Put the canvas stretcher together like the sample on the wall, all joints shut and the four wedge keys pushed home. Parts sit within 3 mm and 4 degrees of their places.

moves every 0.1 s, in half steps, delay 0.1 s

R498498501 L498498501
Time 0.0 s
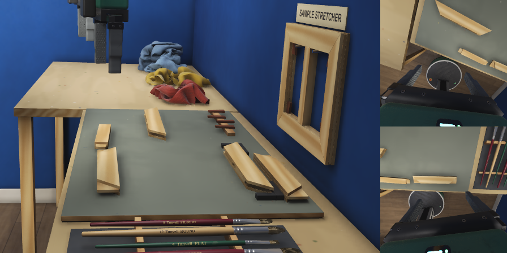C515 R464537478500600499535500406110e428495395 L433536590500600501535501406110e383492668

B502496498
B506487491
B512475482
B518462474
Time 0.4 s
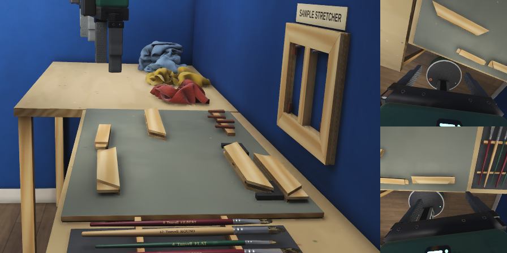C515 R465536475500600499533499406110e428495392 L436536587500600500534500406110e386492665

B522452468
B525446464
B526443462
B525444462
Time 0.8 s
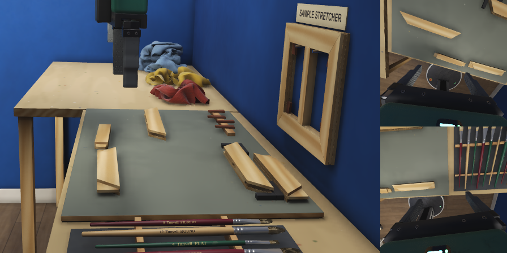C515 R477537444499600499524500403110e430495369 L458536558499600501524501403110e414492644

B523447464
B521454468
B516464475
B511477484
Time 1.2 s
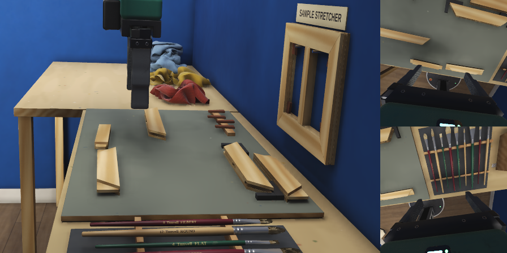C515 R484537412499600500514500401110e430495341 L477536528499600501514501401110e442492617

B505490493
hold
hold
hold
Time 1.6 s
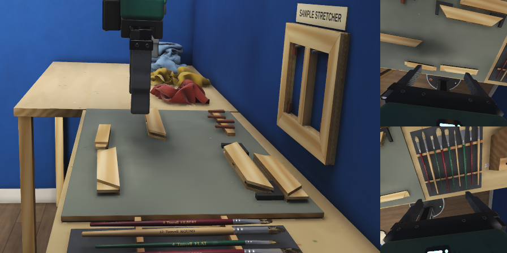C515 R484537407499600499512500401110e430495333 L480536523500600501513501401110e449492610

hold
L500500496
hold
hold
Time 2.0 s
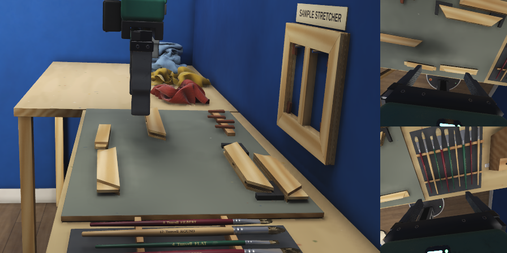C515 R485537406499600500512500401110e429495333 L480536522499600501512501401110e450492609

L512508498500510500460
L530522490500524500460
L560544478500544500460
L584562468500560498460
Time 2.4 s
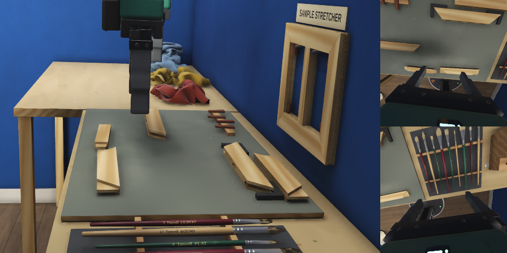C515 R484537406499600500512500401110e429495333 L484540521499600501501501400076e451493607

L600572464498572498476
L606576461498578498500e540536432
L608578461500580498500e540530424
L608578459500578496500e538536416
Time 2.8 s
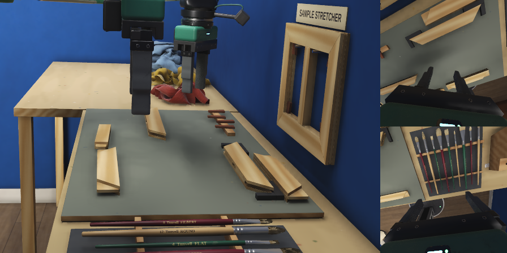C515 R485537406499600499512500401110e429495333 L506555513499600500450500413046e459501596

L608578459498578496500e538538406
L608576461498578498500e532534400
L604574464500576498500
L594566466500568496500
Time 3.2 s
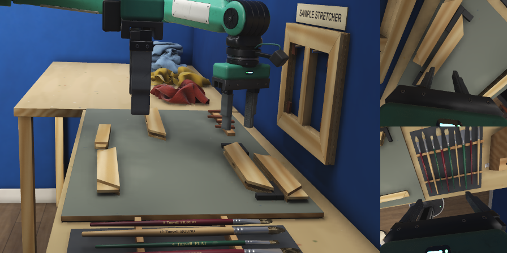C515 R485537406499600499512500401110e429496333 L528572504498600500411499454046e466508576

L570548476498552496500
L544530486498534496500
L520512494500516496500
hold
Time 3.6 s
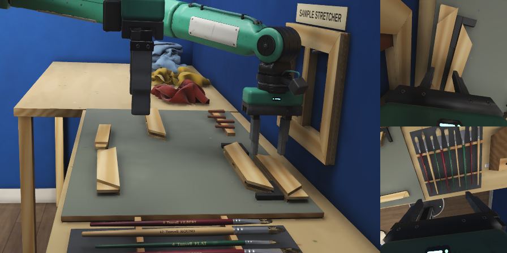C515 R485537406499600500512500401110e430496333 L542582499499600500401499486046e469514558

L500498502
hold
L500498502
L506504502
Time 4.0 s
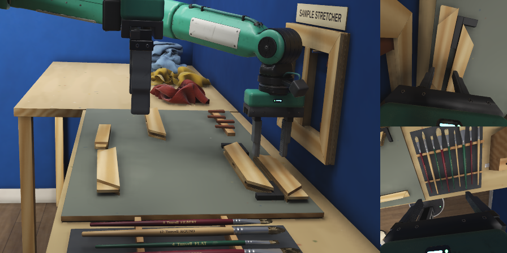C515 R485537406499600500512500401110e430496333 L542582499500600500401500486046e469514557

L512512502
L514520502
L510522500500502498500
L504520502
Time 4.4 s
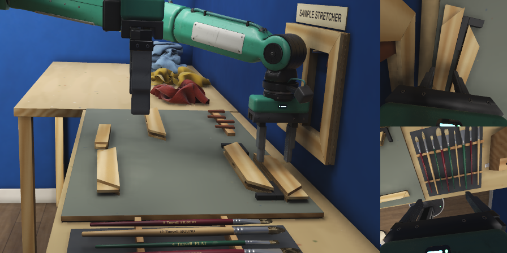C515 R485537406499600500512500401110e430496333 L545586499500600500401500486046e469516553

L500518502
L498518502
L498516500
L498508502
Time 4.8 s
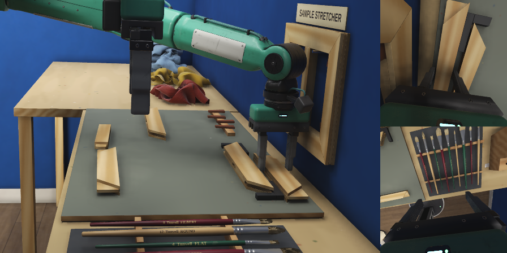C515 R484537406499600500512500401110e430496333 L546590499500600500401500487046e469518551

hold
hold
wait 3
L496496502
L494496502
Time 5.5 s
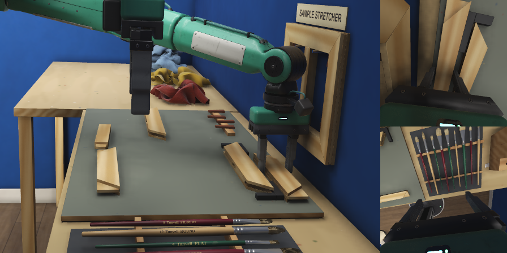C515 R485537406499600500512500401110e430496333 L546591499501600500401501487046e469519551

hold
hold
hold
L496496500500500500460
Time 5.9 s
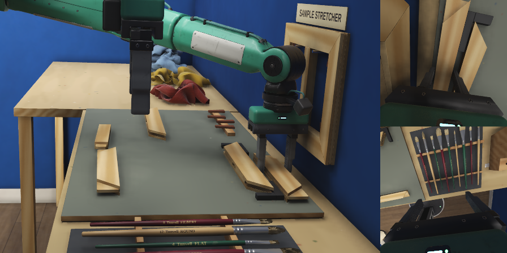C515 R485537406499600500512500401110e430496333 L545591499501600500401501487046e469519552

L496496500500500500460
L498498502500500500461
L498498502
L496488502
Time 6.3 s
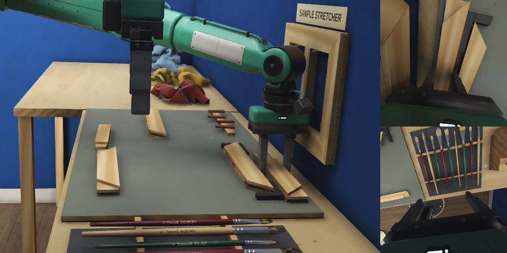C515 R485537406499600500512500401110e430496333 L545591499500600500401500487039e469519551

L496470502e504480500
L494450504500504500500
L486438510500510500500
L464444522498528500500
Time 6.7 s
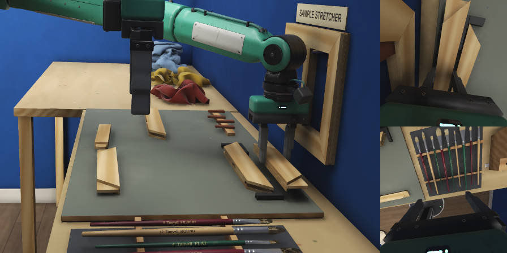C515 R485537406499600500512500401110e430496333 L545584499500600500401500489039e470515553

L438460542500552500500
L418478556500570500500
L408490562500580502500e471492612
L402498564500586502500e465492608
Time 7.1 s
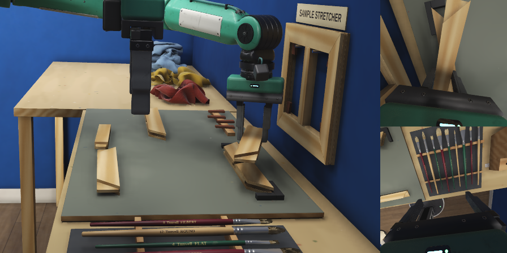C515 R485537407499600500512500401110e430496333 L532577508501600500404501528039e467511572

L400500564500588502500e458492604
L400500564500588502500e456494594
L400498566502588502500
L408506562502582500500
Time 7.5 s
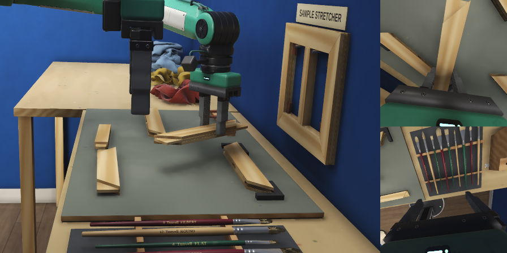C515 R484537406499600500512500401110e429496333 L511576522500600500440500580039e459509595

L416516556500576500500
L436528542500558502500
L462536524500532502500
L484532510500512500500
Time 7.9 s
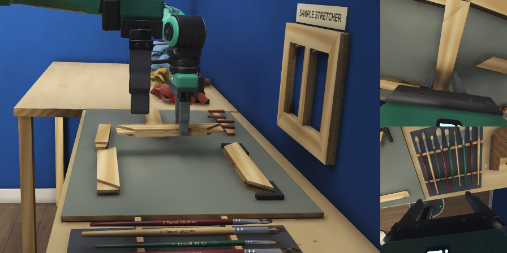C515 R484537407499600500512500401110e429495333 L496580532500600500484500599039e449510610

L496516502500504500500
L498500502
hold
hold
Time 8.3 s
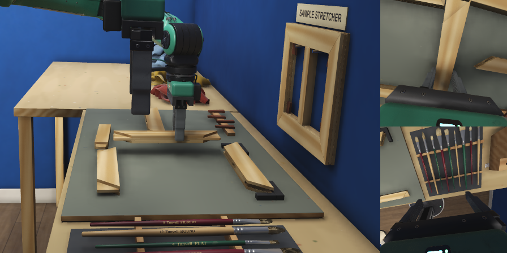C515 R485537406499600500512500401110e429495333 L495584532500600500487500599039e448512611

L498514502e502500498
L498528504
L498532504
L502524502
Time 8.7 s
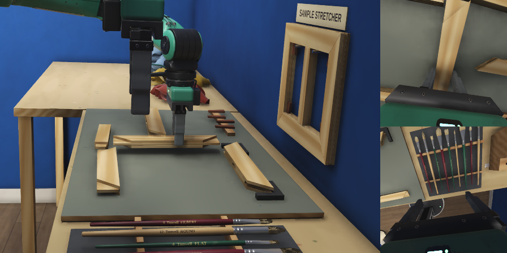C515 R485537406499600500512500401110e429496333 L495588533500600500487500599039e448512611

L508514502
L516502504
L522498504
L522498504
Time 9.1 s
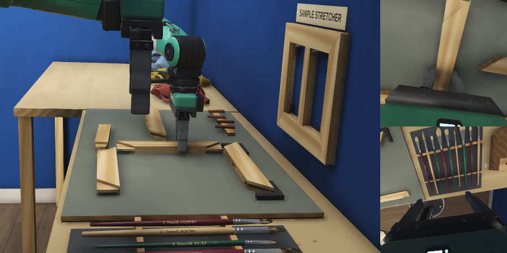C515 R484537406499600500512500401110e429496333 L498590533499600500487500599039e448514610

L514498508
L508498510
L512498510
L520498508
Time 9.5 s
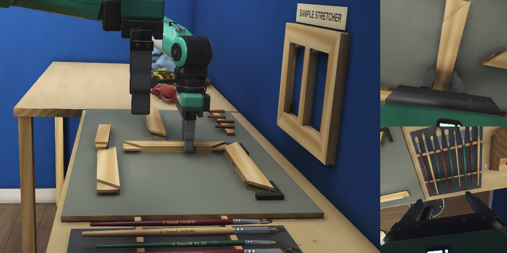C515 R484537406499600500512500401110e429496333 L501590534499600500487500599039e449514609

L526498506
L524498506
L518498504
L512498504
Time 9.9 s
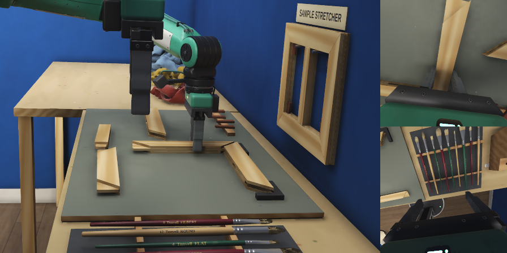C515 R485537406499600500512500401110e429496333 L506591535499600500487500599039e450514607

hold
hold
hold
L500498502500498498517
hold
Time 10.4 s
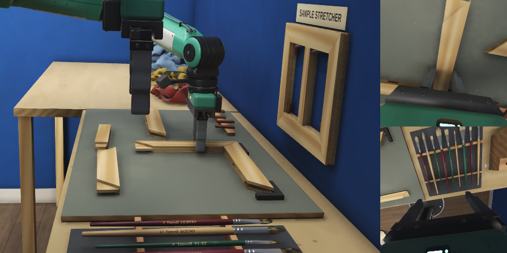C515 R484537406499600500512500401110e429496333 L507591535499600500487500599039e451514606

L498498502500500500500
hold
L498488500
L498472500
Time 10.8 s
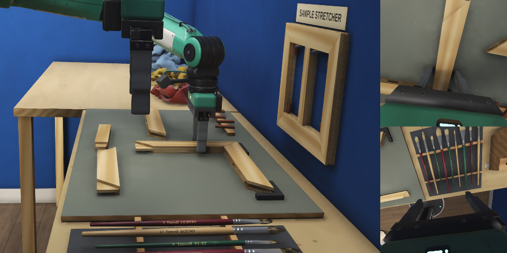C515 R485537406499600500512500401110e429496333 L507590535499600500487500599056e451514606

L494454502500498500500
L488440504500494500500e498466510
L470446510500478500500e488472520
L442462520500456500500e472484536
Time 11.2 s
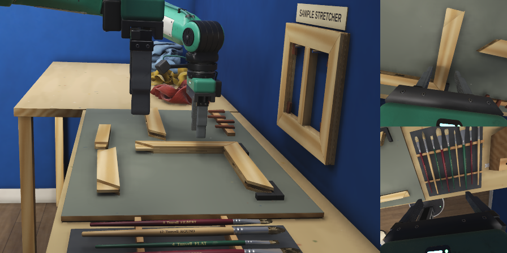C515 R485537406499600500512500401110e429496333 L506580536500600500483500599056e450510608

L414484530500436500497e454494554
L398500536500426500500
L394510536500420502500
L392514537500418502500
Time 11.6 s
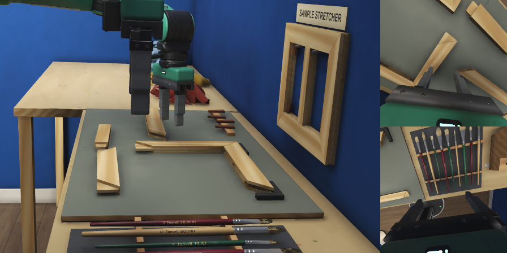C515 R484537406499600500512500401110e429496333 L488578542501600500440500580053e441508619

L390514537500418502500
L390512539500418502500
L392512537498418502500
L400512534498424502500
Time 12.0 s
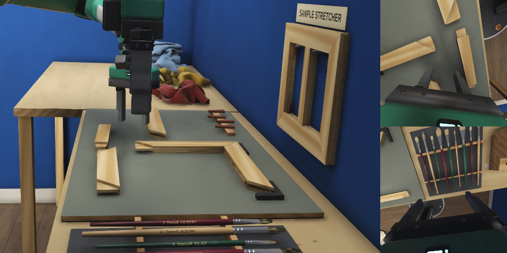C515 R484537407499600500512500401110e429495333 L466580550500600500405500532053e426511630

L416512528500436502500e438502534
L442508520500456502500
L468502510500476502500
L486500504500490500500
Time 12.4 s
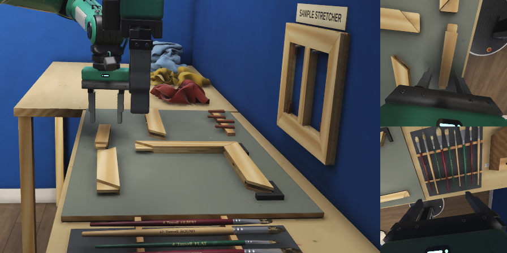C515 R484537407499600500512500401110e429495333 L451582555500600499400500492053e413512638

hold
hold
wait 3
L500500498
hold
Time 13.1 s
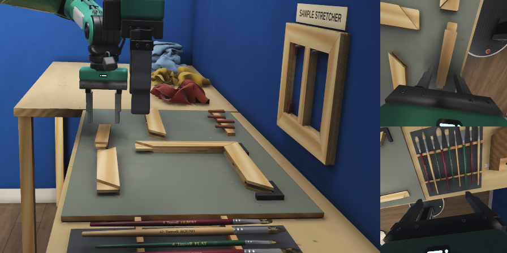C515 R484537407499600499512500401110e430495333 L450582555500600500401500490053e411512638

hold
hold
L498514502
L498530502
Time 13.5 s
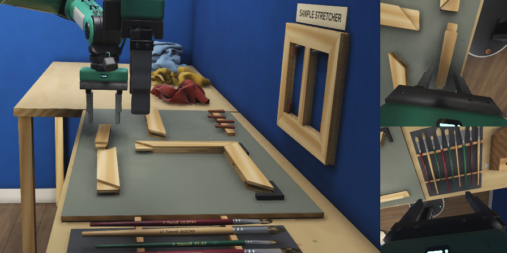C515 R484537407499600500512500401110e430495333 L450583555500600500401500490053e412512638

L498538500
L496534500
L496520502
L498506502
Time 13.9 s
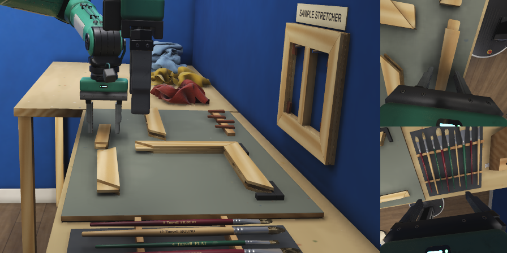C515 R485537407499600500512500401110e430495333 L450590555500600500401500490053e412515638

hold
hold
L498498500500500500460
L498498500500500500460
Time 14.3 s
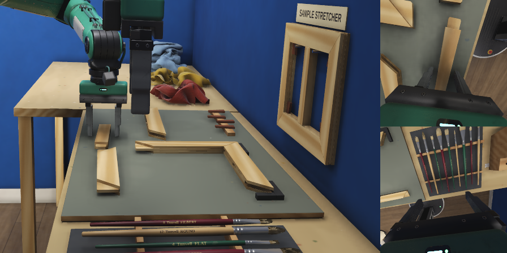C515 R484537407499600500512500401110e430495333 L450591555500600500401500490053e412516638

L498498500500500500460
L500498500500500500470
L500496500
L498482500
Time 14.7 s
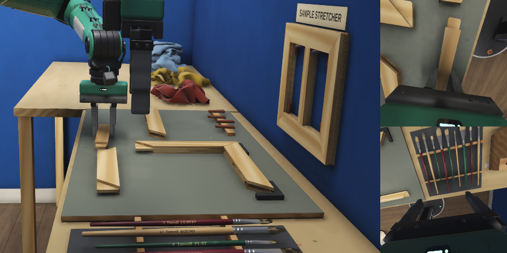C515 R484537407499600500512500401110e430495333 L450591555500600500401500490029e412516638

L498464498
L504446494500504500500
L514440484500514500500
L542448456500536500500e566480470
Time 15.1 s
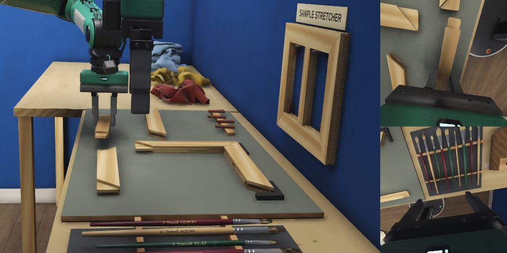C515 R484537407499600499512500401110e430495333 L451582554500600500400500492029e412513638

L568466430500558500500e604484442
L588484414500570500500
L594494408500576498500
L594498404500580498500
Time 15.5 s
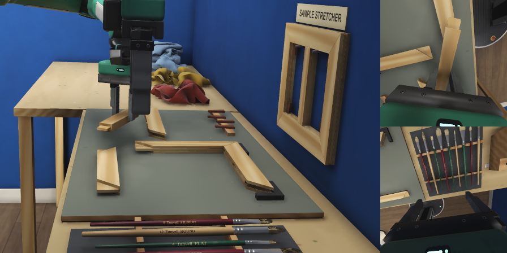C515 R485537406499600499512500401110e430495334 L466577539499600500406499534029e430510628

L594498404500580498500
L596498404500580498500
L596498404498580498500
L594502408498578498500e566494398
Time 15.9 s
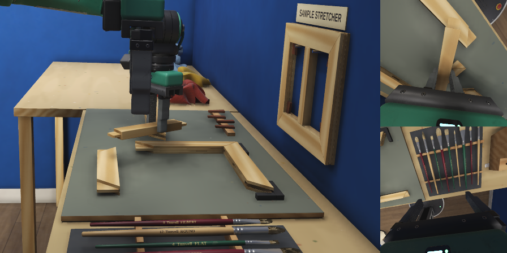C515 R485537406499600499512500401110e430495333 L486577519499600501441498581029e451510607

L586510418498572498500
L564528440498552498500
L540546464498532496500
L518550486500516496500
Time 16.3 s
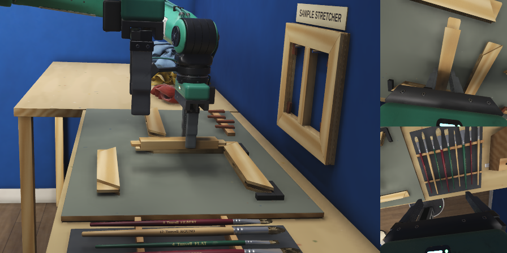C515 R485537406499600500512500401110e429495333 L502581503499600500482499598029e462511587

L504544498
L498526502
hold
hold
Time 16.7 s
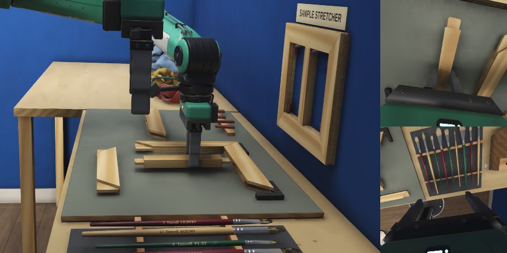C515 R485537406499600500512500401110e430495333 L503589502500600501486499599029e463515584

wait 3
L498496504
hold
hold
L498498502
hold
L498500502
L498510502
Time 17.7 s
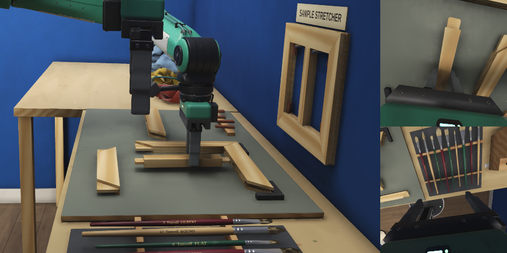C515 R485537406499600500512500401110e429495333 L503588502500600501486499599029e463515584

L500518502498502500500
L510514502
L518504504
L526500504
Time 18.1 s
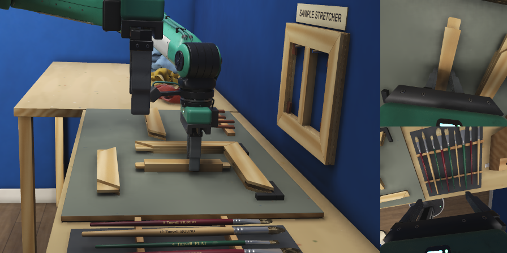C515 R484537406499600500512500401110e429495333 L504591502500600500487500599029e463517584

L528500504
L522500504
L514500504
hold
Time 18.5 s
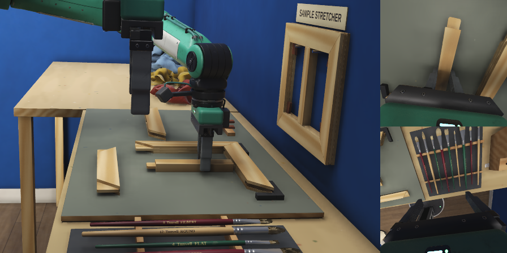C515 R485537406499600500512500401110e429495333 L510591503500600500487500599029e463517582

L502500502
hold
hold
L502500502500500500517
Le502494496
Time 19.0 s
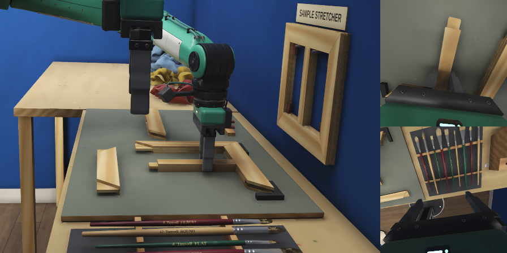C515 R484537406499600500512500401110e430495333 L510591503500600500487500599029e463517581

hold
hold
L496488502
L496470502
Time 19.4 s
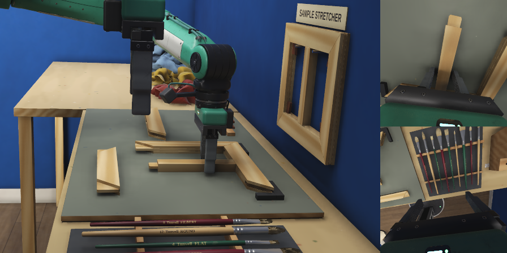C515 R485537406499600500512500401110e430495333 L511592503499600500487500599046e464516581

L494450500500498500500
L492436500500494500500
L474440500500480500500
L450460500500458500500
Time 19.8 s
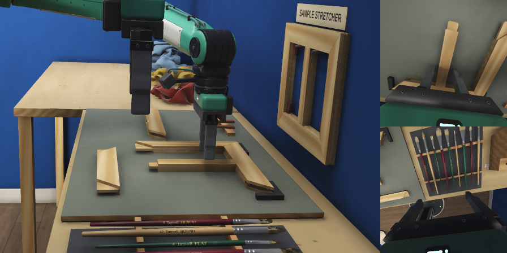C515 R485537406499600500512500401110e429495333 L510583503500600500485500599046e464512582

L428484498500436500518e490496526
R498498502 L414500498500422500500e488508526
L406508496500416502500e488516522
L404512496500414502500e488520520
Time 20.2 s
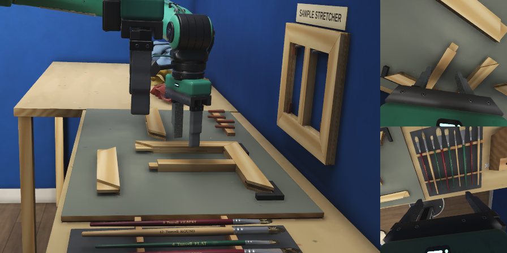C515 R484537406499600500512500401110e429495333 L497578502500600500446500584064e462511588

L404512496500414502500
L404512498500414502500
L406512496500414502500
L410512498500418500500
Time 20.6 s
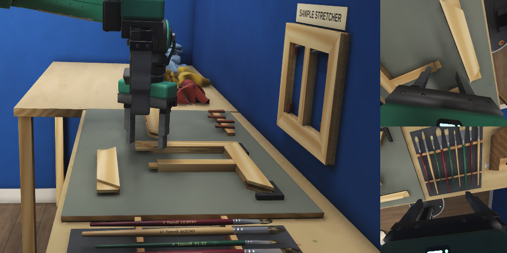C515 R485537406499600500512500401110e429496333 L477580501500600500407500537064e459516592

L424510498500432500500
L446506498500452500500
L472502500500472502500
L486500500
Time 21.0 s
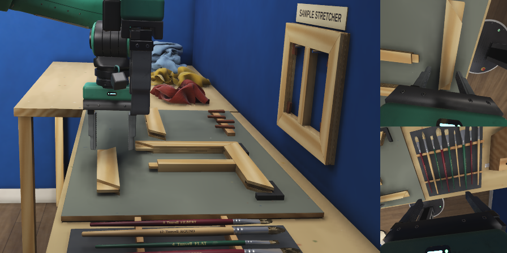C515 R484537406499600500512500401110e430496333 L462582501501600500401501489064e457522593

hold
hold
hold
L498514500
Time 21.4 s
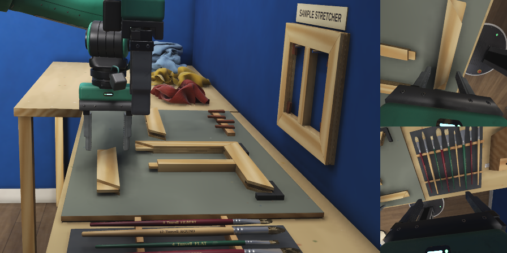C515 R485537406499600500512500401110e430496333 L460582501500600500401500484064e457522593

L498530500
L500538498
L500534498
L498522500
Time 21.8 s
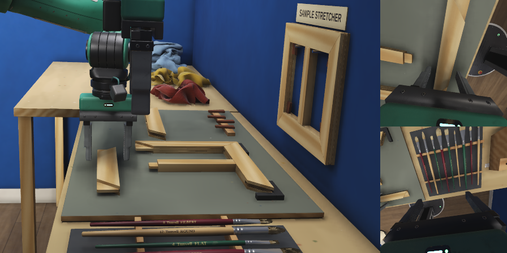C515 R485537406499600500512500401110e430496333 L460589500499600500401499484064e456525593

hold
hold
hold
L498498500500500498460
L498498500500500498460
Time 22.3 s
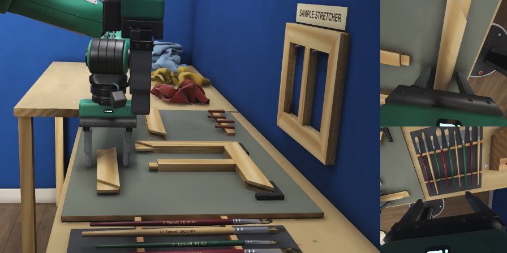C515 R485537406499600500512500401110e430496333 L460591500500600500401500484064e456527593

L498498502500500500460
L498498502500500500460
L498498502500500500490
L498498502500500500490
L498490502500500500490e504488500
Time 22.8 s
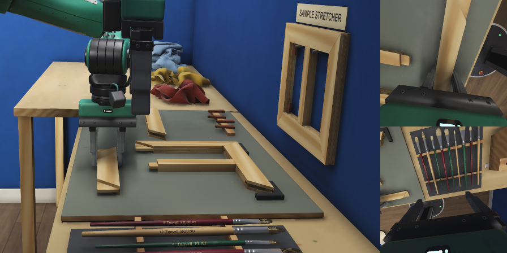C515 R485537406499600500512500401110e430496333 L460591500500600500401500484039e456527592

L498472500
L500452498500504500500
L506440494500508500500
L522442486500524500500
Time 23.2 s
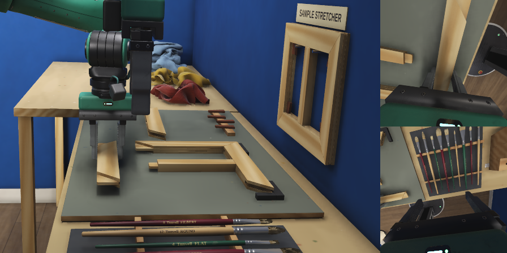C515 R485537406499600500512500401110e430496333 L460586500500600500401500485039e457523592

L544460470498548500500
L566478458498568500500
L576490452500576500500
L580496448500582498500
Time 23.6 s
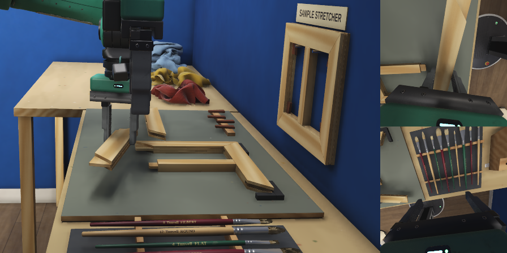C515 R485537406499600500512500401110e430496333 L469577494499600500401499516039e461517587

L580498448498584498500e524482438
L582498448498584498500e522484434
L582500448498584498500e520486430
L578504450500582498500
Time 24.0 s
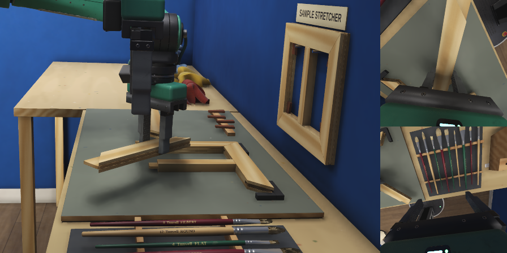C515 R485537406499600500512500401110e430495333 L487577483499600500428499569039e467513573

L576506452500580498500
L564520460498566498500
L544538474498546498500
L524550488498526498500
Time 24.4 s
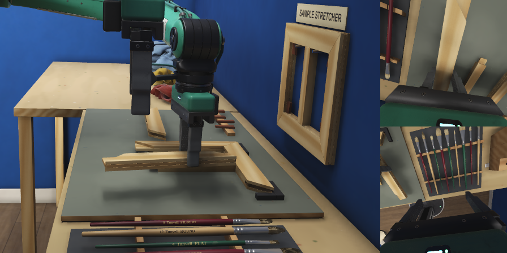C515 R485537406499600500512500401110e430495333 L502579472499600501475499597039e469512558

L508548496
L500532500500502498500
L496514502
hold
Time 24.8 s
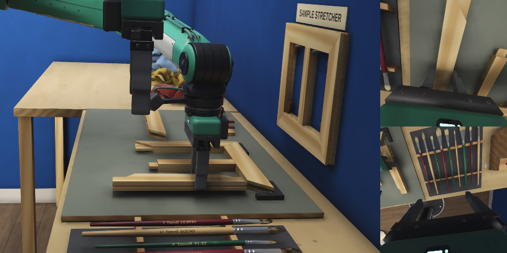C515 R485537406499600500512500401110e430495334 L506589470500600500487500599039e469518555

L498498502
hold
L500502502
L500510500500498500500e500502492
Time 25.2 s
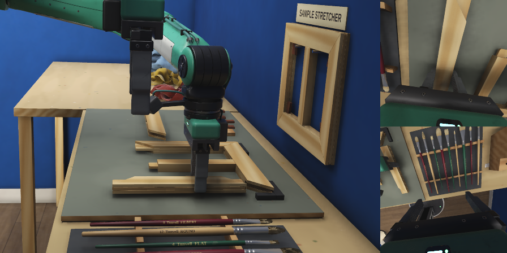C515 R485537406499600500512500401110e430495333 L506589470500600500487500599039e469518555

L506512500
L516504502500498500500
L522500506
L524500508
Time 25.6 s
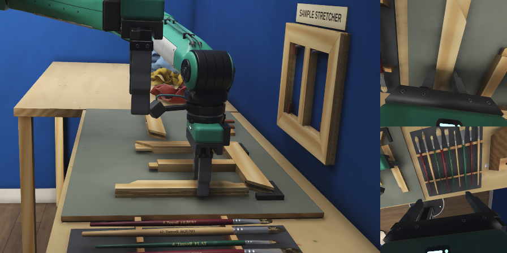C515 R484537406499600500512500401110e430495333 L508591470500600500486500599039e469518553

L520500504
L512500498
L510500496
L516500500
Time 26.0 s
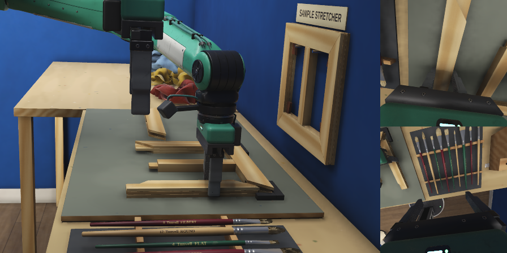C515 R485537406499600500512500401110e430495334 L512591470500600500485500599039e469518551

L522500504
L524500508
L522500508
L516500506
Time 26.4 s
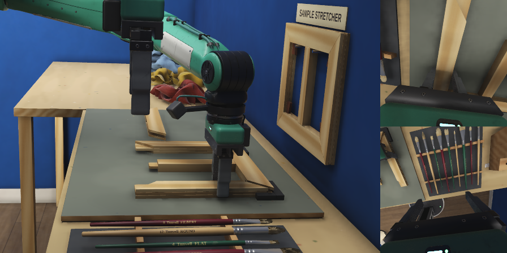C515 R485537406499600500512500401110e430495334 L516591471500600500485500599039e469518549

L508500502
hold
hold
hold
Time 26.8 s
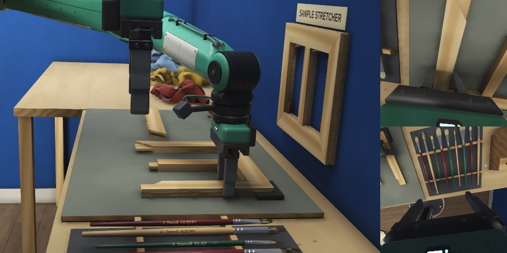C515 R484537406499600500512500401110e430495334 L518591471499600501485499599039e469519548

L502500502498500498517
hold
hold
L498498502
L496488502
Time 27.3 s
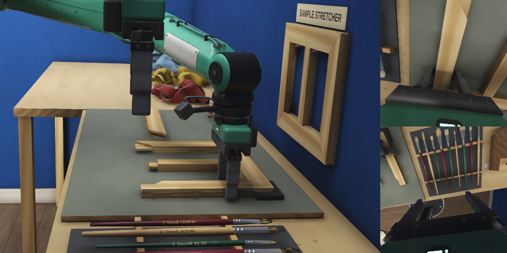C515 R485537406499600500512500401110e430495334 L519592471500600500485500599056e469519548

L498472502
L498454502e506472500
L496438504500496500500
L492438512500484500500
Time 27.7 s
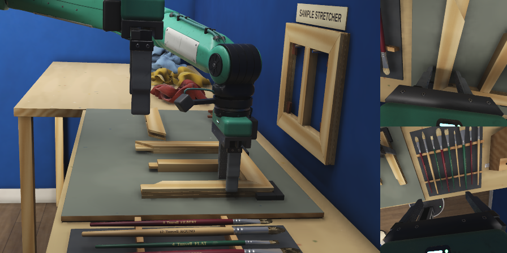C515 R485537406499600500512500401110e430495333 L519587471500600500485500599056e470516549

L488452528500466502500
L482470546500448502500
L476488558500432502500
L474498564500422500507e492498564
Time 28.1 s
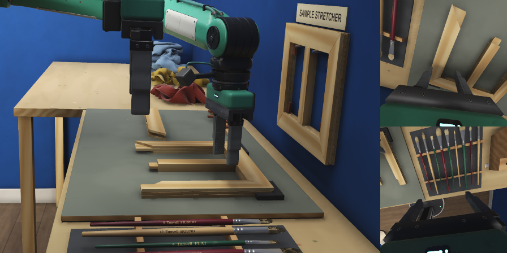C515 R485537406499600500512500401110e430495334 L517577476500600500463500593056e470511556

L474502564500420500500
L474502564500420500500
L474504566500420502500
L474502566500418502500
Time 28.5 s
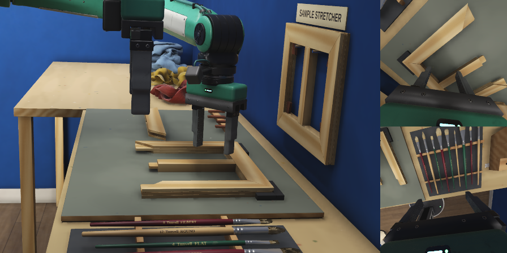C515 R485537406499600500512500401110e430495333 L512577490500600500419500558063e467511571

L474502566500418502500
L474502566500420500500e476504562
L474504566500420500500e476500558
L474502566500420502500
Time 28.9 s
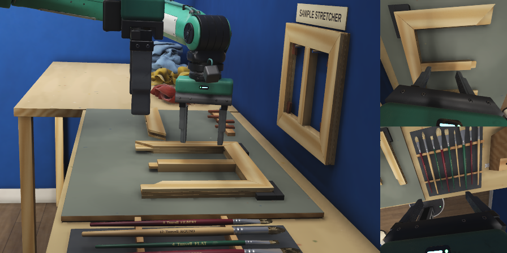C515 R485537406499600500512500401110e429495333 L507578503500600500400500503063e463513585

L474504564500420502500
L476504564500420500500
L476502566500418500500
L474500566498418500500
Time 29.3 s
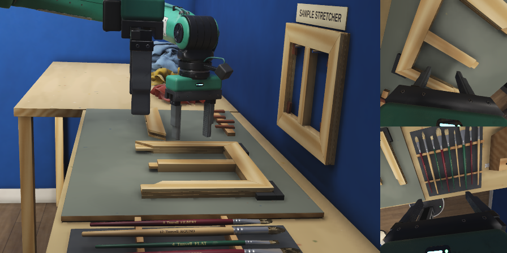C515 R485537406499600500512500401110e429495333 L502579517500600500415500447063e456515598

L474504566498420502500e462506552
L474504566500418502500e462502550
L474502566500418500500
L474502564500420500500
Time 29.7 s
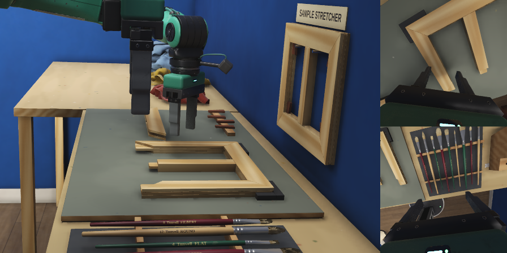C515 R485537406499600500512500401110e429495333 L497580531500600500460500408063e448516609

L474502566500420502500
L474504566500418502500
L476504564500420500500e454500542
L476504564500420500500
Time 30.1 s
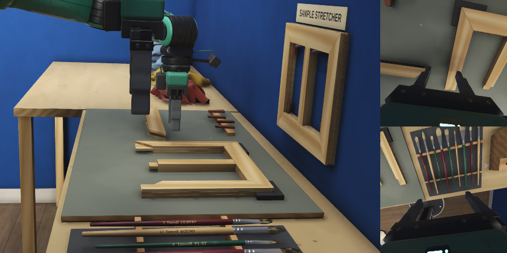C515 R485537406499600500512500401110e429496333 L492580544500600500518500402063e438518620

L474502566500420500500
L474502566500420500500
L474502566500418500500
L474504564498418500500e450494532
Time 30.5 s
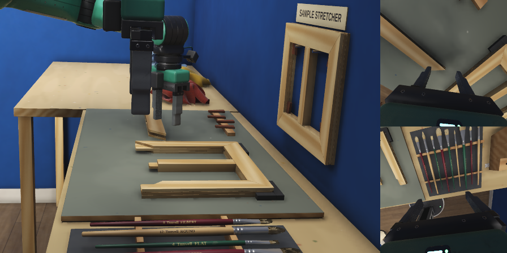C515 R485537406499600500512500401110e429495333 L487581558501600500570500428063e427518629

L474504564498420500500
L476502562500424500500
L478502558500428502500
L482502548500440502500
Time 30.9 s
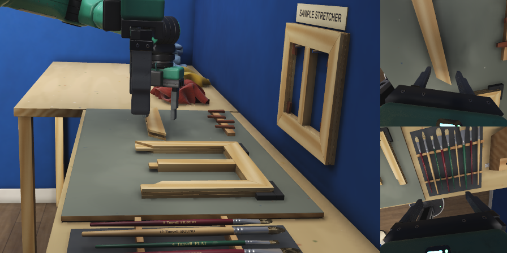C515 R484537407499600500512500401110e429495333 L482582571501600500598499479063e415517636

L486502534500458500500
L490500518500476500500
L496498508500490500500
hold
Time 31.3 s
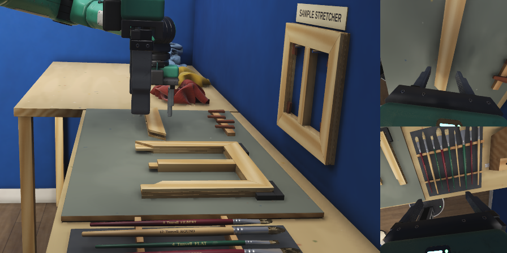C515 R484537407499600499512500401110e429495333 L479583579500600500599500512063e409516639

L498498500
hold
L498506500
L500522498
L500534498
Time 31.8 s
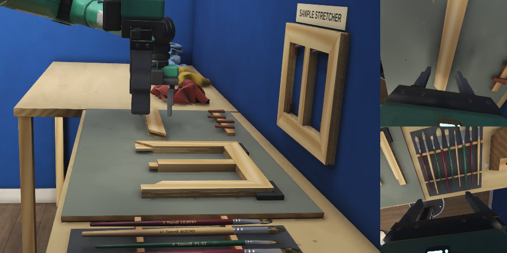C515 R485537407499600499512500401110e430495333 L479583579500600500599500513063e409516639

L500538498
L498528500
L498514500
hold
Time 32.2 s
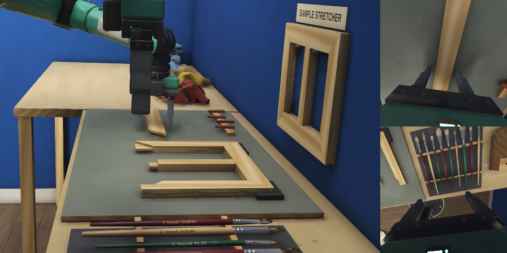C515 R485537407499600499512500401110e430495333 L480590579500600500599500513063e409519638

hold
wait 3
L498498498
hold
hold
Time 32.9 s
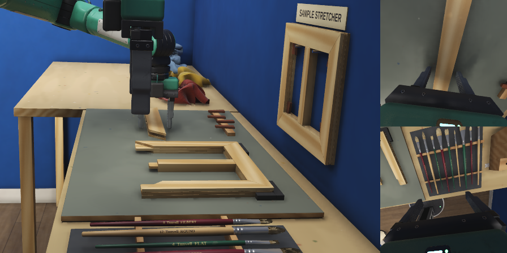C515 R485537407499600499512500401110e429495333 L480591579500600500599500513063e409520638

hold
L498498500500500500460
L498498500500500500460
L498498500500500500460
L498498500500500500490
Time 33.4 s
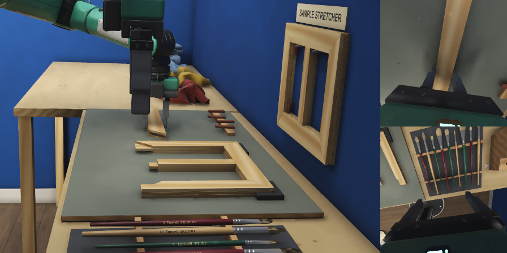C515 R485537407499600499512500401110e430495333 L480591579500600500599500513039e409520638

L498490500500500500490
L498472500500500498490e502484502
L498452498500504498500
L496440494500508500500
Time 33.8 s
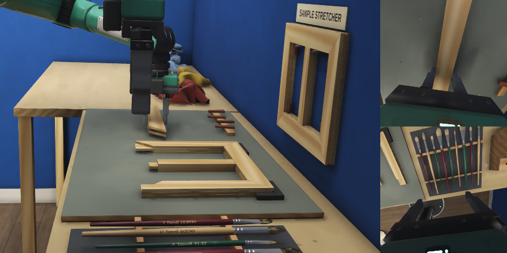C515 R485537407499600499512500401110e430495333 L479587579500600500599500513039e409518638

L494444480500524502500
L492458464500546500500
L490478448500564500500
L488490438502578500500
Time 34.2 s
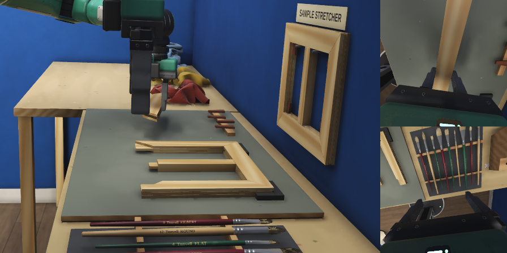C515 R485537407499600499512500401110e429495333 L478577573500600500599500489039e411515638

L486496434502584500500e542500480
L486498434500584500500e542502478
L486498436500582500500e542504476
L486498434500584500500e544504474
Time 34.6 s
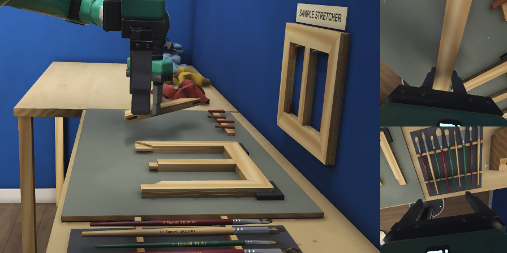C515 R485537407499600499512500401110e430495333 L476577559500600500575500434039e419515634

L486498436500584498500e544502472
L486500434500584500500e546502470
L486498434500584500500
L486498434500584500500
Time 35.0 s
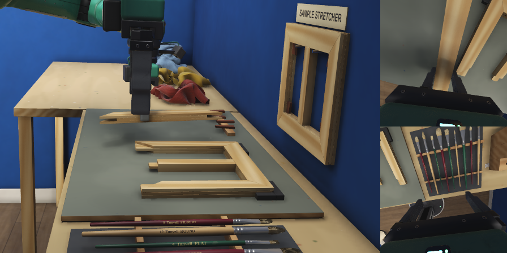C515 R485537407499600499512500401110e430496333 L473577546500600500523500403039e428516628

L486498434500584498500
L486498436500584498500
L486498436500584500500e548496456
L486498436500584500500e548492454
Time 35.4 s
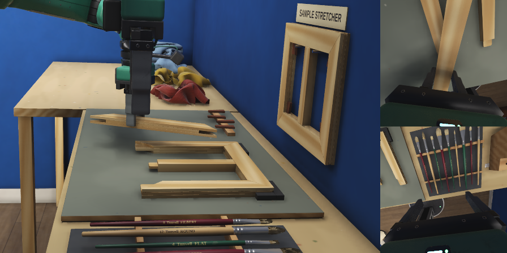C515 R485537406499600499512500401110e430495333 L471577532500600500462500407039e438517620

L486498434500584500500e546496454
L484498434500584500500e544498452
L486500438500580500500e542496450
L488506442498576498500e538496448
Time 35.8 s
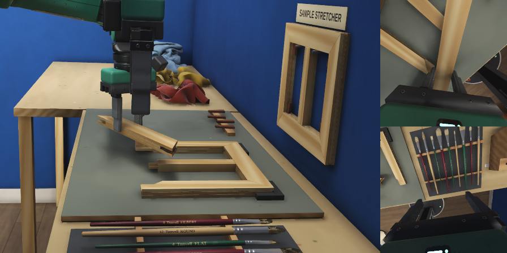C515 R485537406499600500512500401110e429495333 L468577518500600500416500446039e448516610

L490520452498564498500e528508458
L492538468500544500500
L494546484500524500500
L498546496
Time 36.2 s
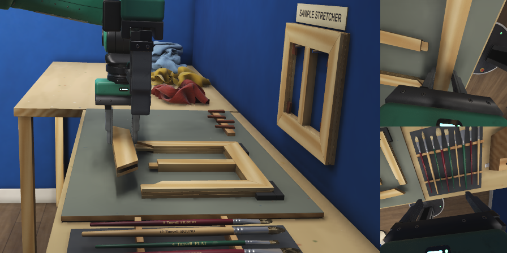C515 R485537406499600500512500401110e430496333 L466583509500600500401500484039e454517601

L498532500
L498514502
hold
hold
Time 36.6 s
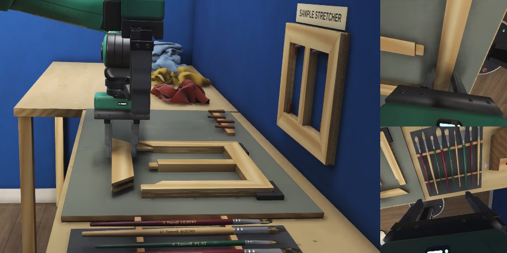C515 R485537406499600500512500401110e430496333 L466589508500600500401500486039e454521600

hold
L500508502500502500500
L504516502
L512514502
L522504504
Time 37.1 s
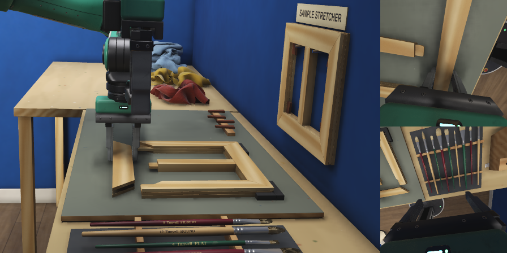C515 R485537406499600500512500401110e429496333 L467591508499600500401500487040e454522599

L530504506
L534502506
L532502506
L526502506
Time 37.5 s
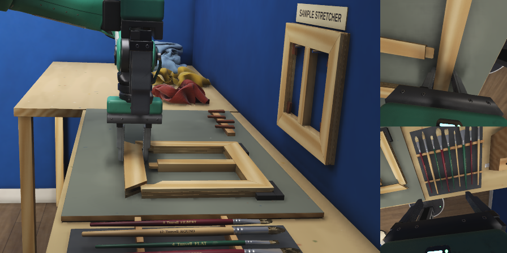C515 R485537406499600500512500401110e430496333 L473591509499600500401500487040e454521599

L522502506
L522502504
L518502504
L514502504
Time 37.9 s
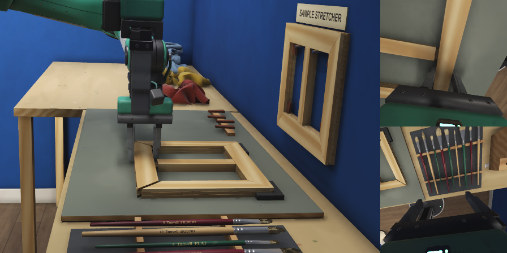C515 R484537406499600500512500401110e430496333 L478591510499600500401499487040e454521598

hold
hold
hold
R494506518500500496500 L502502502498500500517
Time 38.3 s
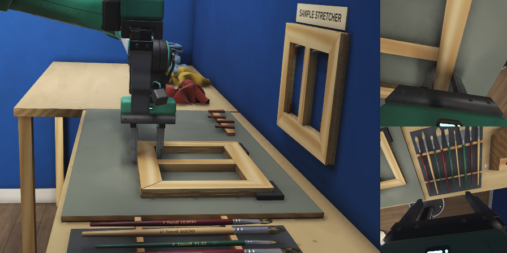C515 R484537406499600500512500401110e430496333 L479591510499600500401499487040e454521598

R490514538502500490500 L500500502
R484526568502500484500 L500486502
R476536592504500478500 L498462502e504476502
R472544606504498474500 L500442506500496498500
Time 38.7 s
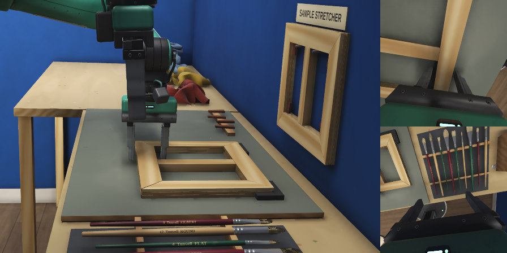C515 R483542416508600500512499401110e432496335 L480589510499600500401499487057e454521599

R473546610504498472500 L506434516500490498500
R473546612506500472500e586514560 L528450544500474500500
R473546612506500474500 L552470574500456500479
R473546614506500474500 L568490600500440500500
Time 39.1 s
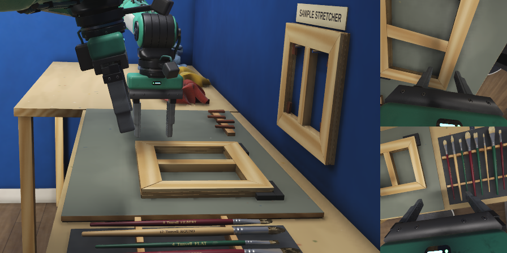C515 R478552439528596503512499401110e447499344 L484578516500600500404500474056e454514602

R473544614506500472500 L577504610498432500500
R471544612506500472500 L579512614498430500500e466498542
R471544610504498472500 L579510614500430500500
R473544610504500474500 L579508612500430500500
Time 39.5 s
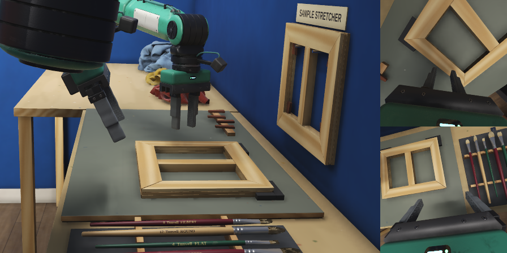C515 R472562463546588505513500401110e468508367 L500579539500600499427499432036e446513613

R473544610506500474500e561544660 L579510612500430500500
R473544608506500474500e553506668 L579512612500430498500
R477544602504498474500e541478674 L579510612502430498500
R490546586502498480500e525468646 L575510606500434500500
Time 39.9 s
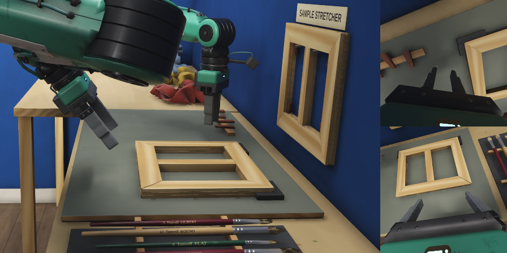C515 R467572486563577508513500401110e482516402 L517582563500600499471499404036e442514617

R504546564502500486500e511468610 L568508594500440500500
R516540534502500492500e504480554 L552506570502454498500
R520530512e500496512 L532502542502470498500
R514516500e500502492 L514498516
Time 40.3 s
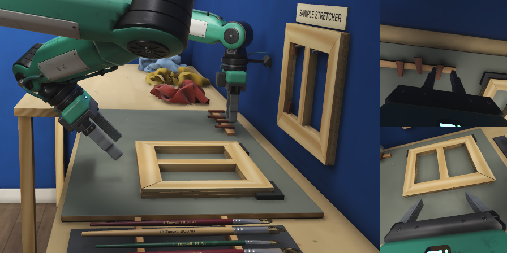C515 R470581498571570509513499401110e486510426 L530584581500600499510499400036e444514615

hold
hold
R498498498 L498498498
hold
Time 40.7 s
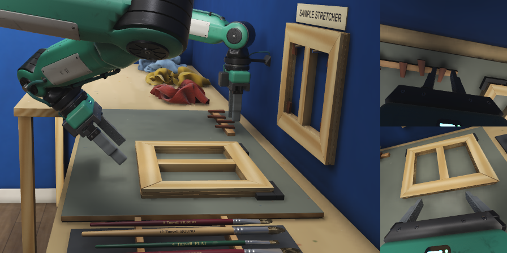C515 R471582498570570509513500401110e486511426 L531584583500600500513500401036e444515614

hold
R498498496 L498498496
L500498494500498500500
R498498496
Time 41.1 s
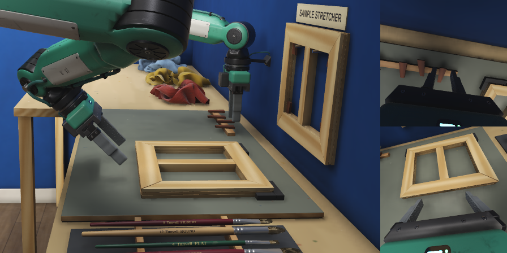C515 R471582498570571509513500401110e486511426 L532584582500600500513500401036e444515614

L498496496
R498498498
hold
L500502500
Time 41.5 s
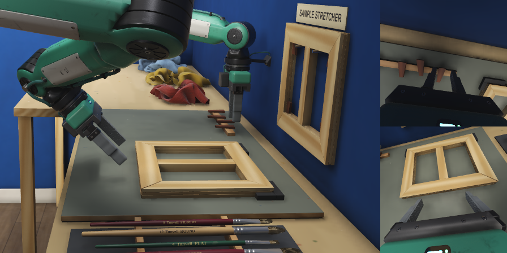C515 R471582498570571509513500401110e486511425 L532584582500600500514500401036e445515614

L500512500
L500522500500502500500
L502524500
L502518500
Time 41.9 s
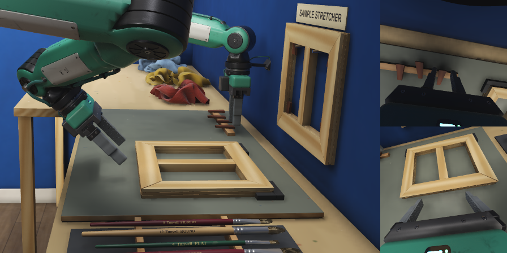C515 R471582498570571509513500401110e486511425 L532588582500600500513500401036e445516613

hold
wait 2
L498496498500500500464
hold
hold
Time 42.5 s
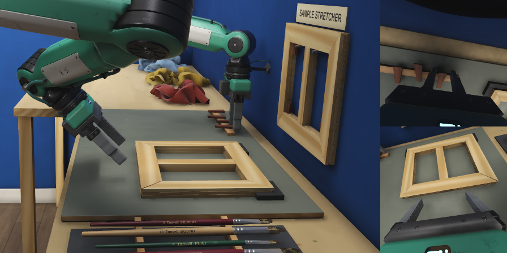C515 R471582498570571509513500401110e486511425 L532589582500600499513499401036e445517612

hold
hold
hold
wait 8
R510504496 L496480500
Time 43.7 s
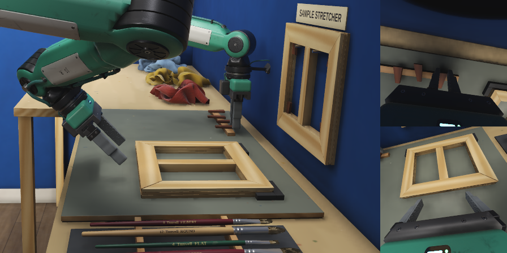C515 R471582498570571509513500401110e486511425 L532589582500600499513499401020e445517612

R520512496500500498500 L496462498502502500500
R528516494498500496500 L496450486502512498500
R530518494 L492452472500526500500
R524514496 L488462452500548500500e510484492
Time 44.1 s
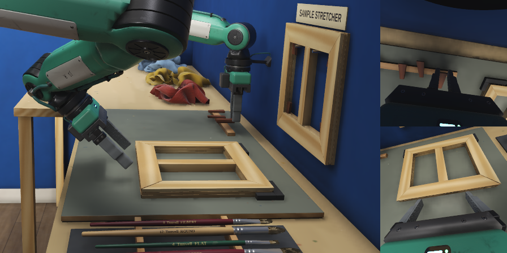C515 R475584497571570509513499401110e486511424 L532583582500600500509500400020e445515613

R516512498 L486478432500566500500e516488484
L484490420502578500500e520492478
L482496418500580500500e520500476
R500502498 L482500416500582500500e520504474
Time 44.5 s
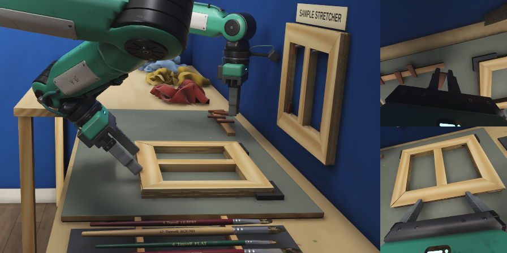C515 R479587497572569508513498401110e486510422 L529578569500600500466500406020e447512612

L482500418500582500500e524502470
L484500418500582500500e524502468
L484498416500584500500e524500466
L482498416500584498500
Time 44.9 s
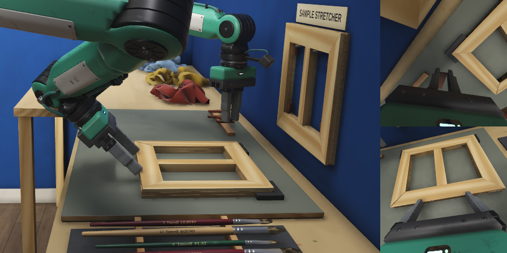C515 R479587497572569509513498401110e486511422 L526578552500600500418499442020e451512606

L482498418500582498500
L482500418500582500500
L482500418502582500500e528498454
L484498418500582498500e526498454
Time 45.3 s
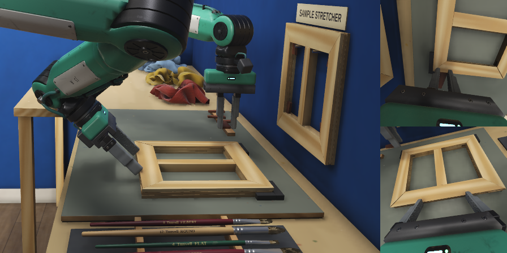C515 R479587497572569509513498401110e486511422 L522579535499600499400499500020e456512599

L484498418500584498500e526498452
L482498418500582500500e526500448
L482498418500582500500e524498448
L484498418500582498500
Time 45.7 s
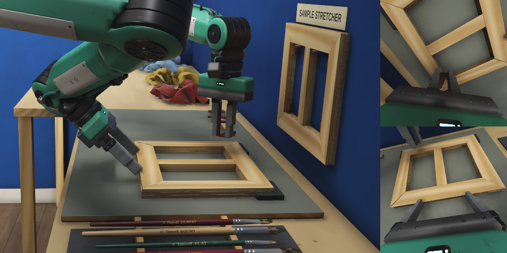C515 R479587497572569509513498401110e486511422 L519579517499600500418500557020e461512589

L484500418500584498500
L482500418500584500500
L482500420500582500500
L482504422500578498500e516498442
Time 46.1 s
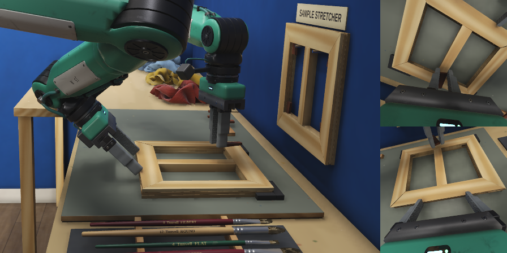C515 R479587497572569509513498401110e486511423 L516579500500600500465500594020e466512578

L484510430500572498500e514498444
L490522448500554500500
L494538466500534500500
L496544484500518500500
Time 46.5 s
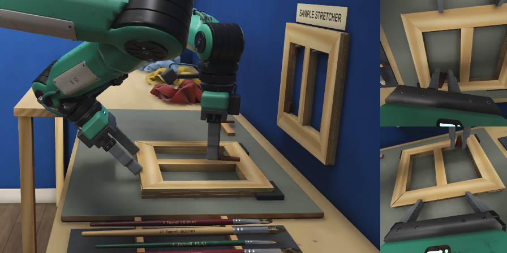C515 R479587497572569509513498401110e486511423 L513581486500600501515500599020e468512566

L498540496
L498522500
hold
hold
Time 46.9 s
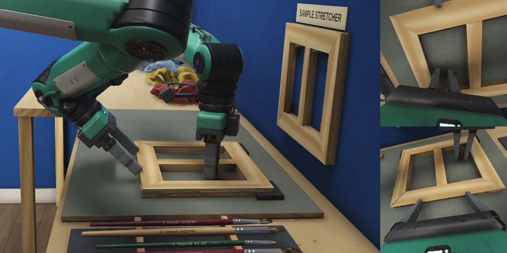C515 R479587497572569509513498401110e486511423 L512589484499600501523500597020e468517563

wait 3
L498500502
L500500504
hold
hold
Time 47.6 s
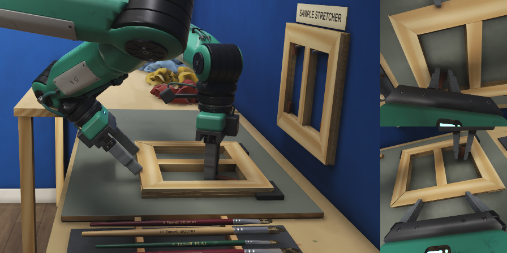C515 R479587497572569509513498401110e486511423 L512589484500600500523500597020e468517564

hold
L502502496
L508504492
L512504492
L514500496
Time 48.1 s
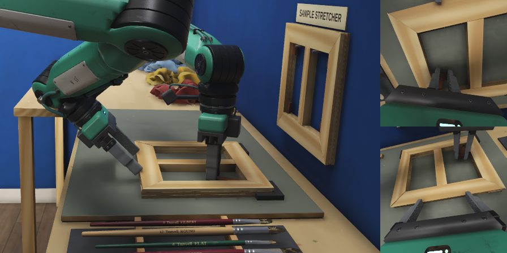C515 R479587497572569509513498401110e486511423 L513590483500600501523500597020e468517562

L516498498
L514498500
L508500500
hold
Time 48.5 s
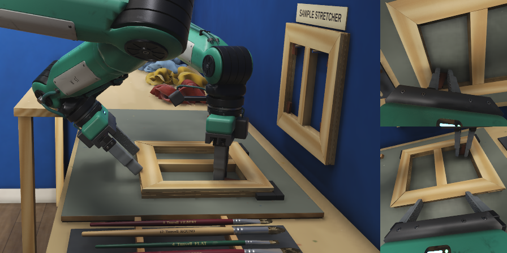C515 R479587497572569509513498401110e486511423 L517590483499600501523500597020e469517560

hold
hold
L498498502500500500510
L498498502500500500504
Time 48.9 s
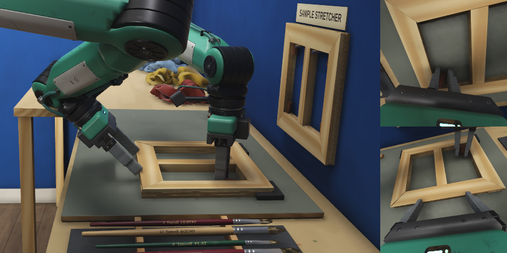C515 R479587497572569509513498401110e486511423 L517590483500600500523500597020e469517560

L492500502
L484502502
L480504508
L486504516
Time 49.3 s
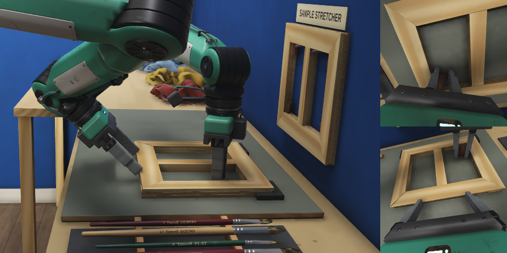C515 R479587497572569509513498401110e486511423 L515591483500600500523500597024e468518561

L496502520
L502500522
L506498516
L508498508500496500500
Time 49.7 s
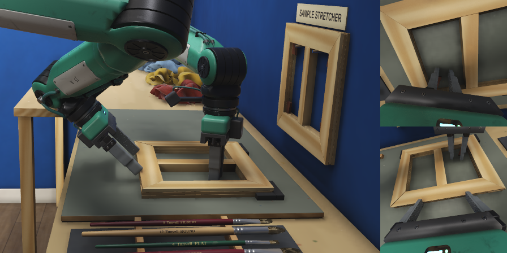C515 R479587497572569509513498401110e486511423 L515592488500600500523500597024e468518565

L506498498500488500500
L500498490500474500500e502498488
L496496486500466500500e502496488
L500494482500464500500
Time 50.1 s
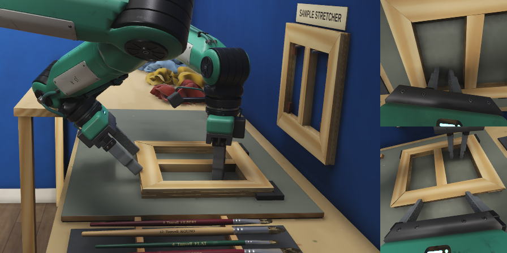C515 R479587497571569509513498401110e486510423 L516591487500600500510500599024e468518565

L504494482500464500500
L510494484500468500500
L512496490500478500500
L512498494500490500500
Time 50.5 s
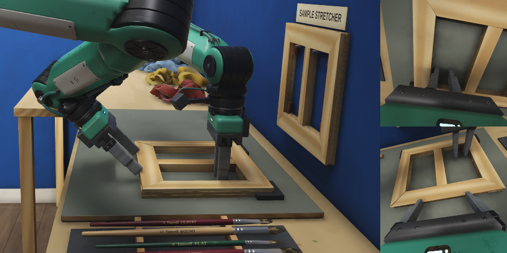C515 R479587497572569509513498401110e486510423 L517590483499600500486500599024e468518561

L510498498
L506498498
L502498498
L500498498500500498500
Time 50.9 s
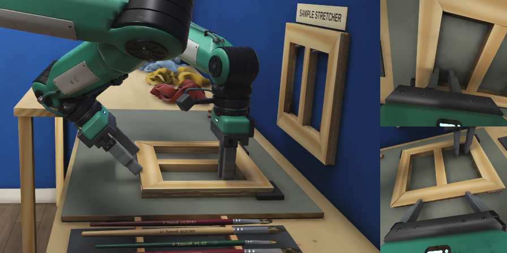C515 R479587497572569509513498401110e486510423 L519590483499600500484500599023e469518559

hold
hold
hold
R502504498 L494494500
R504506498 L488484498
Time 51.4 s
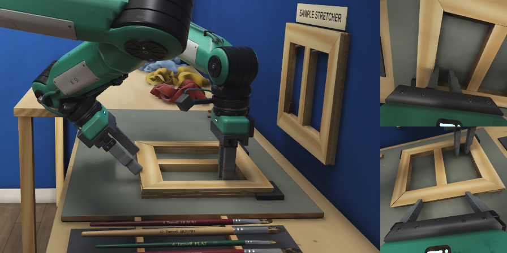C515 R479587497572569509513498401110e486510423 L519590482500600500484500599023e469518559

L488462498
L494442502500498500500
L502440522500484500500
L504454542500468502500e498472536
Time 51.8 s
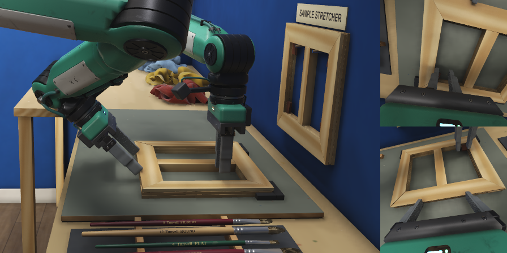C515 R479587497572569509513498401110e486510423 L517583482500600500483500599024e469515561

L508474570500446502500
L512490590500432500512
L512502604500422500500
L512506604498422500500
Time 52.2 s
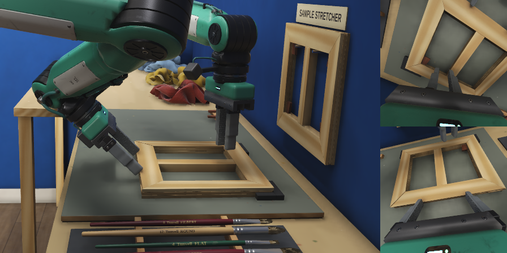C515 R479587497572569509513498401110e486511423 L519577496500600500449500586029e467511572

L512506604500420502500e474504570
L514506604500420502500e472500566
L514504602500420500500e472504560
L513506604500420500500e470508558
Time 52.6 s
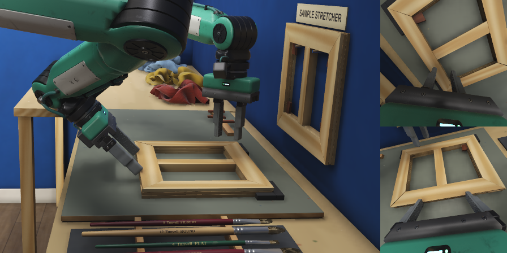C515 R479587497572569509513498401110e486511422 L522578518500600500410500544036e462512588

L512508602500420502500e472502552
L515508604500420502500
L514506602500422500500
L515506604500420500500
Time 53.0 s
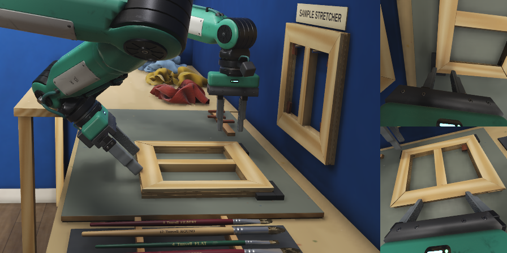C515 R479587497572569509513498401110e486511422 L525580540500600499401499487036e455513600

L512506604500420500500
L512506602500420500500
L514506602500422500500e478500528
L514506602500422502500e482496522
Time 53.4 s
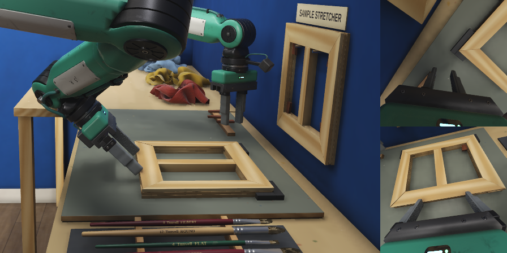C515 R479587497572569509513498401110e486511422 L528582562500600499425500434036e449514609

L514504604500420500500
L512506602500422500500
L510506596500426500500
L510504584500432500500
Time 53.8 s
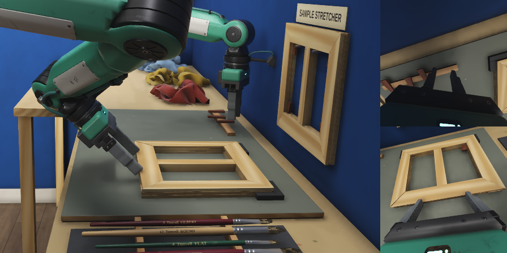C515 R479587497572569509513498401110e486511422 L531583584500600499473499404036e444514614

L508502562500450500500
L506500540500468500500
L502500518502484500500
hold
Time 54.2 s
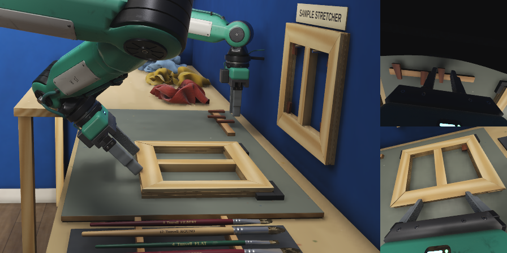C515 R479587497572569509513498401110e486511422 L533584598500600499511499401036e443515616

L498498498
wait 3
L500498498
L500498496
hold
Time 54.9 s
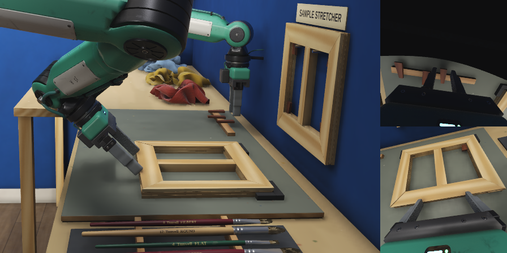C515 R479587497572569509513498401110e486511422 L533584599500600500513500401036e443515616

hold
hold
L500508498
L500518500
L500524500e508506490
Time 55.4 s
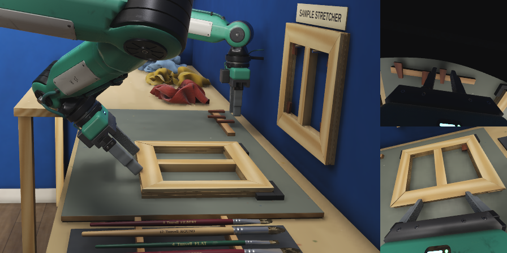C515 R479587497572569509513498401110e486511422 L534585599500600500513500401036e443515616

L500522500500498500500
L500512498
L498506498500500500500
L500498498
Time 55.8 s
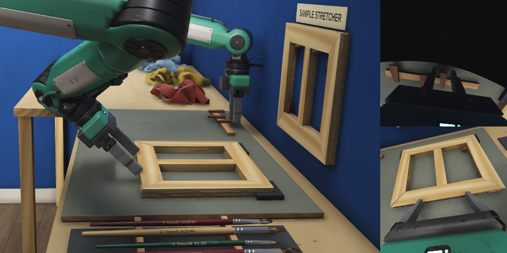C515 R479587497572569509513498401110e486510422 L534590599500600500514500401036e443517615

hold
L500498498500500500464
hold
hold
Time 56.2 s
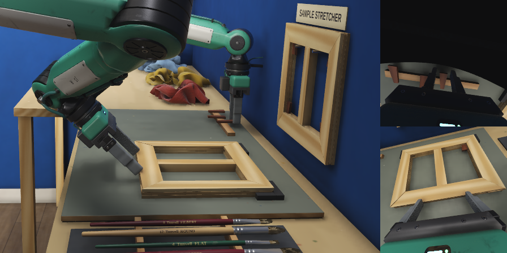C515 R479587497572569509513498401110e486510422 L534590599500600500513500401023e443517614

hold
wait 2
L498480498
L498464496500502500500
L496452488500510500500
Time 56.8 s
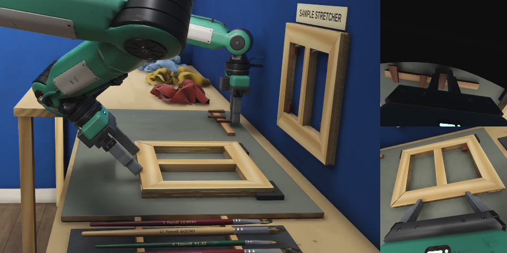C515 R479587497572569509513498401110e486510422 L534589599500600500513500401020e443516615

L490452476500524500500
L484462456500544500500
L480478436500564500500
L476492422502576500500e502492498
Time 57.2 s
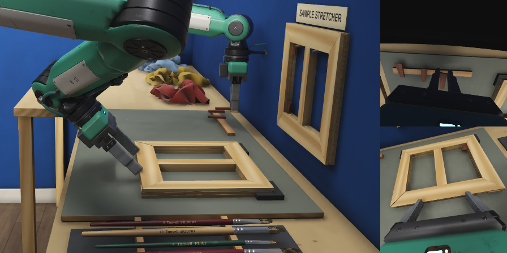C515 R479587497572569509513498401110e486510422 L532579594500600500496500400020e442513617

L474496420502578500500
L472498420500580500500
L472500418500582500500
L472500418500582500500e514500486
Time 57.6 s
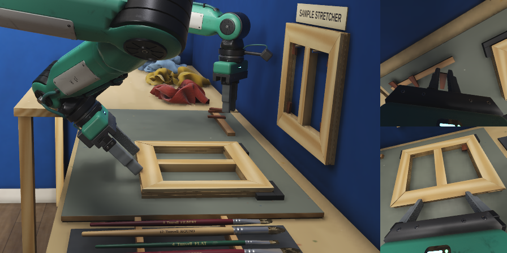C515 R479587497572569509513498401110e486510422 L527578578500600500443500418020e442512617

L474500418500580500500e518496482
L474498420500580500500
L474500420500580500500
L472500420500582500500
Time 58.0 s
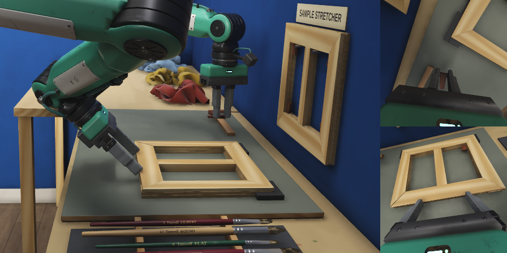C515 R479587497572569509513498401110e486510422 L521579561500600500407500464020e445512614

L472500420502582500500
L472500420502580500500e524498470
L474500420500580500500e526494468
L474500420500580500500e526496466
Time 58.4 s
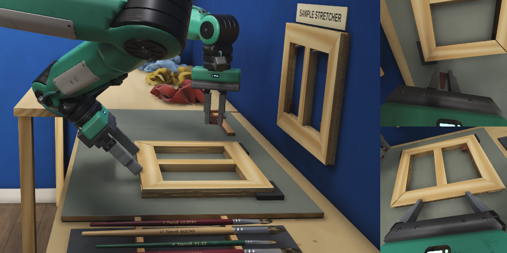C515 R479587497572569509513498401110e486510422 L515579545500600500403500523020e449512609

L474502420500580500500e524502466
L474504424500578500500e524502464
L476510432500570500500
L482524448500552500500
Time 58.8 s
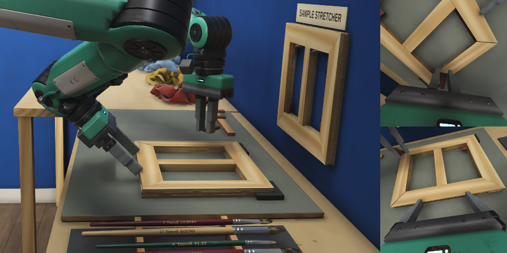C515 R479587497572569509513498401110e486511422 L510580528500600500431499573020e454512602

L490540468500532500500
L496544486500514500500
L498540496
L500522498
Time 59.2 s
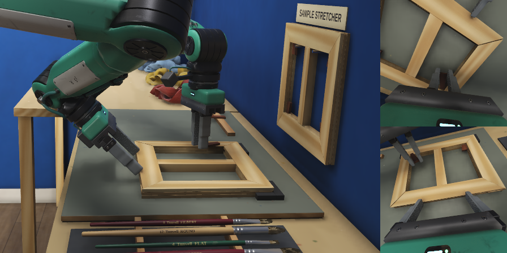C515 R479587497572569509513498401110e486511422 L507587521499600501454499589020e457515597

hold
L500498500
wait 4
L498500500
hold
hold
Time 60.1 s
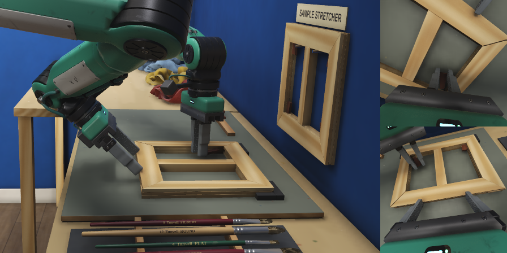C515 R479587497572569509513498401110e486510422 L507590521499600500454499589020e457517596

L500498500
hold
L502500502500502500500
L506504508
L512506512500502500500
L516502510
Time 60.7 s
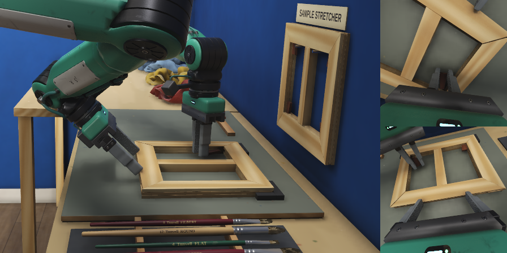C515 R479587497572569509513498401110e486511422 L508590522499600500454499589020e456517597

L516498506
L514498504
L510498502
L506498500
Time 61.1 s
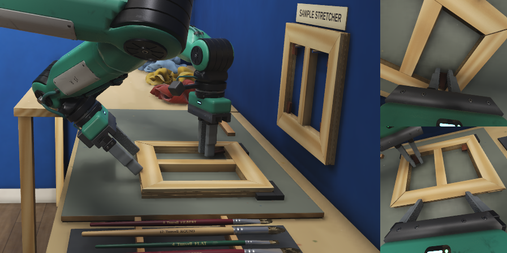C515 R479587497572569509513498401110e486510422 L512590524499600500455499589020e457517596

L502498500500500498500
hold
hold
L498500498500500500510
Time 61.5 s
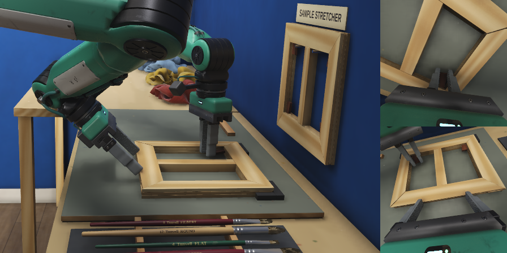C515 R479587497572569509513498401110e486510422 L512590524500600500455500589020e457517596

L498500498500500500504
hold
L500498500
L494500498
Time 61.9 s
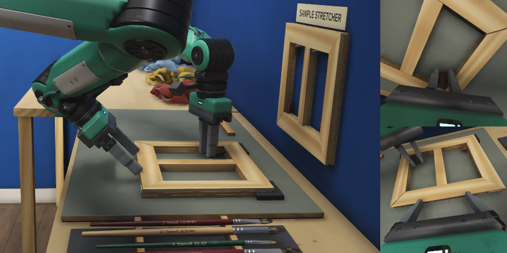C515 R479587497572569509513498401110e486510422 L512591523500600500455500589023e457517596

L486502492
L484504486
L490504480
L500504478e510498482
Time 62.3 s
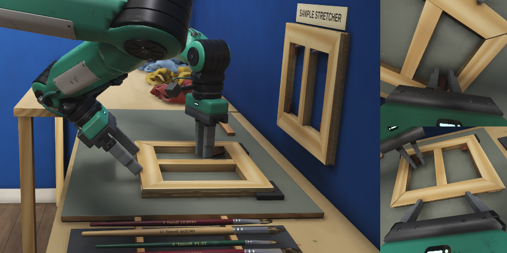C515 R479587497572569509513498401110e486510422 L510591522500600500455500589023e456518596

L508502480
L512498486
L512498494500504500500
L508496504500510500500
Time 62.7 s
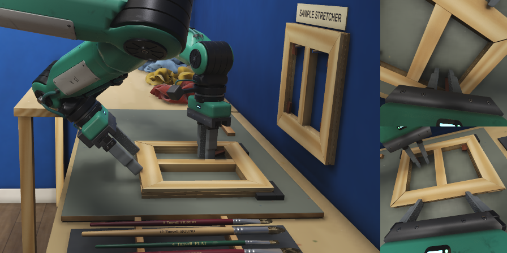C515 R479587497572569509513498401110e486510422 L511592518500600500455500589023e458518593

L500496508500522500500
L494496514500530500500
L494496518500534500500
L498494520500532500500
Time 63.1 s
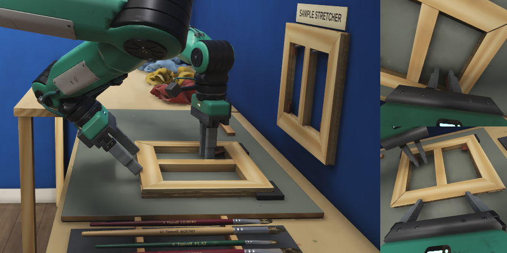C515 R479587497572569509513498401110e486510422 L511591520500600500471500596023e458517593

L504496518500528500500
L510498514500520500500
L512498506
L510498502
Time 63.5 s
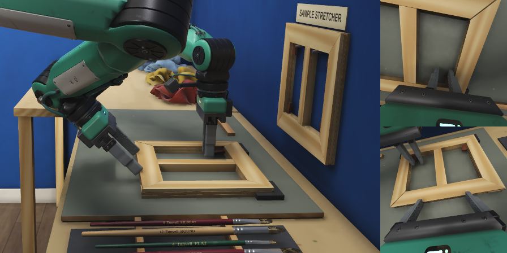C515 R479587497572569509513498401110e486510422 L513590524499600500488500599023e457516596

L504498502
L502498504
hold
hold
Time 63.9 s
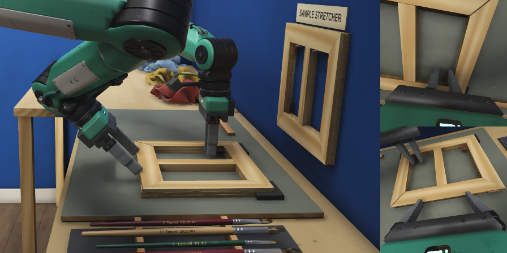C515 R479587497572569509513498401110e486510422 L513590524499600500488500599023e457516596

L496494502
L490484500
L490462498
L494440500500498498500e500466510
L500440514500484500500
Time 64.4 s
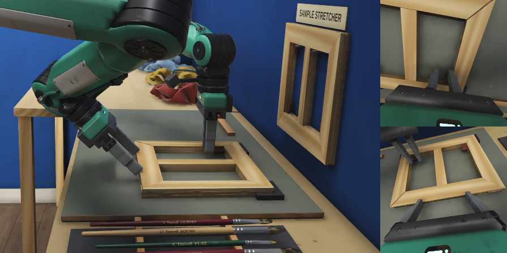C515 R479587497572569509513498401110e486510422 L512587524499600500488500599023e457515597

L504456530500468500500
L508478550500448502500
L510490564500432502512
L512500572500422500500
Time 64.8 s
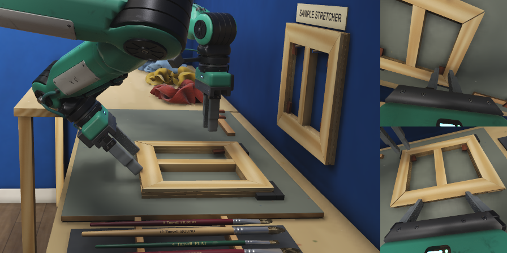C515 R479587497572569509513498401110e486510422 L513577530500600500467500594024e455509602

L514504574500418500500e476498534
L514508576500418500500
L514506576500420500500
L512506576500420502500
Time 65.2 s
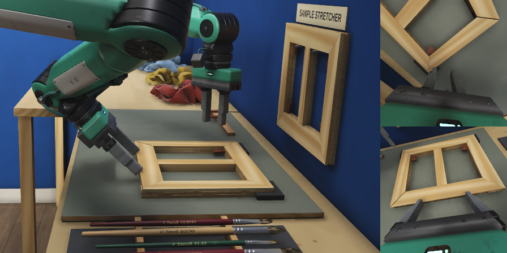C515 R479587497572569509513498401110e486511422 L516578546500600500420500560036e449510609

L512506576500418502500
L512506574500418500500
L514506574500418500500e480502520
L514506574500420500500e482498518
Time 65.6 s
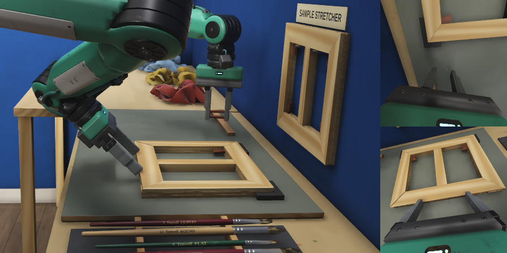C515 R479587497572569509513498401110e486511422 L519580563500600500400500505036e444511615

L514506576500420500500e484500516
L512506574500418500500
L512506574500420500500
L512506574500420502500
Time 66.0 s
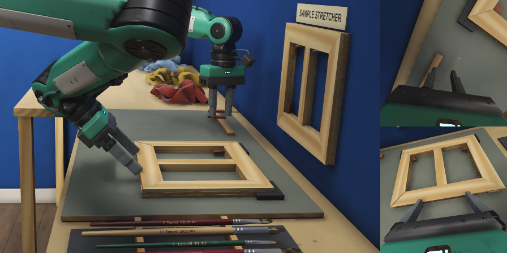C515 R479587497572569509513498401110e486510422 L522581579500600499415500448036e439511620

L514506574500418500500
L514506574500418500500e496500504
L512506576500420500500
L512504570500424500500
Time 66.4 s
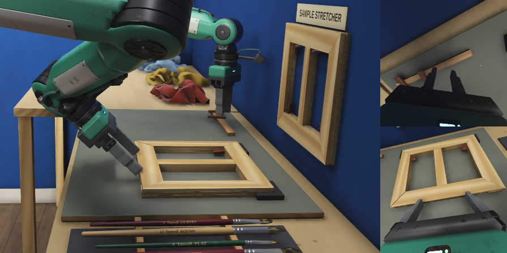C515 R479587497572569509513498401110e486511422 L525583595500600500459500409036e437513622

L512504562500430500500
L508502546500448500500
L504500530500468500500
L502500514500484500500
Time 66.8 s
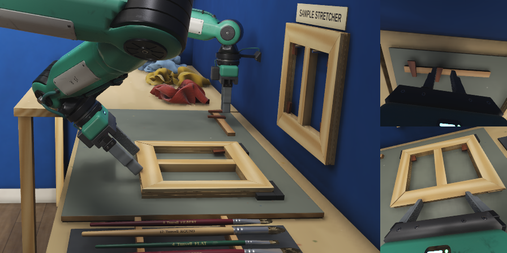C515 R479587497572569509513498401110e486511422 L528584608500600499507499400035e437513622

hold
hold
hold
hold
hold
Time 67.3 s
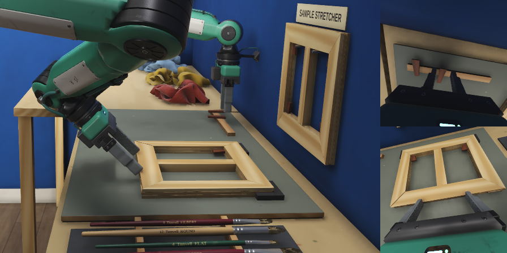C515 R479587497572569509513498401110e486511422 L528585610500600499514499401035e437514622

L500496496
hold
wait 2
L500508498
L500520498
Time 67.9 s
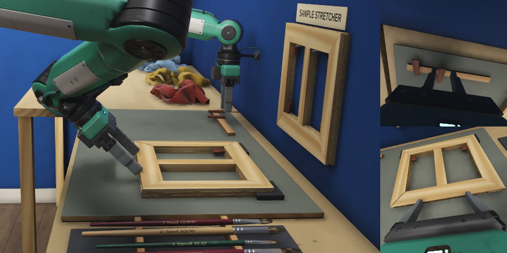C515 R479587497572569509513498401110e486511422 L528584610500600499514499401035e437514622

L500524498502502500500
L500522498
L500514498
hold
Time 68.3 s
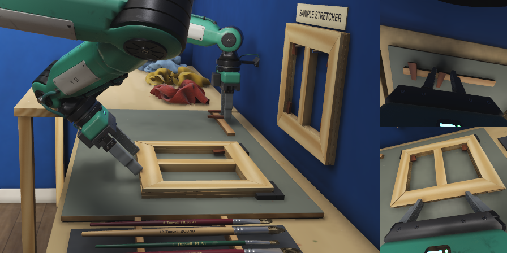C515 R479587497572569509513498401110e486511422 L528590610500600500513500401035e437516621

hold
L500496500500500500464
hold
L498498498
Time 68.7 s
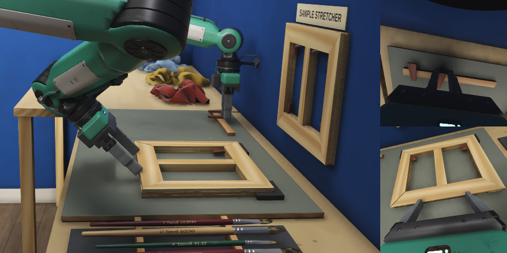C515 R479587497572569509513498401110e486511422 L528590610500600500513500401020e438516621

hold
hold
L500498498
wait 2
L500482498e504488498
L498464496e502480502
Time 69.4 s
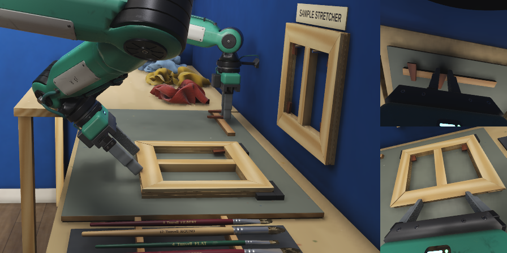C515 R479587497572569509513498401110e486511422 L528590610500600500513500401020e438516620

L492450478500502500500e494476508
L484452454500506500500
L474462418500510500500
L463478390500512500500
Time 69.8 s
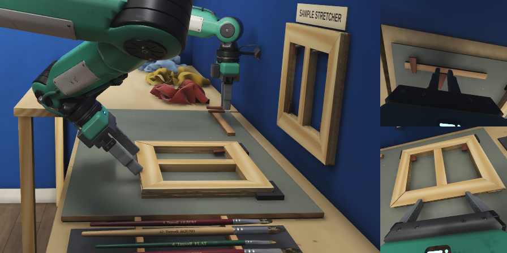C515 R479587497572569509513498401110e486511422 L527581605500600500511500401020e436512623

L457492372500514502500
L457498366498516502500e516500486
L457500368498516502500
L455498368500514500500
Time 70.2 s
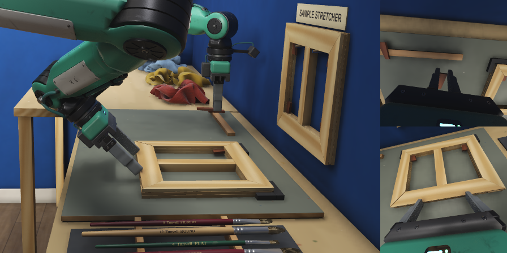C515 R479587497572569509513498401110e486510422 L519579581500600500501500400020e436511622

L455500366500514500500
L457500366500516500500e540504460
L459500370500516502500
L457500370500514502500
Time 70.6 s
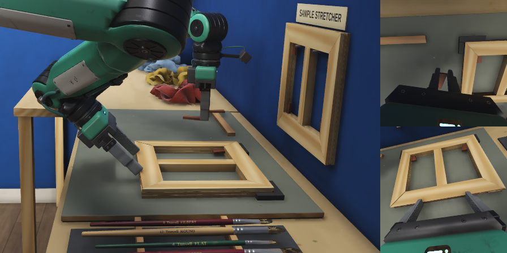C515 R479587497572569509513498401110e486510422 L510579553501600500490500400020e442512616

L457504374500514500500
L461510384498514500500
L472524412498510500500
L480540442500506500500e522522460
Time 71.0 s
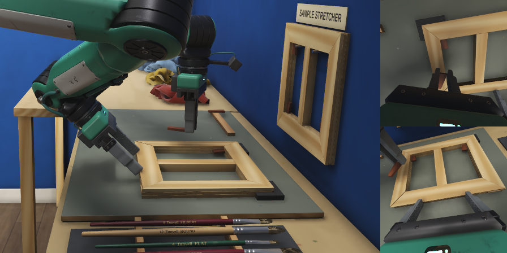C515 R479587497572569509513498401110e486511422 L501579527500600500480500402020e451515605

L490544472e510518478
L498538492
L500524500
hold
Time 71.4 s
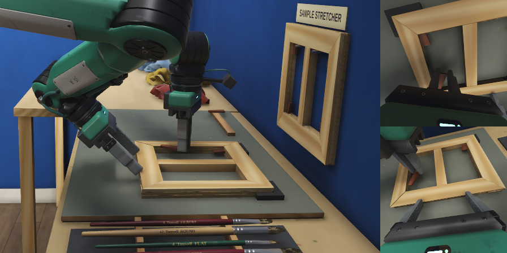C515 R479587497572569509513498401110e486510422 L499588519500600500477500403020e454519600

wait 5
L500500500
hold
hold
L498498500
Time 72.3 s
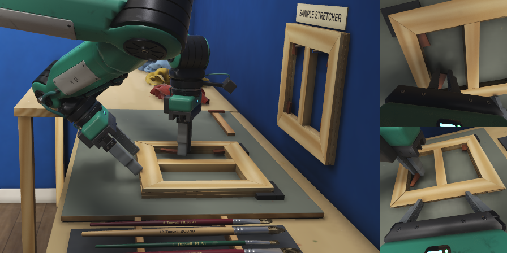C515 R479587497572569509513498401110e486510422 L499589520500600500477500403020e454520600

hold
L492502504
L484506508500502500500
L480506508
L480502504
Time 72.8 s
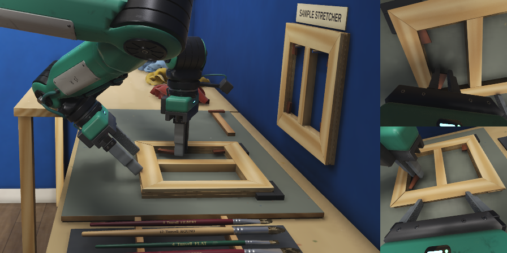C515 R479587497572569509513498401110e486510422 L497590521500600500476500403020e453520601

L482500500
L484500498
L490500500
hold
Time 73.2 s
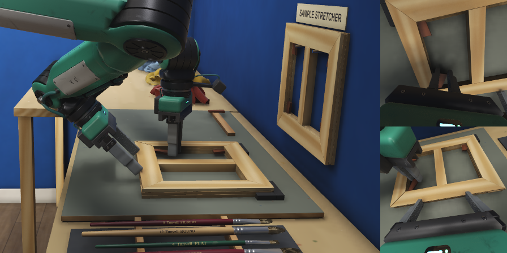C515 R479587497572569509513498401110e486510422 L494590521501600500476500403020e452521603

hold
hold
L500498498500500500510
L500498498500500500504
L504500498
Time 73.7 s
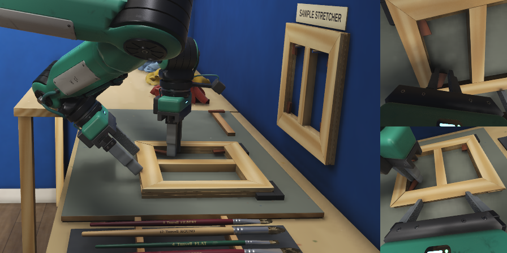C515 R479587497572569509513498401110e486510422 L493590521500600500476500403029e451521603

L514504496
L518504490
L512504482
L502504478
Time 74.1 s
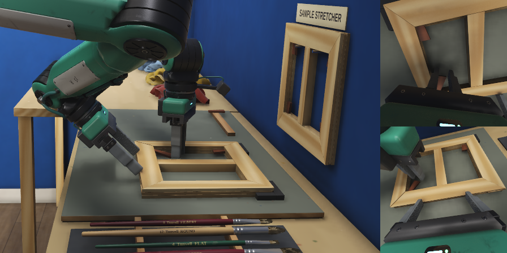C515 R479587497572569509513498401110e486510422 L496591520500600500476500403024e452521601

L496502478
L490500484
L486498492500498500500
L490498502500488500500
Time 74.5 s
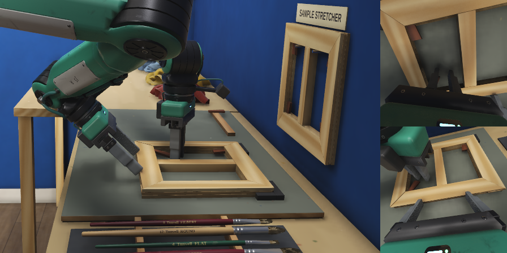C515 R479587497572569509513498401110e486510422 L495592516500600500477500403024e454522598

L498496508500474500500
L502496514500466500500e496498508
L500494516500464500500e494496512
L494494516500466500500
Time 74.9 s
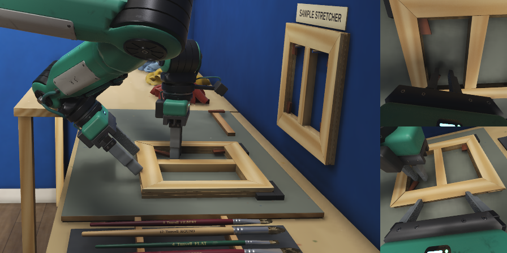C515 R479587497572569509513498401110e486511422 L495591518500600500495500400024e453522600

L488496516500470500500
L486498512500478500500
L486498504
L488498500
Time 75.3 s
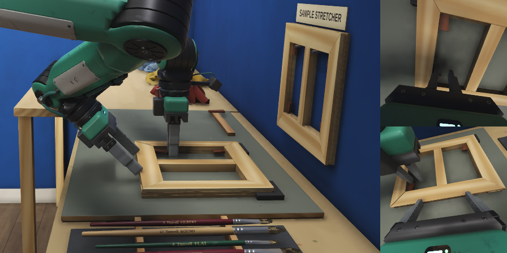C515 R479587497572569509513498401110e486511422 L492590521501600500515500401024e451522603

L492500500
hold
hold
L494500500500498502500
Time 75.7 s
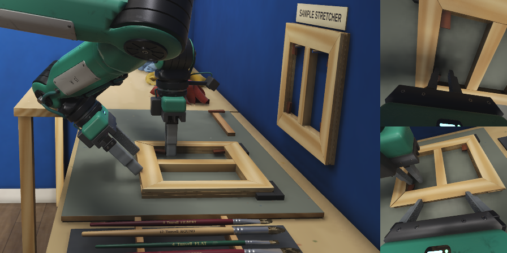C515 R479587497572569509513498401110e486511422 L492590521501600500515500401024e450522604

L494500502
hold
hold
hold
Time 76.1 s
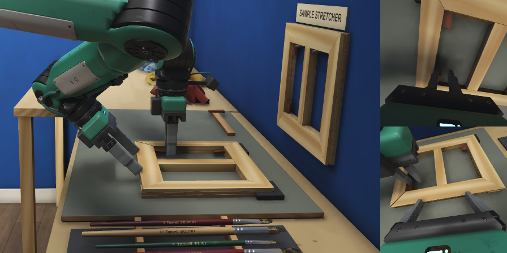C515 R479587497572569509514498401110e486511422 L492590522501600500516500401024e450522604

L502494498
L506482498
L508458500
L506438506
L512440532
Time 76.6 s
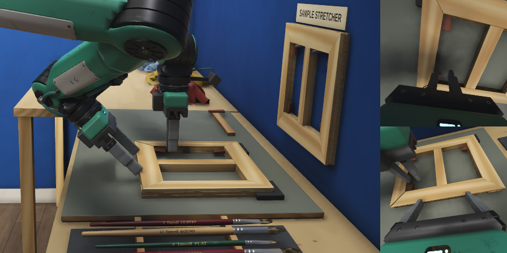C515 R479587497572569509514498401110e486511422 L492586522500600500515500401024e451521604

L520458564500502500500e478468538
L532480598e462478552
L541496620500500500512e454486556
L543506630e450494554
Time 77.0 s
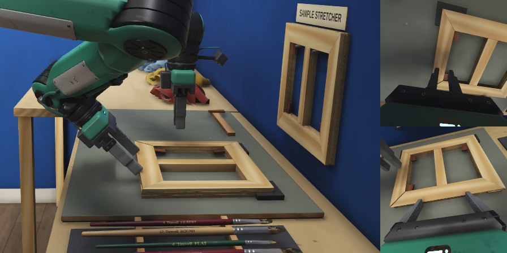C515 R479587497572569509514498401110e486510422 L497577534500600500515500401024e446515612

L545508632e456490546
L543510628
L545510630
L545508628
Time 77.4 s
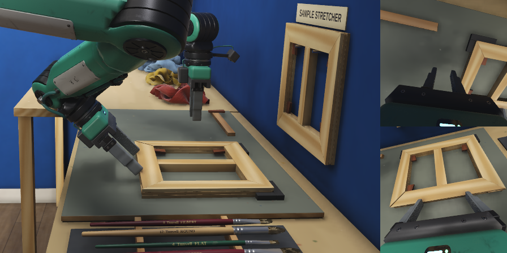C515 R479587497572569509514498401110e486511422 L506579562500600500515500401036e436513622

L545508630500500498500
L543508630e486496512
L543508628e496494504
L545508630e504500496
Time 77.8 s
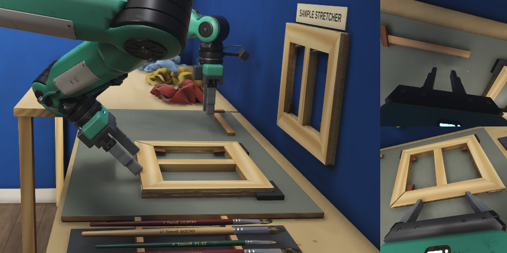C515 R479587497572569509514498401110e486510422 L515581589500600499515499401036e431513627

L545508626e518504486
L543508622e528504478
L539506612502502498500
L528504582
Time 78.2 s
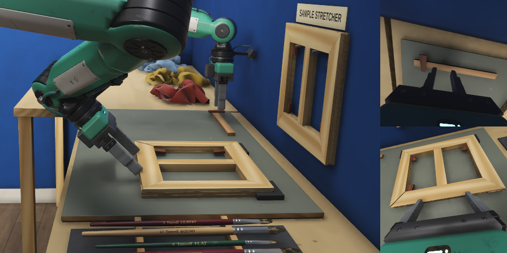C515 R479587497572569509514498401110e486510422 L525584617499600499515499401036e433513625

L518502552
L510500522
hold
hold
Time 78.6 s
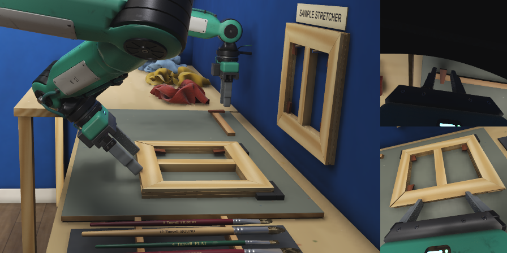C515 R479587497572569509514498401110e486510422 L529585630500600499514499401036e438514621

hold
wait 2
L500498496
hold
hold
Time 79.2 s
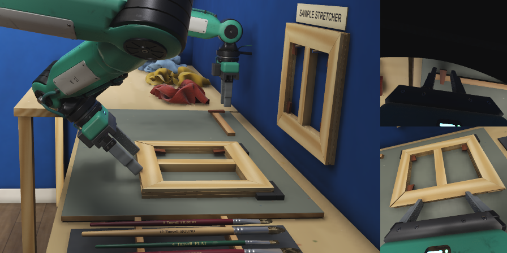C515 R479587497572569509514498401110e486510422 L529585630500600500514500401036e438514621

hold
L498508498
L498516498
L498522498
L498520498
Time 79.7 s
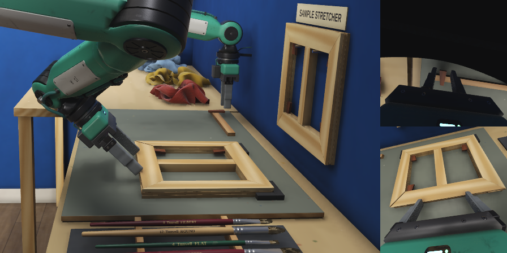C515 R479587497572569509514498401110e486510422 L529587630500600500514500401036e438515620

L498512498
L498502498
hold
hold
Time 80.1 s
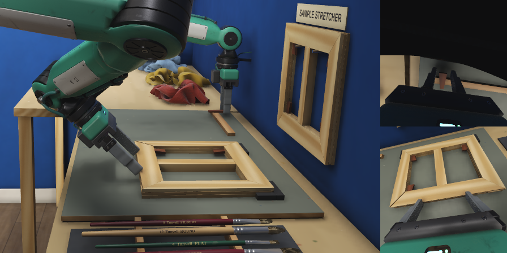C515 R479587497572569509514498401110e486510422 L529590630500600500514500401036e438516620

L500498498500500500464
hold
hold
hold
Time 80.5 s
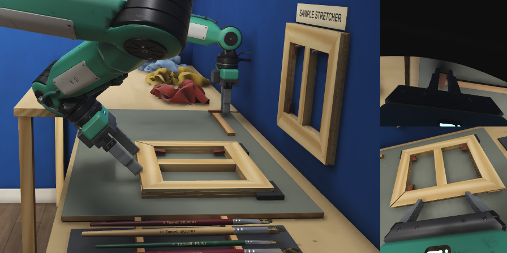C515 R479587497572569509514498401110e486510422 L529590630500600499514499401020e438516620

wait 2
L498482498
L498464496
L496450480500498500500
L490450456500496500500
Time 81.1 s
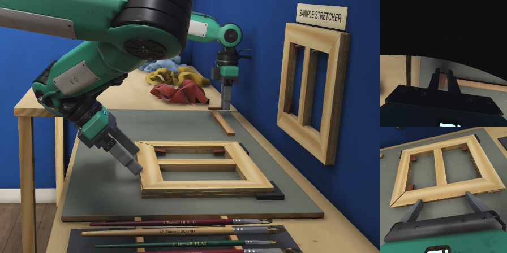C515 R479587497572569509514498401110e486510422 L529586630500600499514499401019e437515621

L486462420500494500500e488480514
L479478390500492502500e494486508
L477492372500490502500e500498500
L477498368500490502500e508506492
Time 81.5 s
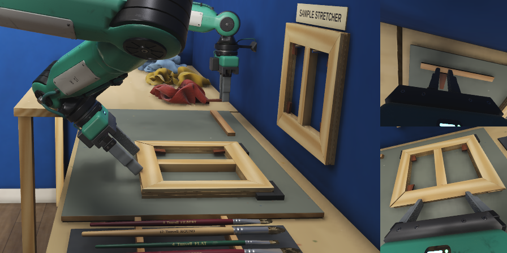C515 R479587497572569509514498401110e486510422 L527579615500600500518500402019e434511624

L477498366498490500500e514504488
L477500362498490500500
L477500364498490500500
L477500368500492502500
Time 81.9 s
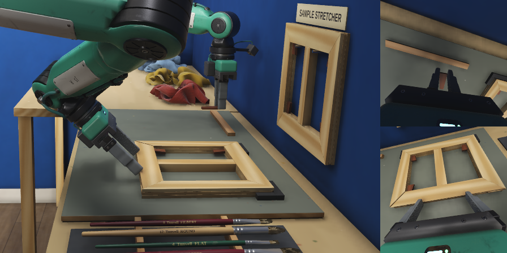C515 R479587497572569509514498401110e486510422 L522579587501600500526500403019e436511623

L477500368500492502500e538506462
L477500368500490502500e542504456
L477498368500490500500e544508450
L477498366500490500500e544514444
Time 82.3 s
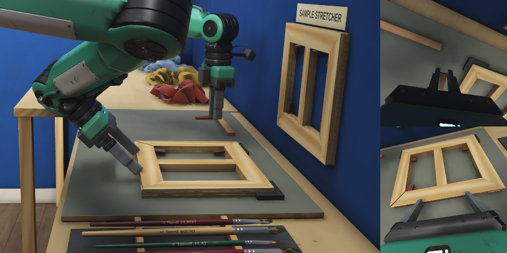C515 R479587497572569509514498401110e486511422 L517579559500600500532500405019e444513615

L477500366498490500500e548512436
L477502366498490500500e548512430
L475500368500492500500e548510424
L475500368500492500500e546510418
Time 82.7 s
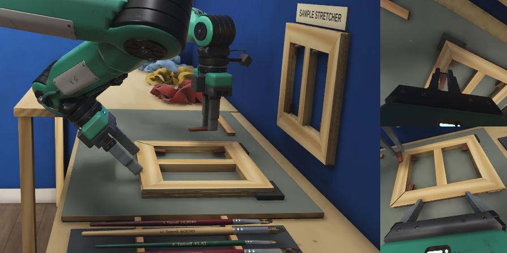C515 R479587497572569509514498401110e486510422 L513579531500600500539500408019e453515602

L477500370500490500500e544514410
L477500368500490500500e540512406
L477504372498490500500e534514406
L479510382498492500500e530512404
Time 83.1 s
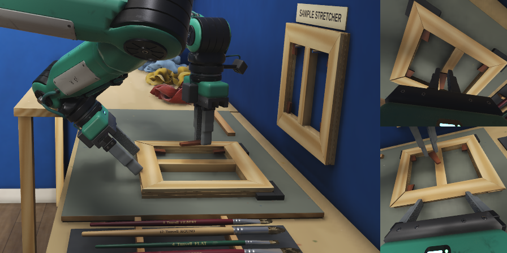C515 R479587497572569509514498401110e486510422 L508579503500600500545500411019e462517584

L486526412500494500500
L492538446500496500500
L494544474
L496540492
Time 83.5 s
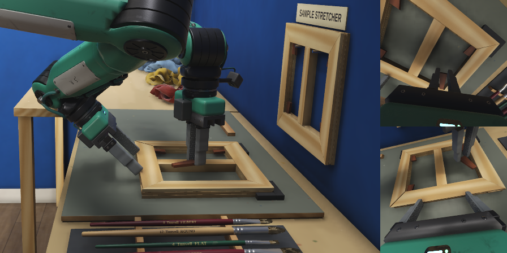C515 R479587497572569509514498401110e486511423 L505584484500600500550500413019e466521568

L500522500
hold
hold
hold
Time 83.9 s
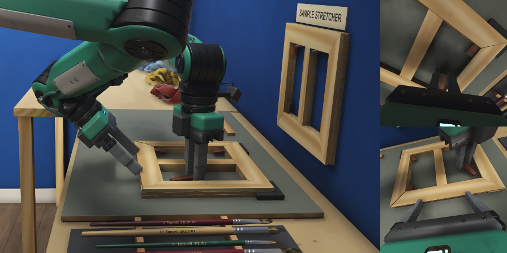C515 R479587497572569509514498401110e486510422 L504589483500600500550500413019e466524567

hold
L498500502
L498500504
hold
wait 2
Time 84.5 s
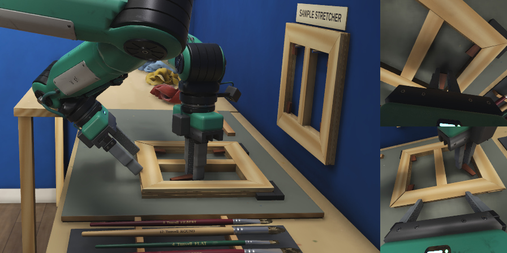C515 R479587497572569509514498401110e486510422 L504589483500600500550500413019e466524567

L494502494
L488506488
L484506486
L482502490
L482500494
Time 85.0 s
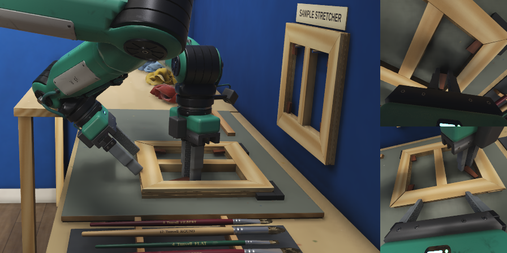C515 R479587497572569509514498401110e486510422 L502590481500600500550500413019e466525566

L484498496
hold
hold
hold
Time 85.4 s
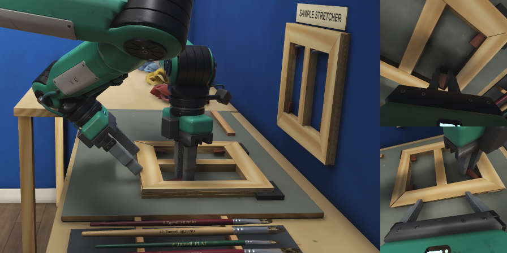C515 R479587497572569509514498401110e486510422 L499590480500600500550500413019e466525566

L498500500500500500510
L498500500500500500504
hold
hold
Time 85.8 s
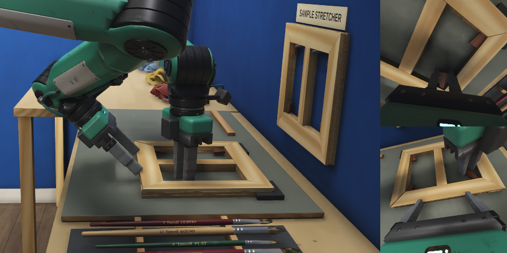C515 R479587497572569509514498401110e486510422 L499591480500600500550500413023e466525566

L504500502
L514502508
L514502514
L506504518
L496502520
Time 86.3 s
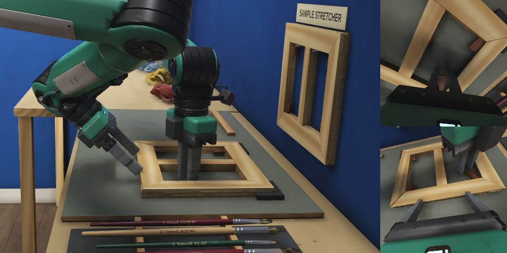C515 R479587497572569509514498401110e486510422 L501591482500600500550500413023e465525567

L490500520e496496520
L488500514e498494516
L486500504500502500500
L492498496500512500500
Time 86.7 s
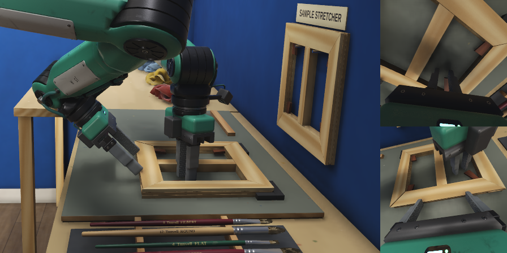C515 R479587497572569509514498401110e486510422 L500591486500600500550500413023e465525571

L502496490500526500500
L506496486500534500500
L504496482500536500500
L500494480500534500500
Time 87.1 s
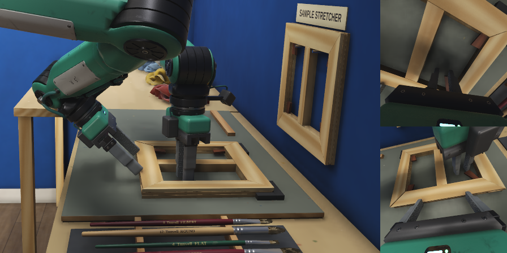C515 R479587497572569509514498401110e486511422 L500591484500600500536500407023e465524570

L494496480500532500500
L490496486500524498500
L486498492
L486500496500502500500
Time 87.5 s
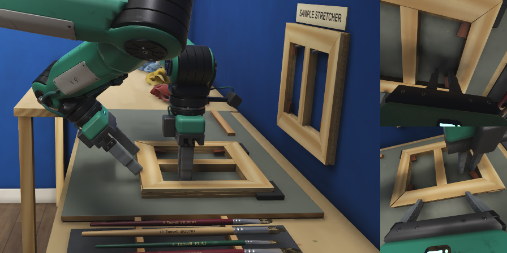C515 R479587497572569509514498401110e486511422 L499590480500600500514500401023e466523567

L492500496
hold
hold
hold
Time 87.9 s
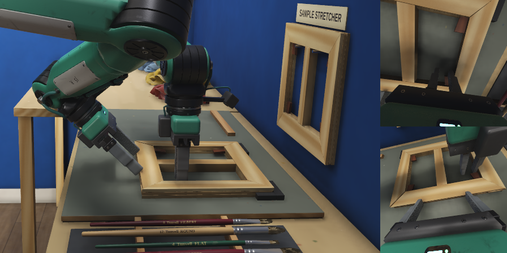C515 R479587497572569509514498401110e486511422 L498590480501600500513500401023e466524567

L496500498
L496500496
hold
hold
hold
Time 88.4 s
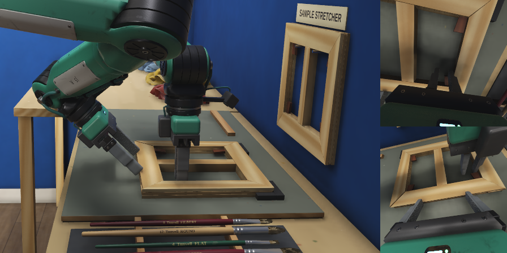C515 R479587497572569509514498401110e486511422 L498590479501600500513500401023e466524566

R504492498 L502494500
R504474498 L508482500
R502452492 L510452502e506470502
R500438478498500504500 L506424508e508458506
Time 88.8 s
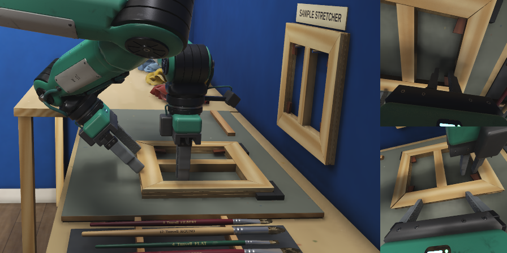C515 R480585496571570508513498401110e486509422 L499589479500600500513500401023e466523566

R506438446498500512500 L520406528e506448520
R514446416498500520500 L536404550500500500540e502448532
R519456394496500526500 L550406564500500500540e498450538
R519462384496500528500 L554416568500500500540e496458534
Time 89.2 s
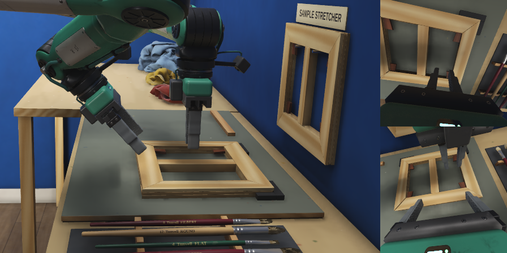C515 R481573486565575508513498401110e485497406 L504571485500600500513500401036e467512571

R517466384496500530500 L542440554500500500523e496470524
R517468386496500528500 L526462536e498478514
R517470392496500526500 L510482518e500490504
R516472402496500524500 L502492506
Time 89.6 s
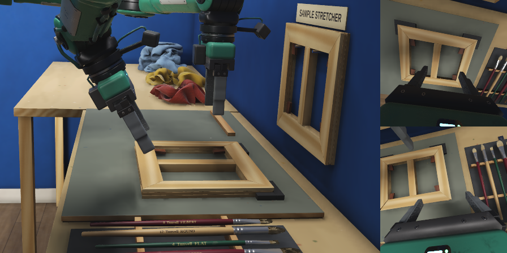C515 R485565461548588506514499401110e471486372 L513558496500600499513499401080e466505577

R512478430498500518500
R506486458498500512500
R502492482
hold
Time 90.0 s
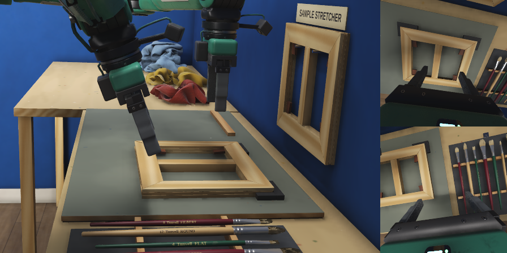C515 R488561445535594505514500401110e457483355 L514557497500600500513500401080e466505577

hold
hold
hold
hold
hold
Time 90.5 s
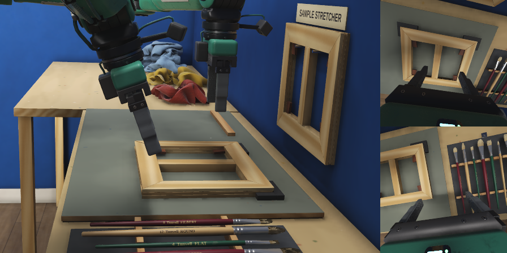C515 R488561445534594505514500401110e457483355 L514558497500600500513500401080e466505577

R498498504
L496498502
R498498504
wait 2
R502514508498500508460 L490506514500500500460
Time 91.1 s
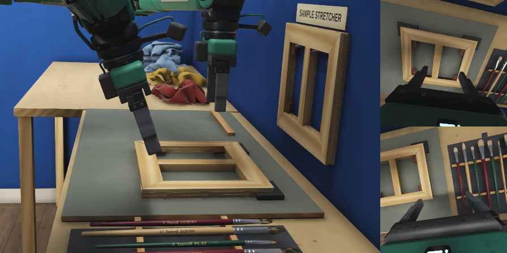C515 R488561445534594505514500401110e457483355 L513558497500600500513500401080e466505577

R506534516498500516460 L478514528500500500460
R512566532496500530460 L462528554500500500460
R516588540494500540460 L446538574500500500460
R516594540494500540460 L434548588500500500460
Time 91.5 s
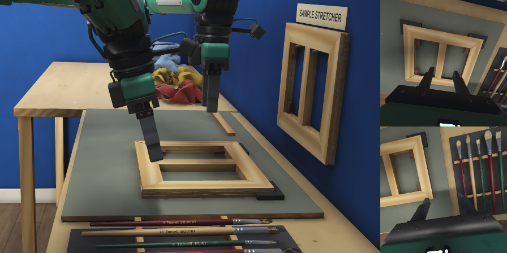C515 R489568448523597503514500401065e462485360 L509561502500600500513500401040e464507584

R512584530496500530460e546542562 L428552594e446526594
R504562516498500516475 L428550592e440524590
R500542506 L426550594500498500500e432522590
R498522500 L428552592e428520584
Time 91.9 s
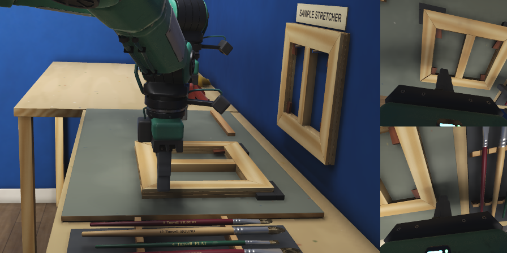C515 R493586454500600500514500401000e472493372 L495571521501600500513500401000e453512604

L432552590
L444554572
L460554552
L478546528
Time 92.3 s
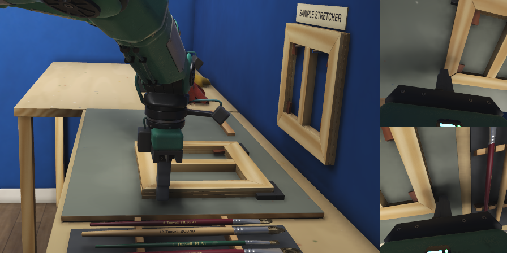C515 R492589454500600500514500401000e473495373 L482583539501600499514499401000e437516621

L492534508
L500518500
hold
hold
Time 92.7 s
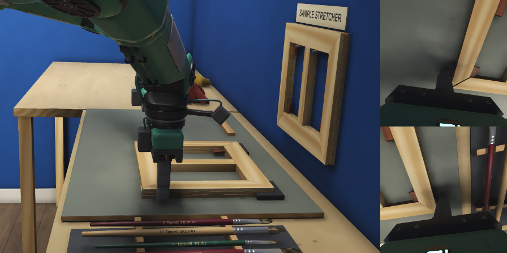C515 R493589454500600500514500401000e473495373 L479591543500600500514500401000e433520623

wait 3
R500498498 L500498498
hold
L498498498
hold
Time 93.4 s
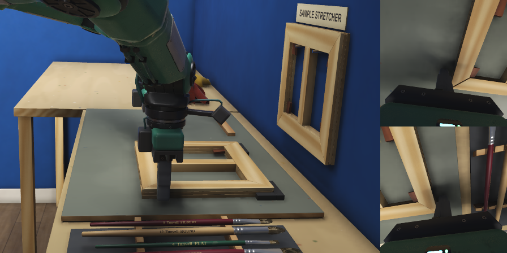C515 R493589454500600500514500401000e472495373 L479591543500600500514500401000e434520623

hold
R496498506 L500498492
R496498512 L500498486
R496498512 L500498486
R496498508 L500498490
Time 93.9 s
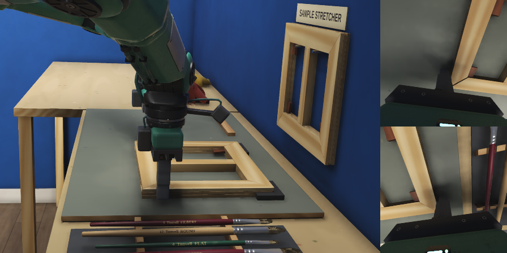C515 R492589455500600500514500401000e473495374 L479590541500600500514499401000e435520622

R496498506 L500498492
R498500506 L500498494
R498500504 L498498496
R498498502 L498500496
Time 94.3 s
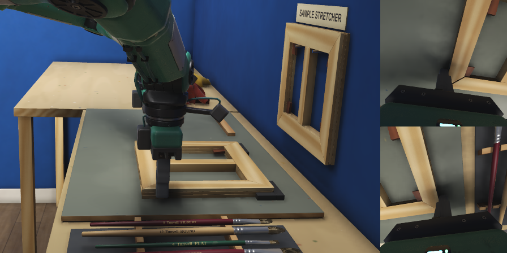C515 R492589457500600500514500401000e474495375 L480590539500600500514500401000e436520621

R498498502
hold
hold
hold
R498498502
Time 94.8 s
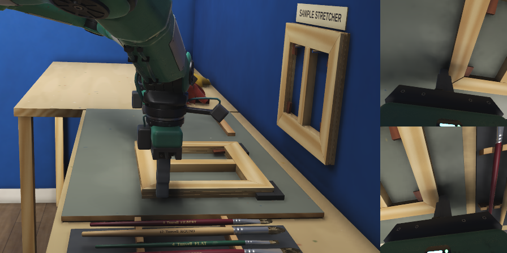C515 R492589458500600500514500401000e474495376 L480591539500600500514500401000e436521620

hold
R498498502 L500498498
hold
hold
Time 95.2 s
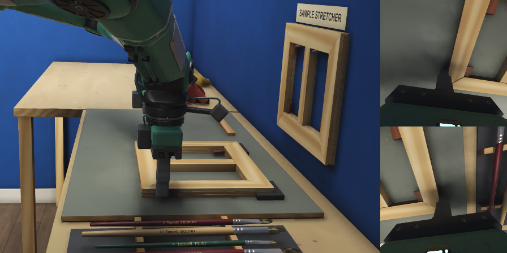C515 R492589458500600500514500401000e474495376 L480591539500600500514500401000e436521620

L498498500
R498498498 L498498502
R500494488 L496496510
R502480478 L494490518
R502444476 L494468518e492480512
R504406482500500500540 L496440514e496466512
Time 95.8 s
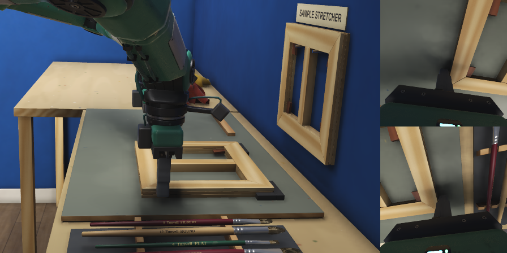C515 R493588456500600500514500401000e473494374 L480590541500600500514500401000e435520622

R510380482500500500540 L500410514e498458510
R516374484498500500540 L504394516500500500540e496452512
R514400486498500500540 L506392514500500502540e500448508
R510436492500500500540 L508404514500500502540
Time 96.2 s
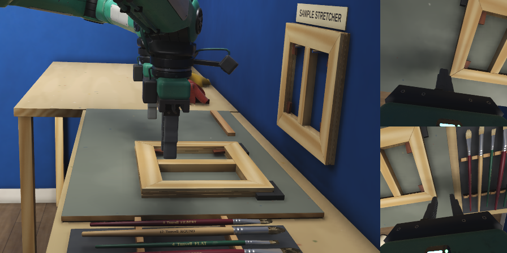C515 R495565452500600500514500401040e468483367 L480573544501600500514500401008e434511625

R504470496 L506430510500500500540
L504456506500500500532
R498498500 L500478502
hold
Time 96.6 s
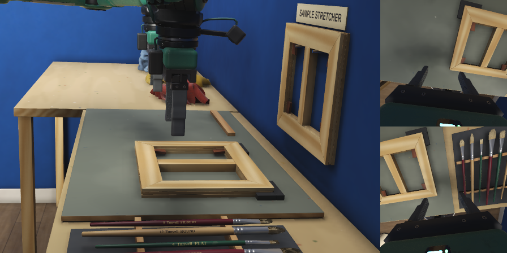C515 R496556451500600500513500401080e466480366 L482558546500600499514499401080e433504626

L498498500
hold
hold
hold
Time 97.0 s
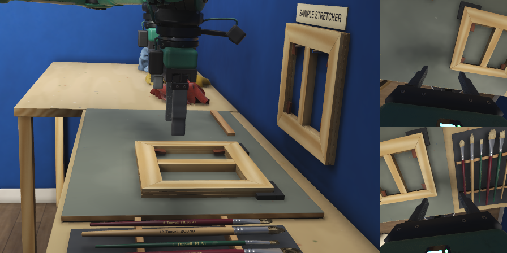C515 R496556451500600500514500401080e466480366 L482557546500600500514500401080e433504626

L498500500
hold
hold
hold
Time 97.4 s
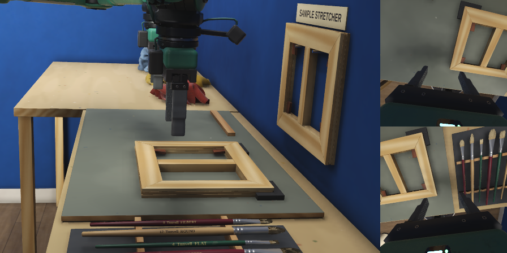C515 R496556451500600500514500401080e466480366 L482557547500600500514500401080e433504626

done
